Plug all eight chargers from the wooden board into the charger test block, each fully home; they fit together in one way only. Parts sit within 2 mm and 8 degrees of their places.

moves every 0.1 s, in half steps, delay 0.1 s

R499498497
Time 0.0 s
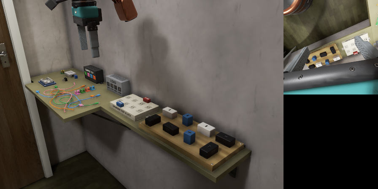C523 R466541432500600500455500589110

E501510
E503534
E506567
E510601
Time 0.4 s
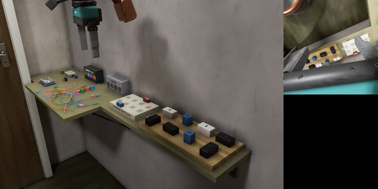C523 R466541432500600500455500589110

E512625
E513634
E512627
E510603
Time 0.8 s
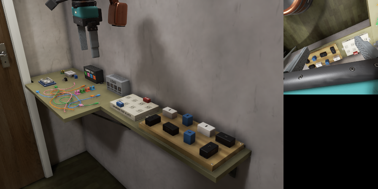C523 R466541432500600500455500589110

E506568
hold
hold
hold
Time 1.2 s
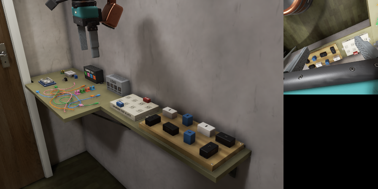C523 R466541432500600500455500589110

hold
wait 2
R505504498502500496460
R516512499503498495460
R534528499505496489460
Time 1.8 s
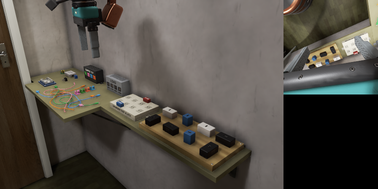C523 R467542432501600500455500589089

R551544501509494482461
R569562502514492478500
R582574502517490473500
R591582504519488469500
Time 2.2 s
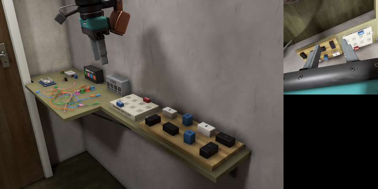C523 R477552432512599507451500587050

R594584504519488467500
R593584503519488467500
R593582505520490467500
R594582505521490471500
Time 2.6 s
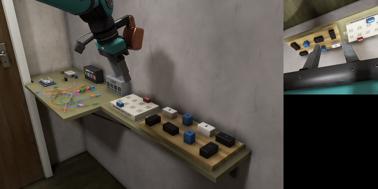C523 R493566433529594518446500584050

R592582505521490471500
R590580505522490471500
R585576503519490472500
R572564502517490476500
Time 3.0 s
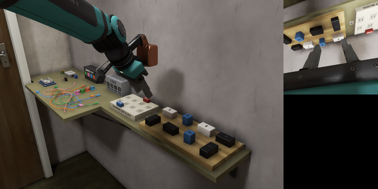C523 R509581435542585531441500581050

R559552501514492481500
R540534500511494486500
R526524500507496491500
R513510500
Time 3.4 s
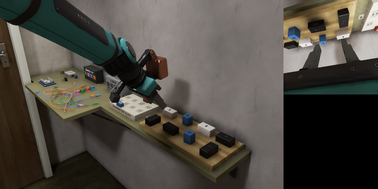C523 R517588435548579538438500578050

hold
hold
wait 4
R500494497
hold
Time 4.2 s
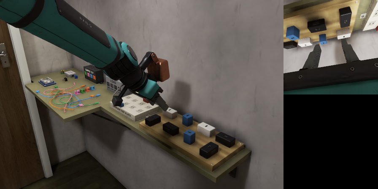C523 R518589435549578539437500578050

hold
hold
R500498497
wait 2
R504504495
R509512492502502501500
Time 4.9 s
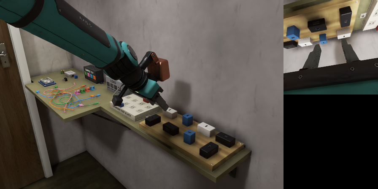C523 R518589435549578539437500578050

R520530485502504501500
R528544481500506500500
R533552478499506502500
R530548480499506502515
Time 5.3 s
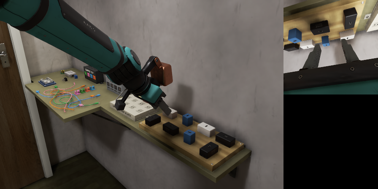C523 R521594433549578538439500579050

R523538483
R515524486
R509512492
hold
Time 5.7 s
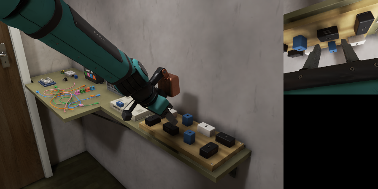C523 R525601431550579537441500581062

hold
hold
hold
R498496499
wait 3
R501506498
R504516501500502500500
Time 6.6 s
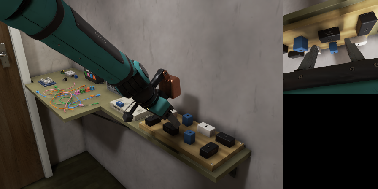C523 R526601430550579537441500581065

R506528505
R506532505
R506528505
R506522502
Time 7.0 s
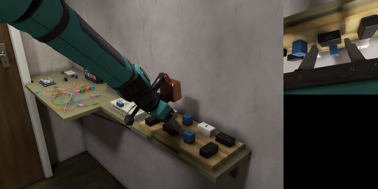C523 R527606431550579536441500581065

R504516501
R503510500
hold
hold
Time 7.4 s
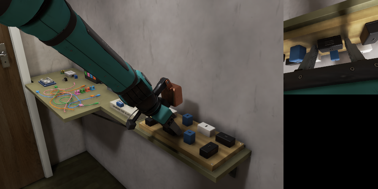C523 R528609432550579536441500581065

hold
R500498497500500500460
R500498497500500500460
R498498499500500500460
R498498499500500500490
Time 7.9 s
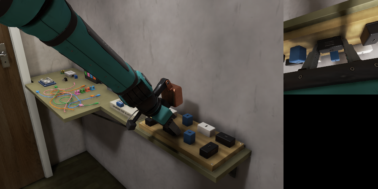C523 R528609432550579536441500581052

R498498499500500500490
R500498497500500500490
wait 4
R498488499
R500478500
R496458505
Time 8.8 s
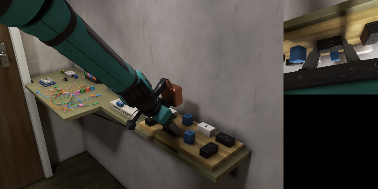C523 R528608432550579536441500581053

R494444515
R482440542500498500500
R474448570
R464464595500496500500
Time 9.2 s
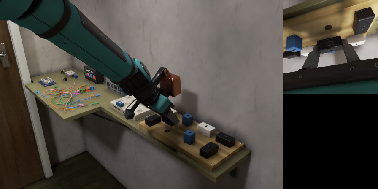C523 R525600438550579536441500581053

R459478607
R456488614503496500500
R457494615503496500500
R457500610
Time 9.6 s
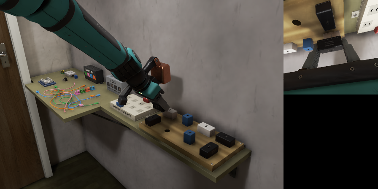C523 R519597457549579537440500580053

R460506603500496500500
R467514586
R474518566
R485522539
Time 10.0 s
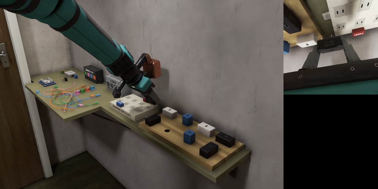C523 R513600473549579537438501579053

R491518518
R496512505
hold
hold
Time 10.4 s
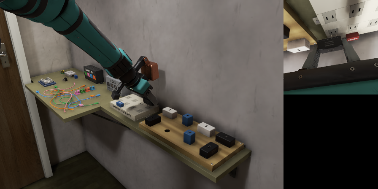C523 R512603475548579538438500579053

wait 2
R500500497503498500500
R500502497
R500504497
R498504499500500500500
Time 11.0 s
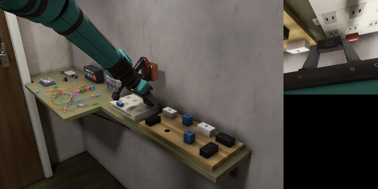C523 R512603475548579539438500578053

R498508499
R498508499
hold
hold
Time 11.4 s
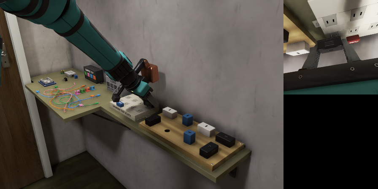C523 R512605475548579539438500578053

hold
R500498497
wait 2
R500502497
R500508497
R500512497
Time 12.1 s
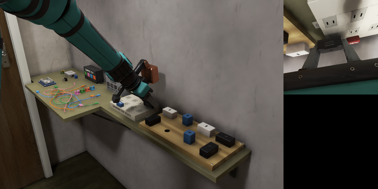C523 R512605475548579539438499578053

R500514497
R500514497
R500514497
R500512497
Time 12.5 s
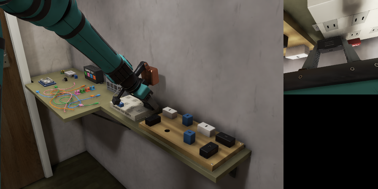C523 R512608475548578539438499578053

hold
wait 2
R500504497
R500498497499500502511
R500496497
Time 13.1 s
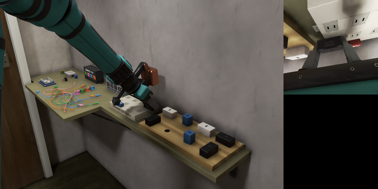C523 R512608475548579539438500578064

R500494497500500500500
R500492497
R500492497
R498484499
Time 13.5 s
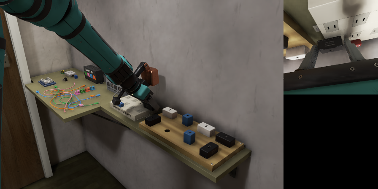C523 R512608475548579539438500578064

R500470497
R502444494
R508422486
R525410469
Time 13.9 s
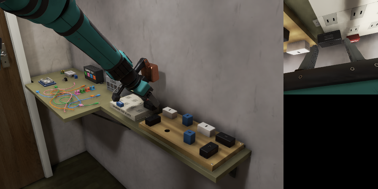C523 R512600475548579539438500578064

R542416447
R562442422
R579468404
R586488395
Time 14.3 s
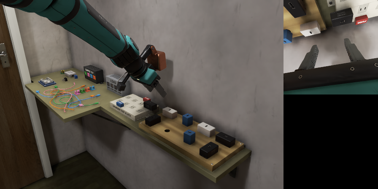C523 R521590464548579539438500578064

R588494393
R586496392
R586496392
R588498391
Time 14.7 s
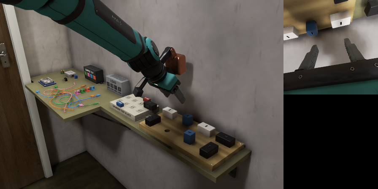C523 R536589446548579539437499578064

R589500392500500497500
R589506392
R588510394
R584520396500500500500
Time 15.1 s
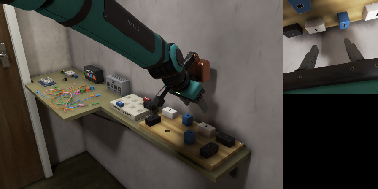C523 R552590428548578539437500578064

R579528402
R567538418
R550546438
R530542463
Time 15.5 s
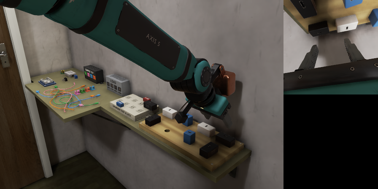C523 R564597413548578540437499578064

R514532480
R505518491
hold
hold
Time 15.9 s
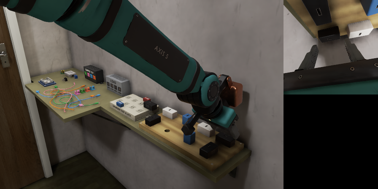C523 R566601411548578539437500578064

R498498499
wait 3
R502506501
R503516503
R506526505
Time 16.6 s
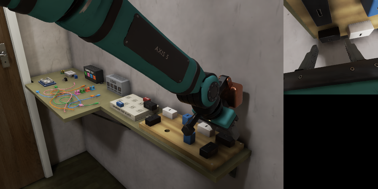C523 R566602411548578539437500578064

R506530505
R506528505
R505522504
R503516503
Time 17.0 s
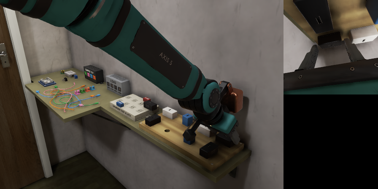C523 R567607412548578539437500578064

R502510501
hold
R500500500
hold
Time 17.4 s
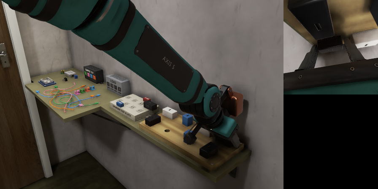C523 R568609413548578539437500578064

R498498499500500500460
R498496499500500500460
R498496499501500498460
R498496499501500498490
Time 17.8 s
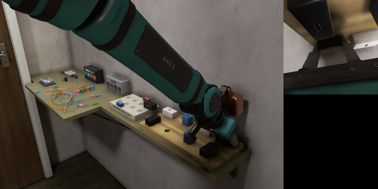C523 R568609413548578539437500578053

R498498499500500500490
R498498499500500500490
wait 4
R498486499
R498470499
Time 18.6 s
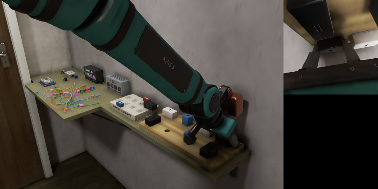C523 R567609413548578539437500578053

R493444505
R485424516
R463420542
R440430568
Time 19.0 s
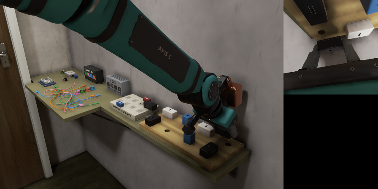C523 R565599415548578539437500578053

R421452588
R413472599
R409486604
R408492605
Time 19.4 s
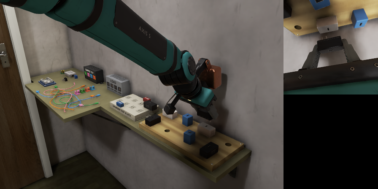C523 R552593431549578539437500578053

R406496604
R406498604
R406498604
R409498604
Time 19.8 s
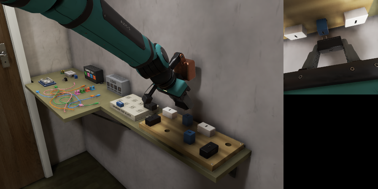C523 R536593450549578539437500578053

R409496604
R409496604
R408496603
R407498603
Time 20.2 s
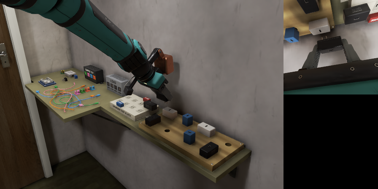C523 R521593468549578539437500578053

R407498603
R406500604
R406502604
R409506604
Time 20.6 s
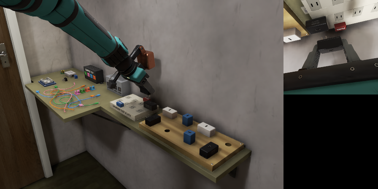C523 R505593486549578539437500578053

R412512601
R415520596
R429530579
R444540560
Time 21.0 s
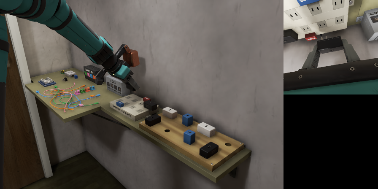C523 R491597502549578539437500578053

R467538535
R485530516
R495516503
hold
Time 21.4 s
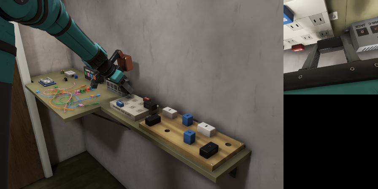C523 R487603507548578539437500578053

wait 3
R498498499
hold
R498502499
R498504499
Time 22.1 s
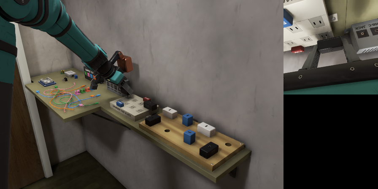C523 R486604507548578539437500578053

R498506499
R500506497
R500504497
hold
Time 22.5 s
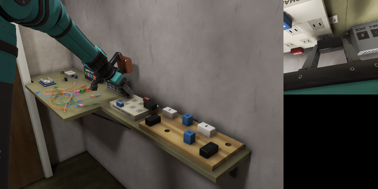C523 R486605507549578540437500578053

hold
hold
R500502497
R500508497
R500512497
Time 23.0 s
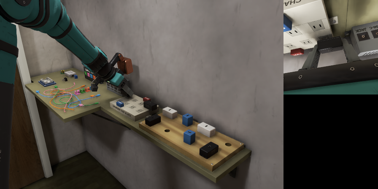C523 R486606507548578540437500578053

R500514497
R500514497
R500516497
hold
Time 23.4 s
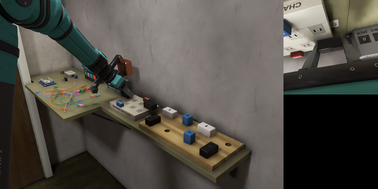C523 R486608507549578540437500578053

hold
hold
R500502497
R500498497500502500511
R500496497
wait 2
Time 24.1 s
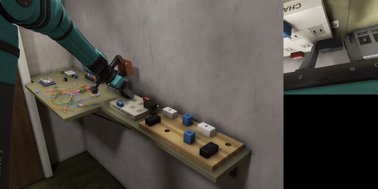C523 R486608507549578539438500578064

hold
R498486499
R500472497498498499500
R501446493500494500500
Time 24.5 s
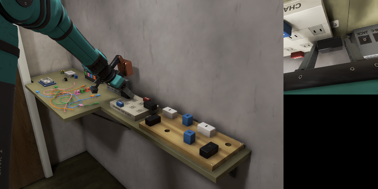C523 R486607507549578539438500578064

R506428487500488500500
R517428470500482500500
R530444449500474500500
R545468422500466500500
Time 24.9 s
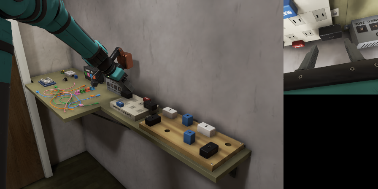C523 R488597504546578542432500573064

R556484404500460500500
R562492396500460500500
R561496398500460500500
R555496406500462500500
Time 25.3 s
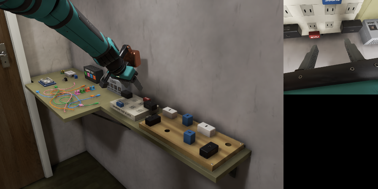C523 R497594489535578551417500556064

R551496413500466500500
R548496418500468500500
R546496419500468500500
R546498421500468500500
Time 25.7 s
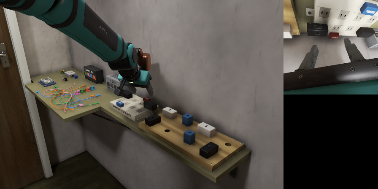C523 R506594474524578557408500539064

R546496420500468500500
R549498414500466500500
R554496405500462500500
R560496397500458498500
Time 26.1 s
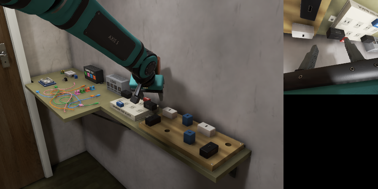C523 R514594460512578561402500520064

R562496391500454498500
R564496388500454498500
R565498385498454500500
R567498383498454500500
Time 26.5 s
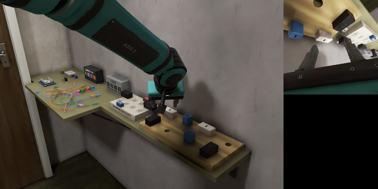C523 R525594442497578562400501494064

R568500384498452500500
R567502381498452500500
R568504382498452500500
R567508382498454499500
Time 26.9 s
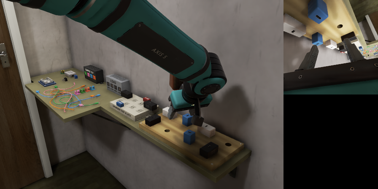C523 R537594423480578559405501468064

R565512386498456499500
R558520399497460501500
R547524416497466501500
R532528440496474500500
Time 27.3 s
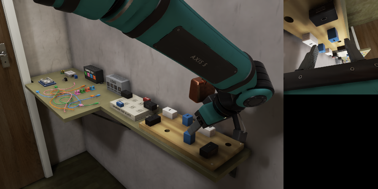C523 R547596404467578552416501445064

R518528464497482498500
R508518483
R502510494
hold
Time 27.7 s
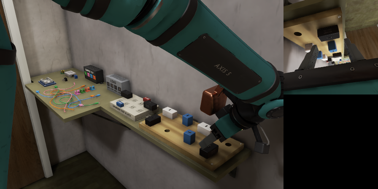C523 R551601398462579548422501437064

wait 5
R499498502
hold
hold
R498498499
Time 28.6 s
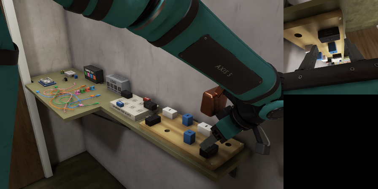C523 R551601399462579547422500437064

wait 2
R497504500
R496514502
R493524505
R492530507
R492530507
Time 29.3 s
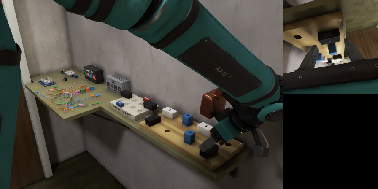C523 R550604399462579547422500437064

R492526507
R493520505
R496512502
R499506502
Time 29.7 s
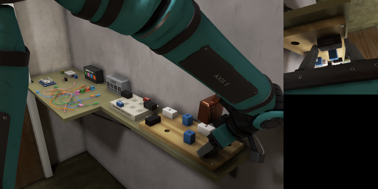C523 R549609400462579547422500437064

hold
hold
R498498499500500500460
R498498499500500500460
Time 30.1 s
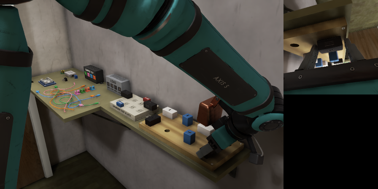C523 R549609401462579547422500437064

R498498499500500500460
R498496499500500500490
R498496499500500500490
R498496499500500500490
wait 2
R500486500
R499474502500502500500
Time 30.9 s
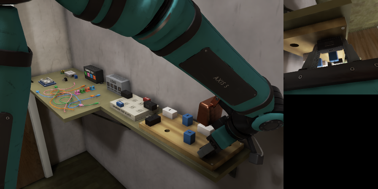C523 R549609400462579547422500437053

R494450508500510500500
R485434519500518500500
R472432536502530501500
R461442553502540501500
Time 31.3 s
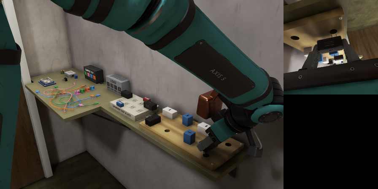C523 R548601402465580549418500442053

R453458567502546501500
R450468573501548498500
R448476575501548498500
R448482574501548498500
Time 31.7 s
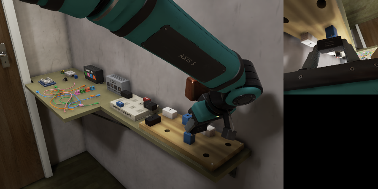C523 R540595414479579557406500465053

R448486574502548501500
R448490574502548500500
R448492574502548500500
R446496575502548498500
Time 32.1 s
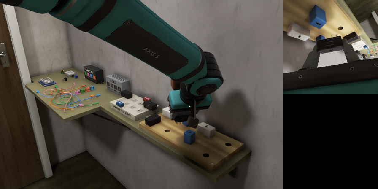C523 R532593426495579561400500493053

R447496574500548498500
R449496574500548500500
R451498568500544500500
R455500563502540500500
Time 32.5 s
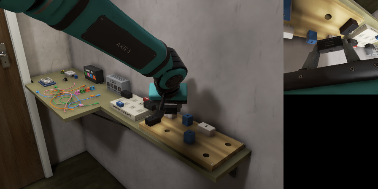C523 R523593439513580559402500521053

R457498558502538500500
R458498555502536499500
R460498553502536499500
R461502552502534499500
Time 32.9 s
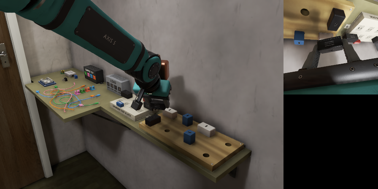C523 R516593449526580555409500542053

R461504553501534502500
R461508554501536502500
R458512557502540499500
R456518560502542499500
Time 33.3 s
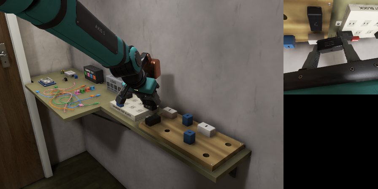C523 R510595459536580549420500560053

R460528552502538499500
R468532542501532499500
R482532524500522500500
R491526510501514501500
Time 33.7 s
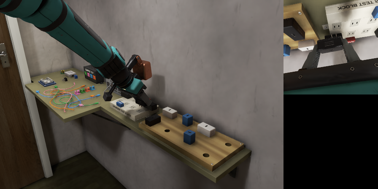C523 R503600468546579540434500575053

R496514502
R498506499
R498500499500500500500
hold
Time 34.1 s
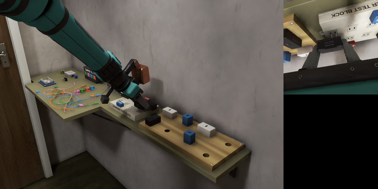C523 R503603469547579538438500578053

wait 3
R500496497
R501496496
hold
hold
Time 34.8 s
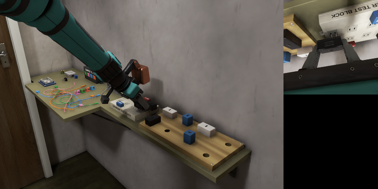C523 R503603468547579538437500578053

hold
R498498499
R498500499
R498502499
R500504497
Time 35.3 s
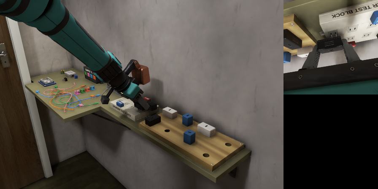C523 R503604468547579538437500578053

R500506497
R500508497
hold
hold
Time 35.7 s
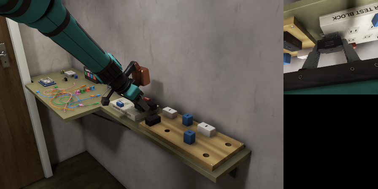C523 R503605468547579538437500578053

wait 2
R498502499
R498508499
R498512499
R498514499
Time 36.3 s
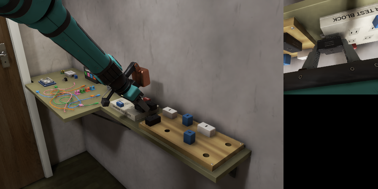C523 R503606468548579538438500578053

R498514499
R498514499
R498512499
R498510499500500500500
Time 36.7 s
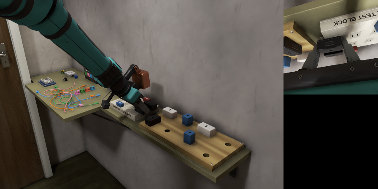C523 R503608468548579538438500578053

hold
hold
hold
R498502499
R498498499500500500511
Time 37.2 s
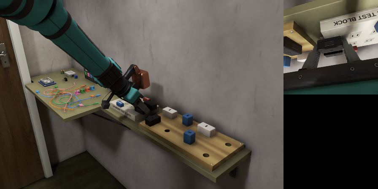C523 R503608468548579538438500578053

R498496499
hold
hold
R500494497
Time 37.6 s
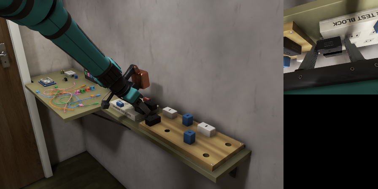C523 R503608468548579538437501578064

R500486497
R500474497502498501500
R500460497502490501500
R501454496500480500500
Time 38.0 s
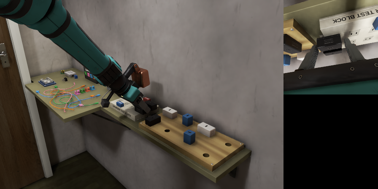C523 R503605468547579539436500577064

R503454490500468500500
R505458486500460500500
R507464482500456500500
R508472479500456500500
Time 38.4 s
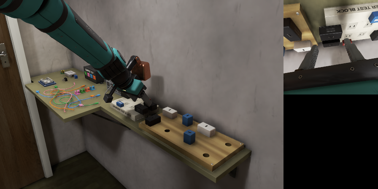C523 R503598466538579547422500562064

R509478480500458500500
R511482478502458499500
R510486478502460499500
R510490476502460499500
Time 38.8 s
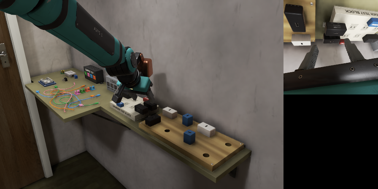C523 R505595463525579555409500541064

R509492476500458500500
R509494475500456500500
R510494474500454500500
R510494473502454500500
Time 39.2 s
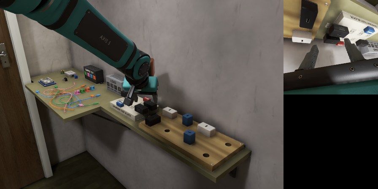C523 R507595459511579560402500518064

R509496474502452500500
R509498473502452500500
R511498473502452500500
R511500472502452500500
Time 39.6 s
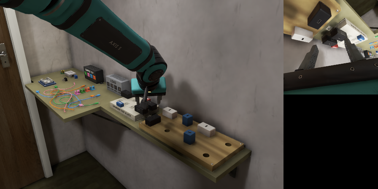C523 R509595455494579561400501490064

R511502471500452502500
R511504471500454502500
R511508472500454500500
R508514473500454500500
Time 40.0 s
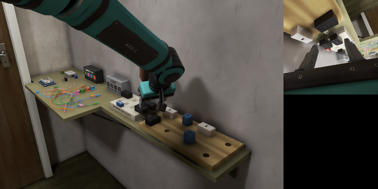C523 R511596450478579558407500463064

R508518475500456500500
R507520481500464500500
R504520484500470500500
R502516489500480500500
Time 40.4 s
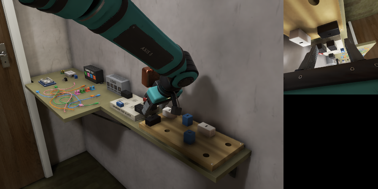C523 R512599447465579551418501443064

R499512494500486500500
hold
hold
R500498497
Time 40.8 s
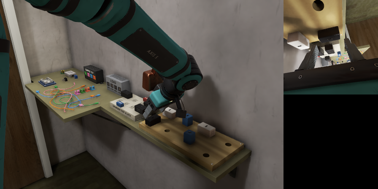C523 R512601446462579549421501438064

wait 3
R497506500
R495516503
R493526505
R492530507
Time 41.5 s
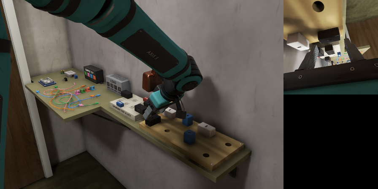C523 R512603447462579549421500438064

R493528505
R495524503
R496516502
R497508500
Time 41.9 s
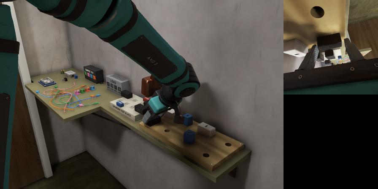C523 R511608448462579549421500438064

hold
hold
R500498500500500500460
R500498500500500500460
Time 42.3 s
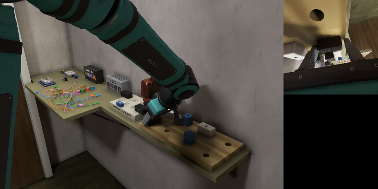C523 R511609448462579549421500438064

R498498499500500500460
R500498497500500500490
R500498497500500500490
R500498497500500500490
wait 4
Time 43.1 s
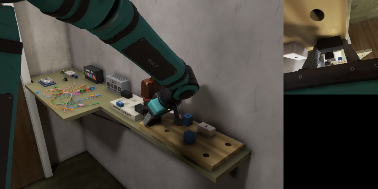C523 R511609448462579549421500438053

R500486497
R498474499
R495454506500508500500
R489442514500518500500
R481442528500532500500
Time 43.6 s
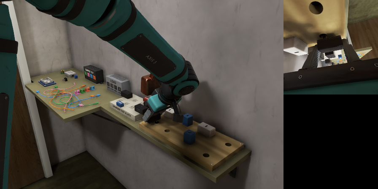C523 R510604449464579550419500441053

R474450540502540501500
R466462549502546501500
R465472554502546501500
R462480555503548499500
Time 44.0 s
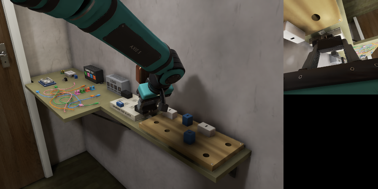C523 R505597457477579557407499463053

R463484556501548498500
R464488556501548498500
R464490555500546500500
R463492555502546500500
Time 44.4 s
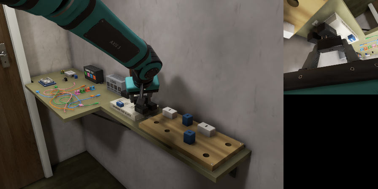C523 R499595467494579561400500491053

R463494553502546500500
R465494551502546500500
R466494549502542500500
R469496546500540500500
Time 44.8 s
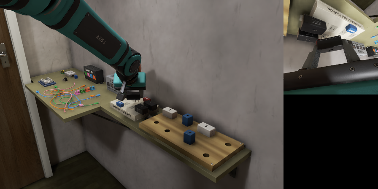C523 R493595476510579561401500517053

R469498544500538500500
R469498542500538500500
R469498544502540499500
R467498545502542499500
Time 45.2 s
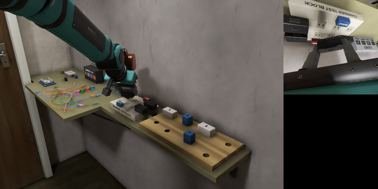C523 R488595484523579557408500538053

R467502551502544499500
R466502552502546499500
R465508552502546499500
R465512549502546499500
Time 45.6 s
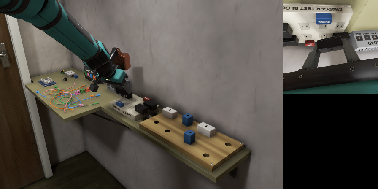C523 R482597493537579549421500561053

R469516542502540499500
R477520534502534499500
R484524521500524500500
R491522510500514500500
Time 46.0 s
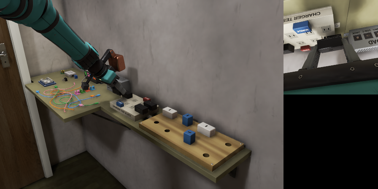C523 R478600500547578540435500576053

R496516502
R498506499500502500500
R500500497
hold
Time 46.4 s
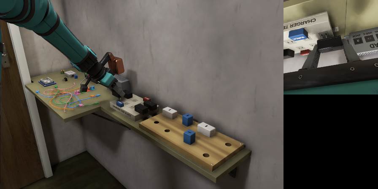C523 R478603500548579539437500578053

hold
R500498497
R500500497
R501502498
R500504500
R498506499
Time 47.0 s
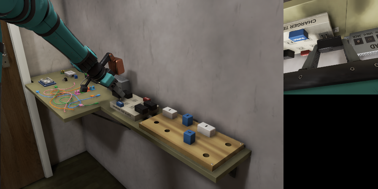C523 R478604500548579539437500578053

R498508499
hold
hold
R500498497
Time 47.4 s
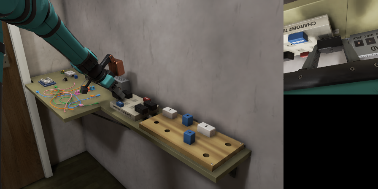C523 R478605500548579539437500578053

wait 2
R500502497
R500508497
R500512497
R500512497
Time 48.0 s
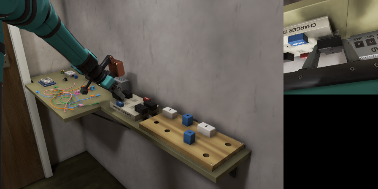C523 R478606500548579539437500578053

R500512497
R500514497
hold
R500510497500502500500
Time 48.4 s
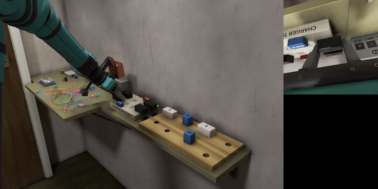C523 R478607500549578539437500578053

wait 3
R500502497
R500498497499500502511
R500496497
hold
hold
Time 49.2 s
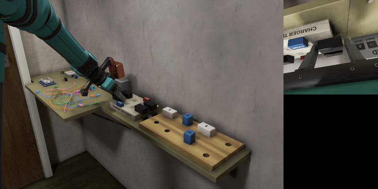C523 R478608500548579538437500578064

R498492499
R498484499
R500472497
R505446494
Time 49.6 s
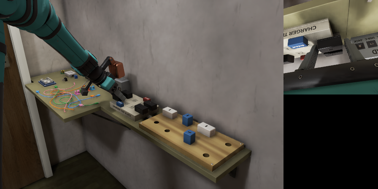C523 R477607500548579538438500578064

R511426486
R529418470503502500500
R550426450
R573448428
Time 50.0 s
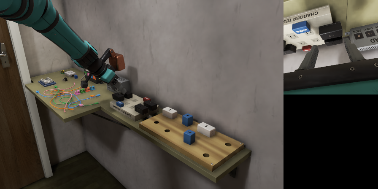C523 R480595497548579539438500578064

R588472414
R594490406
R595496405498502499500
R595496405
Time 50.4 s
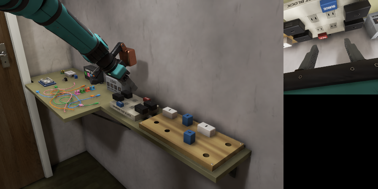C523 R495591483548578539438499579064

R597498403
R596496403500502500500
R596496403
R596496402
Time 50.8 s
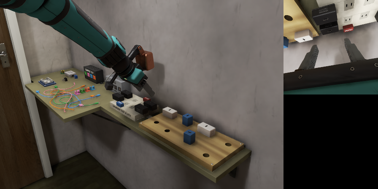C523 R512591467549579538439500579064

R596498405
R596498405501502498500
R597500403
R597502403
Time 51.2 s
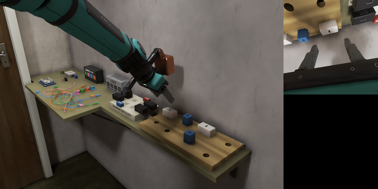C523 R528591452549578538439499579064

R596506404498502499500
R593512408498504499500
R588520414
R574528425
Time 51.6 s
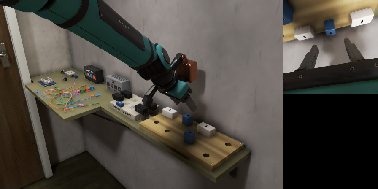C523 R544593436550578537440500580064

R559534441
R536532462
R518528479
R507516490
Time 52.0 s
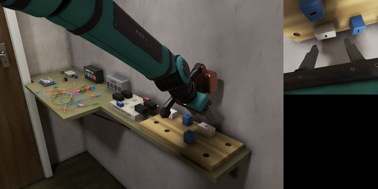C523 R554599427550578537440500580064

R501506496
hold
hold
hold
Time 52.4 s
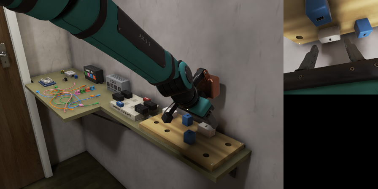C523 R554600426550578537441500580064

R502508501
R505518504
R506528505
R509532504
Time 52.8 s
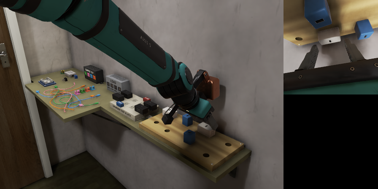C523 R555603427550578537441500580064

R508530503
R506526502
R503516502
R502510501
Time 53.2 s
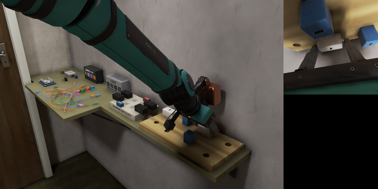C523 R556608428550578537441500580064

hold
hold
R500498497
R500498497500500500460
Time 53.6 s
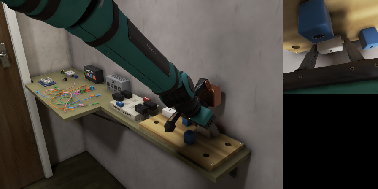C523 R556609428550578537441500580064

R500498497500500500460
R500498497500500500460
R500498497500500500490
R500498497500500500490
R498498499500500500490
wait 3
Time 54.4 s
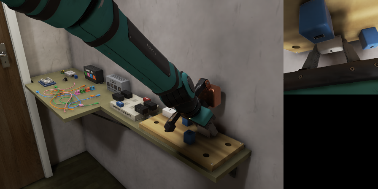C523 R556609428550578537441500580052

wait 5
R498488499
R497474500
R491450506500490500500
R479432515500480500500
R461428528503468500500
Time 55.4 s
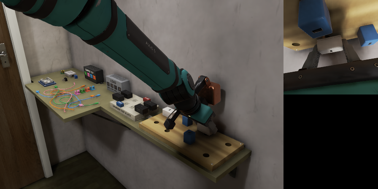C523 R556605428549579538439500579052

R444440540503460500500
R432456549501454501500
R428468555500450500500
R425478557500450500500
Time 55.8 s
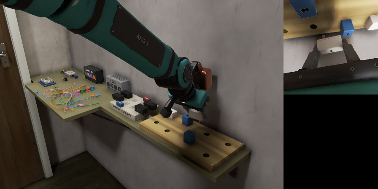C523 R547595435539578548422500563052

R425482556502450499500
R424486556503450501500
R423490556501450502500
R422494555501450502500
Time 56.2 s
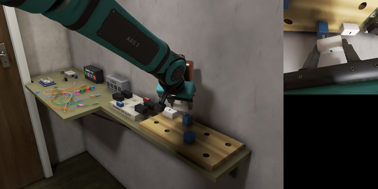C523 R534593445524578558408500538052

R422496554501450502500
R423496556501450502500
R424496555500450500500
R425496553500450500500
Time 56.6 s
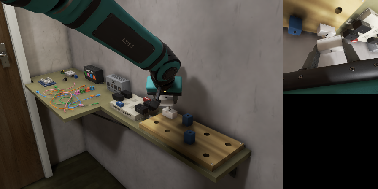C523 R521592455506578562401500510052

R423498553502450500500
R424498554502450502500
R424500552500452502500
R423502553500452502500
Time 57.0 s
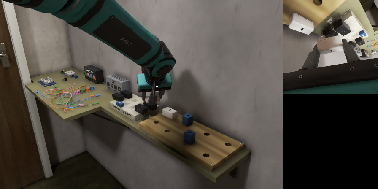C523 R509592464489578561402500481052

R425506551500452500500
R426514551500450500500
R429524546500452500500
R440534539499458502500
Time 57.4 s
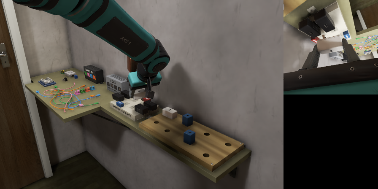C523 R496594473472578556411501455052

R455544528499466502500
R473540516502478501500
R485532507502486501500
R494518501
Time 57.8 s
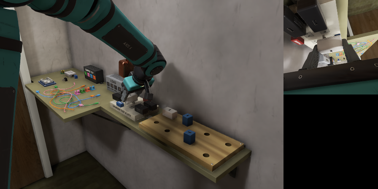C523 R489601478462578549421500439052

R498506499500498500500
hold
R500496497
hold
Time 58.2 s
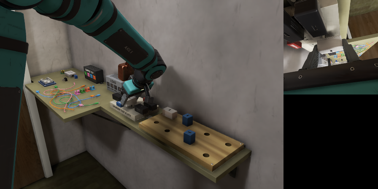C523 R489603478461578549422500438052

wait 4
R500496497
hold
hold
hold
R501498498
R501502498
R501504498
R500506497
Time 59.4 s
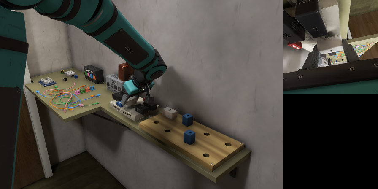C523 R489604478461578549422500438052

R500506497
R500504497
hold
hold
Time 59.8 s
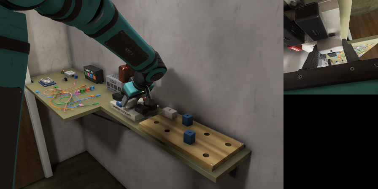C523 R489605478461578549422500438052

hold
R500502497
R500508497
R500512497
R500514497
R500514497
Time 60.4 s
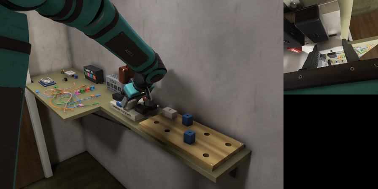C523 R489606478461578549422500438052

R500514497
R500510497
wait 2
R500502497
R500498497498500499511
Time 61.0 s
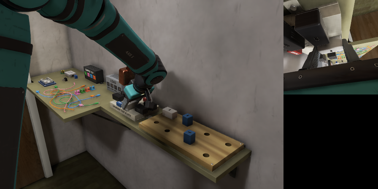C523 R489607478461578549422500437052

R500496497
hold
hold
R498494499
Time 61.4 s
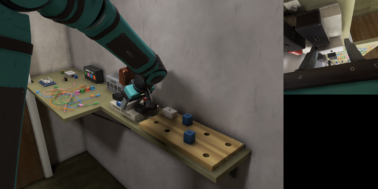C523 R489607478461578549422500437063

R498486499
R500476497500502500500
R502464494500510500500
R509458489500520500500
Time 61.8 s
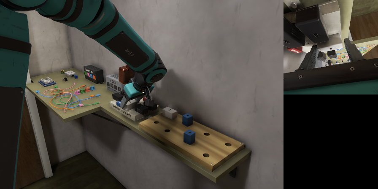C523 R489605478462578549421500439063

R516462482500532500500
R522472476500540500500
R528482473500544500500
R532486472500546500500
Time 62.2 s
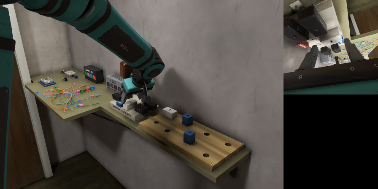C523 R493600475472578556410500456063

R534490472501546498500
R535492473501548498500
R536494474501548498500
R537494474500548500500
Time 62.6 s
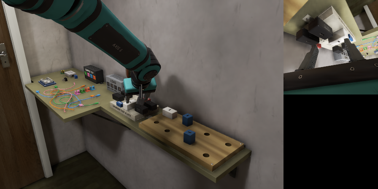C523 R499599471489578561402500483063

R537496476500546500500
R539496476500546500500
R541496475500548498500
R541498477500548498500
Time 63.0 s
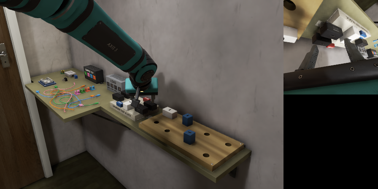C523 R505598467506578562401499510063

R542496478500548498500
R543496478500546500500
R544496479500546500500
R544498480500546500500
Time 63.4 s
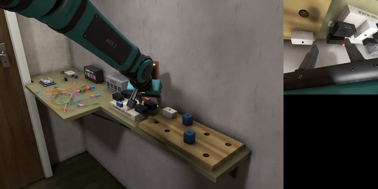C523 R513599463522579558407500537063

R545498482502548499500
R547498482502548499500
R548500483500546500500
R547500484499544498500
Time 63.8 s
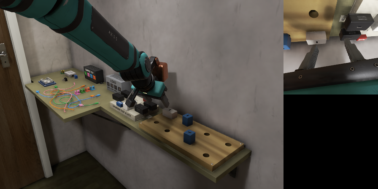C523 R520599461537579550420499560063

R542500486499540498500
R536502487500534497500
R527502491501526499500
R517504494501518499500
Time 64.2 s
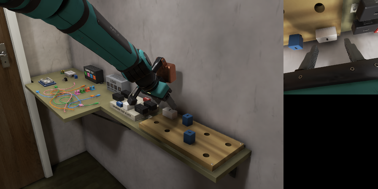C523 R527600459547578541434500575063

hold
hold
hold
hold
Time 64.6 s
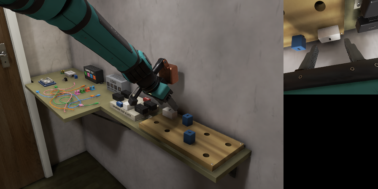C523 R528600458549578539438500578063

R503508500
R504518501
R507528503499502502500
R507532503
R508530503
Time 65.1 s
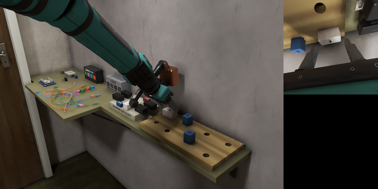C523 R529604459549578539438500578063

R506526502
R504516501
R502510501
R500504500
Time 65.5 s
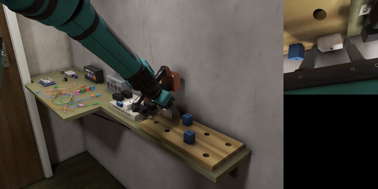C523 R530608460549579538438500579063

hold
hold
R500498497501500498460
R500498497501500498460
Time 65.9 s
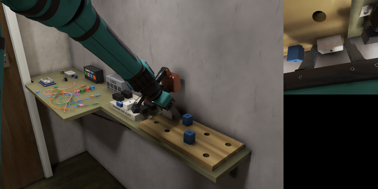C523 R530609460549579538438500579062

R500498497500500500460
R500498497500500500490
R498498499500500500490
R498498499500500500490
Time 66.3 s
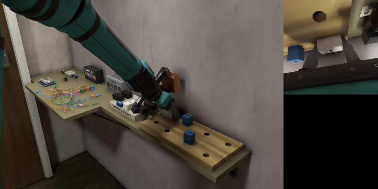C523 R530609460549578538438500579052

hold
hold
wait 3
R501486498
R500474497500498500500
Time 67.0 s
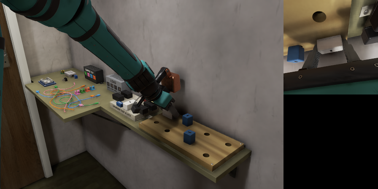C523 R530609460549579538438500579052

R498462496500490500500
R494460495501480498500
R489468491500468500500
R485476487500460500500
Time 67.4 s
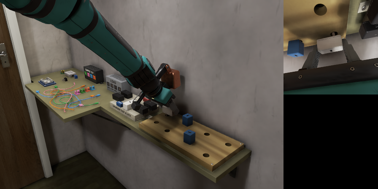C523 R529604460546579541433500574052

R484484485500458500500
R484490485501458501500
R483492485500460500500
R483494487500462500500
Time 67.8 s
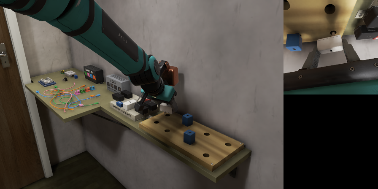C523 R527602457534579551417500556052

R483494487502462499500
R482496485500460500500
R480496483500458500500
R480496483500454500500
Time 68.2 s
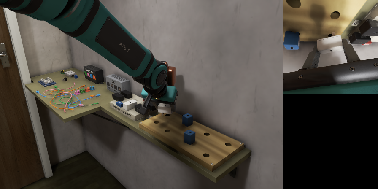C523 R524602455522579557407500536052

R479496482503452501500
R479496483502452501500
R478498482502452500500
R480500485500456500500
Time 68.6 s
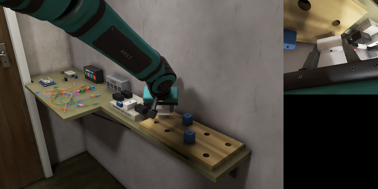C523 R521602453506579562400500510052

R483504485500462500500
R490506490500472500500
R492510494500482500500
R496508496500490500500
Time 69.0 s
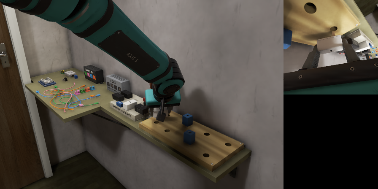C523 R518603451493579561401500488052

hold
hold
hold
hold
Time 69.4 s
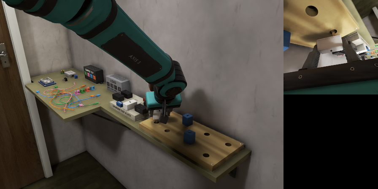C523 R518604450491579561401500485052

R500502498
R500506500
R500508500
R500508500
R498508498
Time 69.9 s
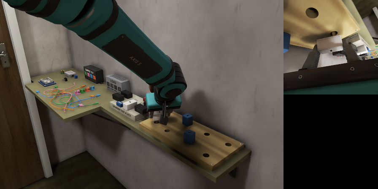C523 R518606451491579561401500486052

R498510498
R498510498
R500510498
R500506498
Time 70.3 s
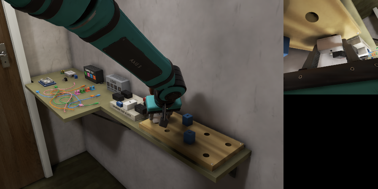C523 R518608451491579561401500486052

R500504498
hold
R498500498
hold
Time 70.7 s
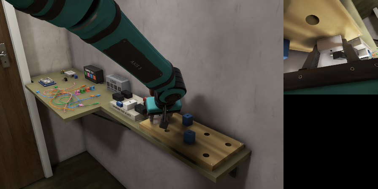C523 R518609451491579561401500486052

hold
hold
R500496498500500500511
hold
R500496498
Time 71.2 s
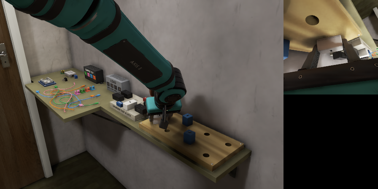C523 R518609451491579561401500486063

hold
R498496498
R498486498
R498476498500502500500
R500468498500508500500
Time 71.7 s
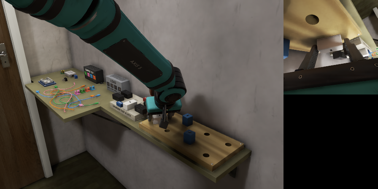C523 R518608451491579561401500486063

R500466498500518500500
R502468498500530500500
R500474498500540500500
R500478498500546500500
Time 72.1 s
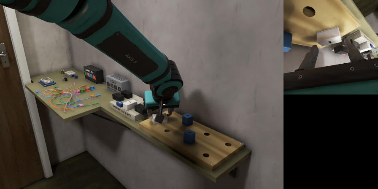C523 R518603451500579561400500500063

R498480498500548500500
R498482496500548498500
R497484496500546498500
R497486497502544498500
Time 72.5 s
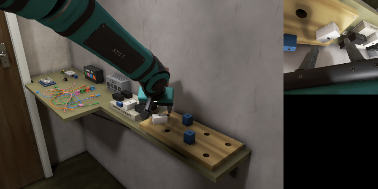C523 R518600450517579559404500528063

R497488497502542499500
R497490497502540499500
R497492497500538500500
R496494497500536500500
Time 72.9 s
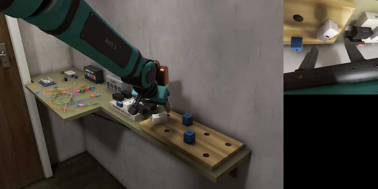C523 R518599450531579553413500550063

R495494496500538500500
R495494496500542500500
R494494495502546499500
R496496495502548499500
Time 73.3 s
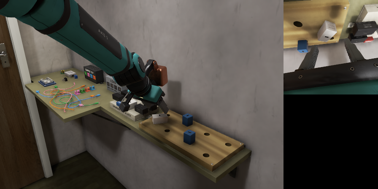C523 R517599450542579545427500568063

R496496496501548499500
R496496496501548499500
R494498495501548498500
R493500493500548500500
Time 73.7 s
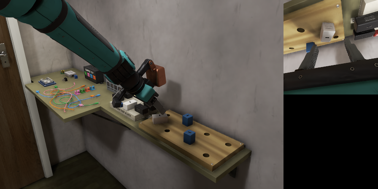C523 R516599449553578532449500586063

R494502494500546500500
R494502495500544500500
R495504496500540500500
R496504494500534500477
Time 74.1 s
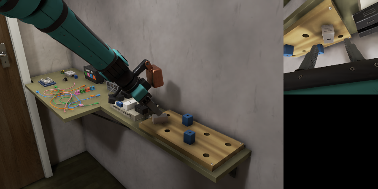C523 R515599449560579517473500596063

R497502495500526500500
R498502498500516500500
R498502498498510500500
hold
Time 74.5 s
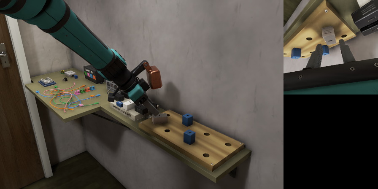C523 R515600448561579509485500599040

hold
R500496498
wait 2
R502506498
R504518499502498500500
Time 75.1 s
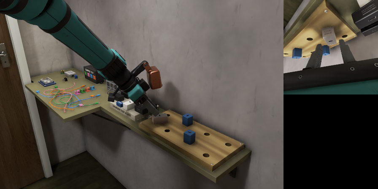C523 R515601448561579508486500599040

R508528499
R508532499
R509530497
R506526499
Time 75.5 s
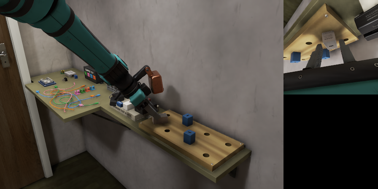C523 R516606449561579509485500599040

R504518499
R502510498
hold
hold
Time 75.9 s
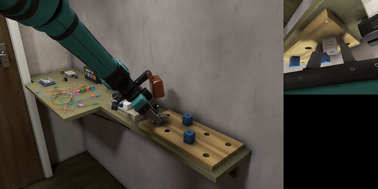C523 R517609449561579509485500599040

hold
R500498498500500500460
hold
hold
hold
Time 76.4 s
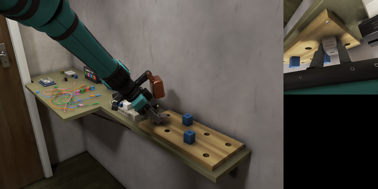C523 R517609448561579509485500599028

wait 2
R498486500
R498474500
R495450507500496500500
R491436519500490500500
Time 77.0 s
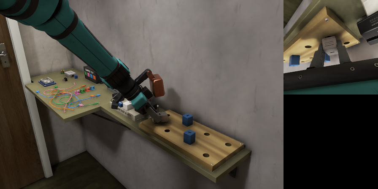C523 R517606449561579510485500599029

R476432549500482500500
R464442579500474500500
R453458605500466500500
R447474619502464500500
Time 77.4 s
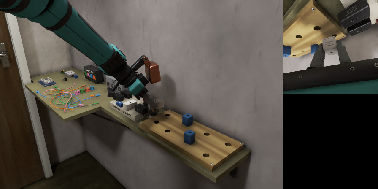C523 R512596460559579517472501596029

R443488623502462501500
R443496624502462501500
R444506620502462501500
R448512613503464499500
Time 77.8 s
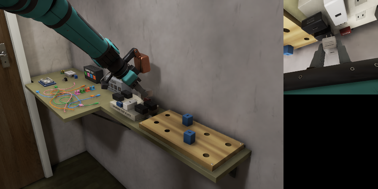C523 R503595481554579529451501587029

R456524592503470499500
R465532570503476499500
R479532541502484501500
R489526519
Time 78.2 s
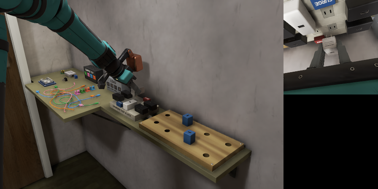C523 R496600495549579538439500579029

R496514505
hold
R500500497
R500498497
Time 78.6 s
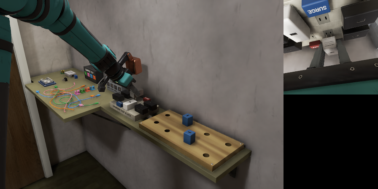C523 R496603496548579539438500578029

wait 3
R498498499
R497502498
R497504498
R500506497
R500508497
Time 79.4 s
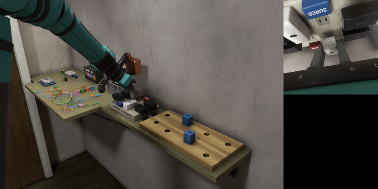C523 R496604496548579539438500578029

hold
hold
hold
hold
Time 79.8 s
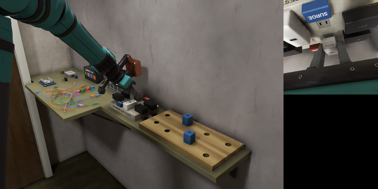C523 R496605496548579539438499578029

R500502497
R500508497
R500512497
R501514498
R501512498
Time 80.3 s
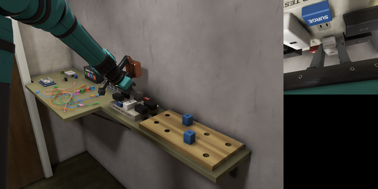C523 R496606496548579539438499578029

R501514498
R500510497
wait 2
R500502497
R500498497499500502510
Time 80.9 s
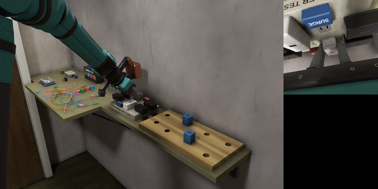C523 R496607496548579539438500578029

R500496497499500502507
R500496497500500500500
hold
R498492499
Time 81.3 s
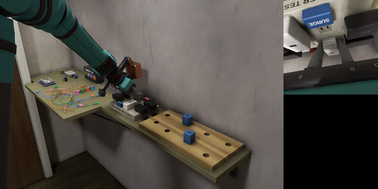C523 R496607496548579538438500578036

R498486499
R500472497
R502448494
R506428487
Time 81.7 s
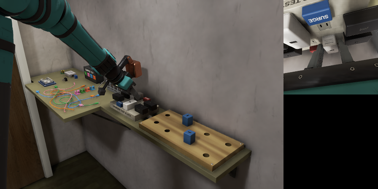C523 R496604496548579539438500578036

R517422465500498500500
R530428440
R544450413500496500500
R554472395
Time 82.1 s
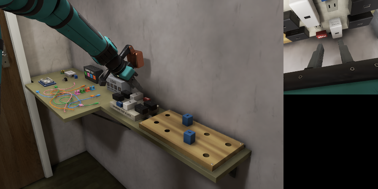C523 R500592488547579539437500577036

R560488386500496500500
R561494382500496500503
R559496383
R559496382
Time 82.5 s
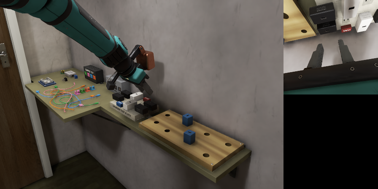C523 R510591468546579541435499576039

R559498382498498499500
R560498382498496499500
R560498382
R559498382500496500500
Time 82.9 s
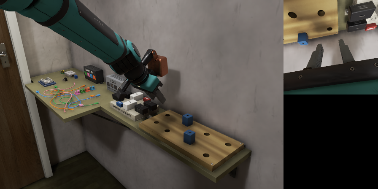C523 R521591449546579541433500574039

R560500382
R561504382500498500500
R559508386497498500500
R555512393499496499500
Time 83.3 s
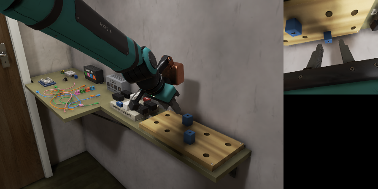C523 R531592429545579542432500573039

R548520408
R537522425500498500500
R524524451
R514522471
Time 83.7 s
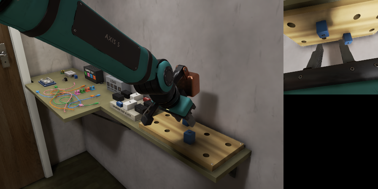C523 R538596416544579543431500572039

hold
hold
R500500497
hold
hold
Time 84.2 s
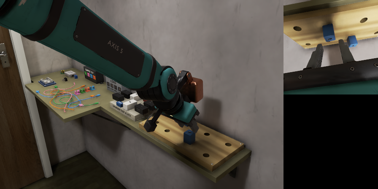C523 R539598414544579542431500572039

hold
R500508500
R503520503
R506532506
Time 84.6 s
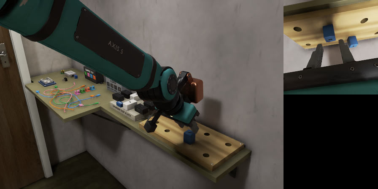C523 R539600415544579542431500572039

R507538507
R506536506
R503532503
R501520501
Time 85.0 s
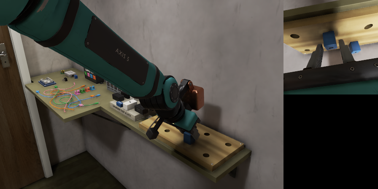C523 R540606416544579542431500572039

R501512501
hold
hold
R499498499
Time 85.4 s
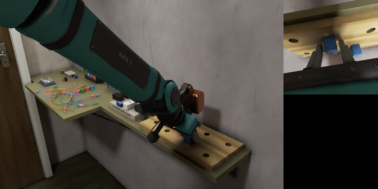C523 R541608416544579542431500572039

R499498499500502500461
hold
hold
hold
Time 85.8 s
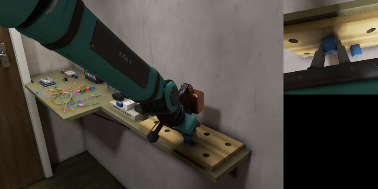C523 R540608416544579542431500573027

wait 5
R499500499
hold
hold
R499490499
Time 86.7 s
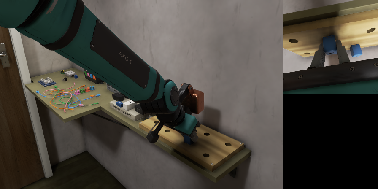C523 R540608416544579542431500573027

R497476500
R495452506
R489434517
R476430543
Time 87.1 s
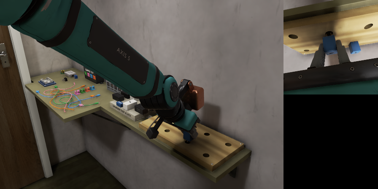C523 R540602417544579542431500573027

R461434570501502499500
R448450594500504500500
R441464607
R441476611500504500500
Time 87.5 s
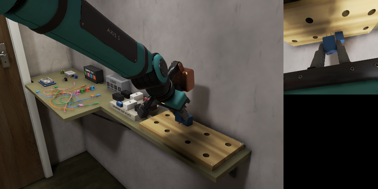C523 R532593431545579541433500574027

R439484612
R439490612503504500500
R437494613
R438498613502504501500
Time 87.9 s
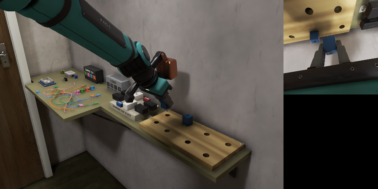C523 R522592451546579540434500576027

R437500612
R439504611500502500500
R440508611501502498500
R441514607501504498500
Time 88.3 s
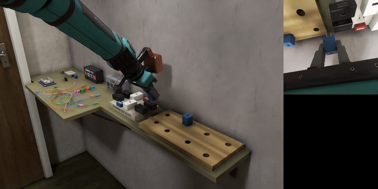C523 R512593470547579539436500577027

R445522600
R455532580
R468538559502502501500
R481536533
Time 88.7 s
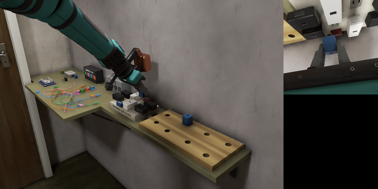C523 R504598485548579538437501578027

R490528515
hold
hold
R500498497
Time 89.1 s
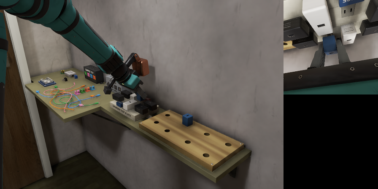C523 R503602487548579538438500578027

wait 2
R500498497
R500500497
R500502497
R500504497
R500506497
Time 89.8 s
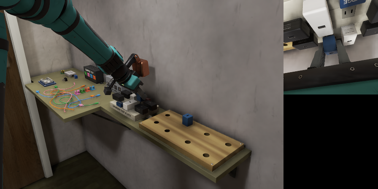C523 R503603487548579538438500578027

R500508497
hold
hold
hold
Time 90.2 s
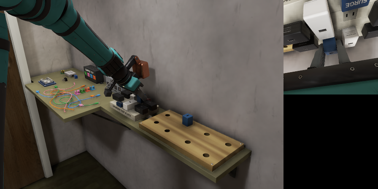C523 R503604487548579538438500578027

hold
R498502499
R498508499
R498512499
R498514499
R498514499
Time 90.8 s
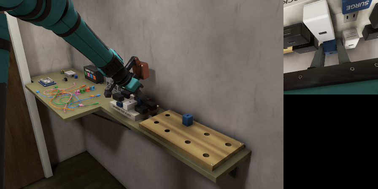C523 R503606487548579538438500578027

R498514499
hold
hold
hold
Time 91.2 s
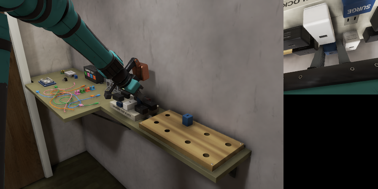C523 R503606487548579538438500578027

R500504497
R500500497499500502510
R500498497499500502508
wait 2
R498492499
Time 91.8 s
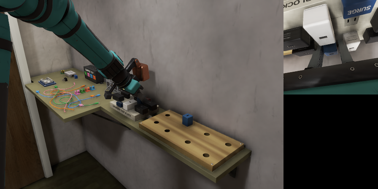C523 R503607487548579538438500578035

R498486499
R498474499
R501452496
R505430491
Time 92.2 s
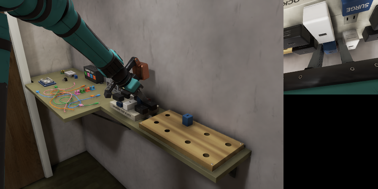C523 R503604487548579538438500578035

R519412477501502498500
R534406461
R551416439501504498500
R565434421
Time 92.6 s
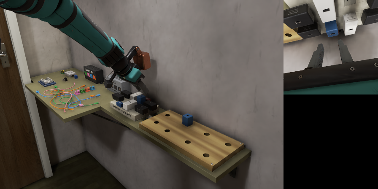C523 R507591483548579538438500579035

R576456409501504498500
R580474405501504498504
R583486402501506498500
R582496402
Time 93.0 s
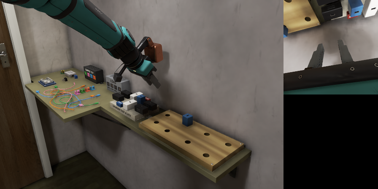C523 R519584468549579537440500580039

R581506401500506500500
R581516403
R575532411500506497500
R566546422
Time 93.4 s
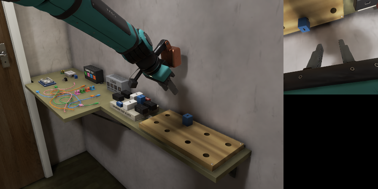C523 R533586452550579536442500581039

R549554441
R530556460500502500500
R515546479
R506534487500502500500
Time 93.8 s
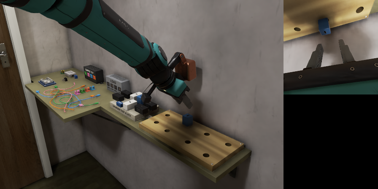C523 R541595443551578535443500582039

R503516495
hold
hold
hold
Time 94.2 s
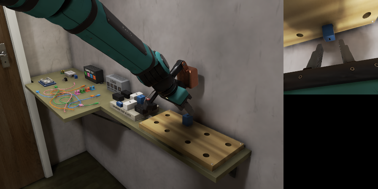C523 R542598442552578535444500583039

R500506500
R504516501
R506526502
R508528503
R507526504
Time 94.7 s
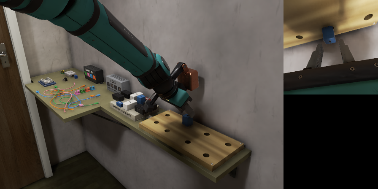C523 R543602443552578535444500583039

R505522503
R504516501
R503508499
R501502498
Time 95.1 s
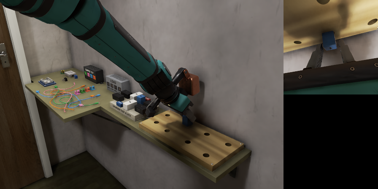C523 R544606443552578535444500583039

hold
hold
R498496499500500500461
hold
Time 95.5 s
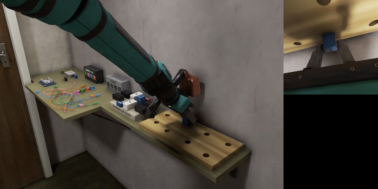C523 R544606443552578535444500583035

hold
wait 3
R499488497
R498474499
R493452503501492498500
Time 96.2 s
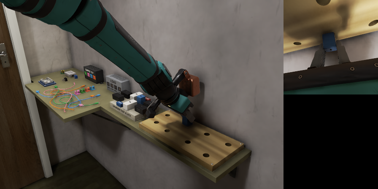C523 R544605443552578535444500583026

R486438510500482500500
R471436521500470500500
R456444533502462501500
R446456541502456501500
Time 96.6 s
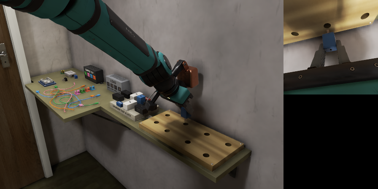C523 R541596446548578540435500576026

R441468544501454501500
R440478544500454500500
R438482545500454500500
R437486546502454499500
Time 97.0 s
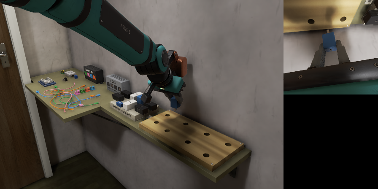C523 R531591453536578551418500557026

R438488547503452501500
R437490546501452502500
R438492547501452502500
R436492546501452502500
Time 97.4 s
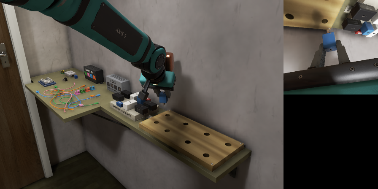C523 R521590462520578559405500532026

R437496546502454499500
R437496545502454500500
R436498545500454500500
R436498544500452502500
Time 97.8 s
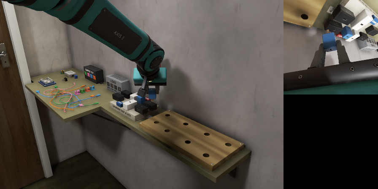C523 R510589470504578563400501506026

R437498544500452502500
R438498543500452502500
R439500543500454500500
R437504543500454500500
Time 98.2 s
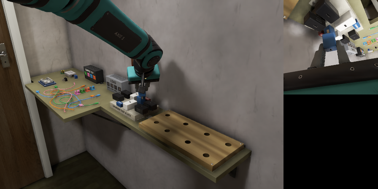C523 R500589477487578561402500478026

R437510544500454500500
R441516539501454503500
R446524538501456503500
R455532529501462503500
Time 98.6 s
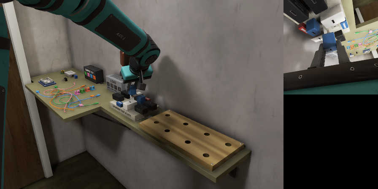C523 R489592485471578555412500453026

R466536522500470500500
R481534511500480500500
R490528503500488500500
hold
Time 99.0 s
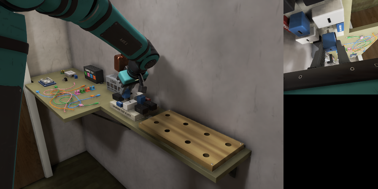C523 R484598489462578549421500439026

R500506497
hold
hold
hold
hold
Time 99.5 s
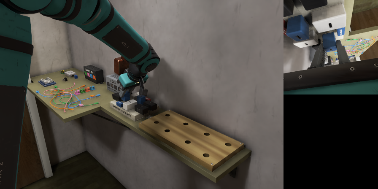C523 R484600489461578549422500438026

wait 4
R498498499
R498502499
R500504497
R500506497
R500506497
hold
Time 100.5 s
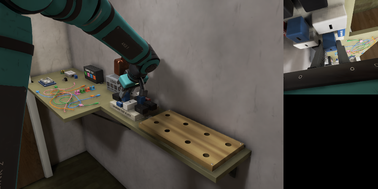C523 R484601489461578549422500438026

R500502497
hold
hold
hold
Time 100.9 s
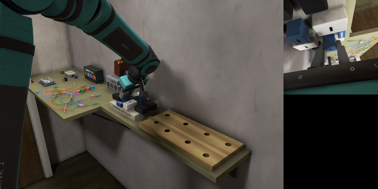C523 R484602489461578549422500438026

R500502497
R500508497
R500512497
R500512497
R500512497
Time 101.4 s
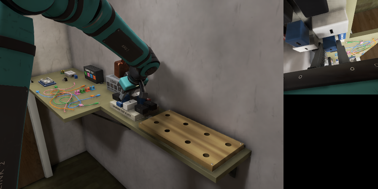C523 R484604489461578549422500438026

R500514497498500499500
hold
hold
R500502497
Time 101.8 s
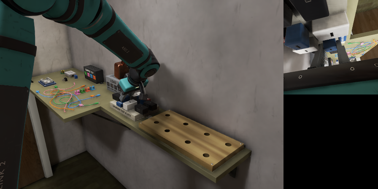C523 R484604489461578549422500438026

R500498497498500499511
R500496497
hold
hold
R498494499
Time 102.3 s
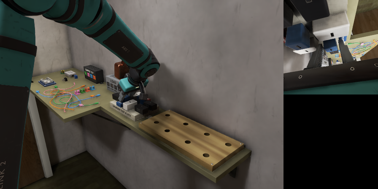C523 R484604489461578549422500438037

R498484499
R500474497500502500500
R500464497500510500500
R501460498500520500500
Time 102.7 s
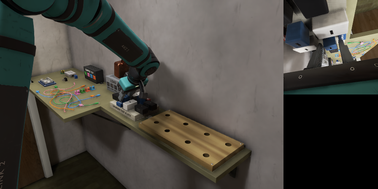C523 R484602489462578549421500438037

R501456498500532500500
R501454498502540501500
R499454497502544501500
R500454496503546499500
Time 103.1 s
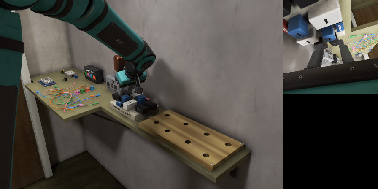C523 R484595489471578555411500454037

R501460494501548498500
R499462493501548498500
R498466493500548500500
R498470491500546500522
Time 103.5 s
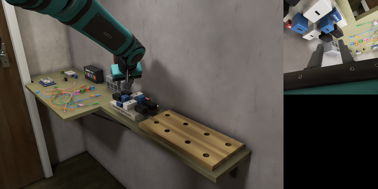C523 R484589488487578561402500480037

R498474489500546500500
R497478488500546498500
R496482486502548498500
R496486486502548500500
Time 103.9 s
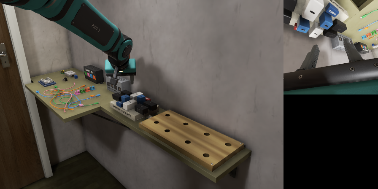C523 R484585487504578562400500507059

R496490484502548500500
R495494485500548500500
R497496486500548500500
R496496487500548500500
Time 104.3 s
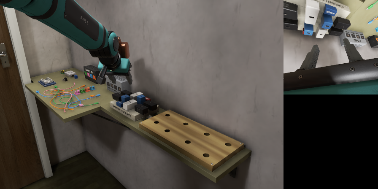C523 R483584485521578559406500534059

R498496484502548499500
R497498484502548499500
R497498483502546499500
R497500485502544499500
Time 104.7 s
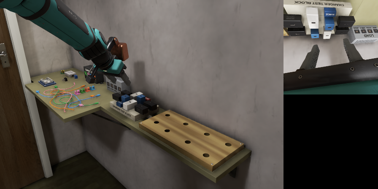C523 R483584482536578551419500558059

R497502487500540500500
R496504490500532500500
R497504492500524500500
R498504493500516500500
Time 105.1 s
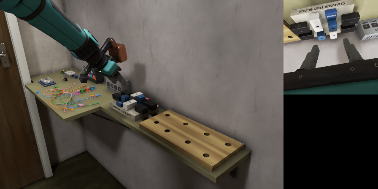C523 R482585481547578542434500575059

hold
hold
hold
hold
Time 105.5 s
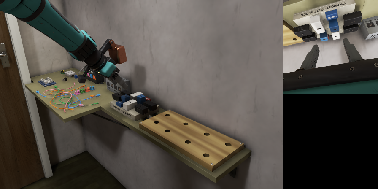C523 R482586480549578539438500578059

hold
hold
hold
hold
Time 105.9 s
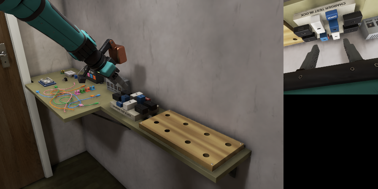C523 R482586480549578539438500578059

hold
hold
hold
hold
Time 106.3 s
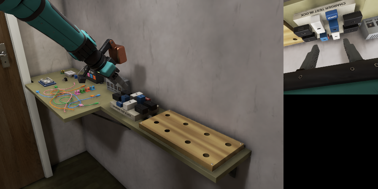C523 R482586480549578539438500578059

done
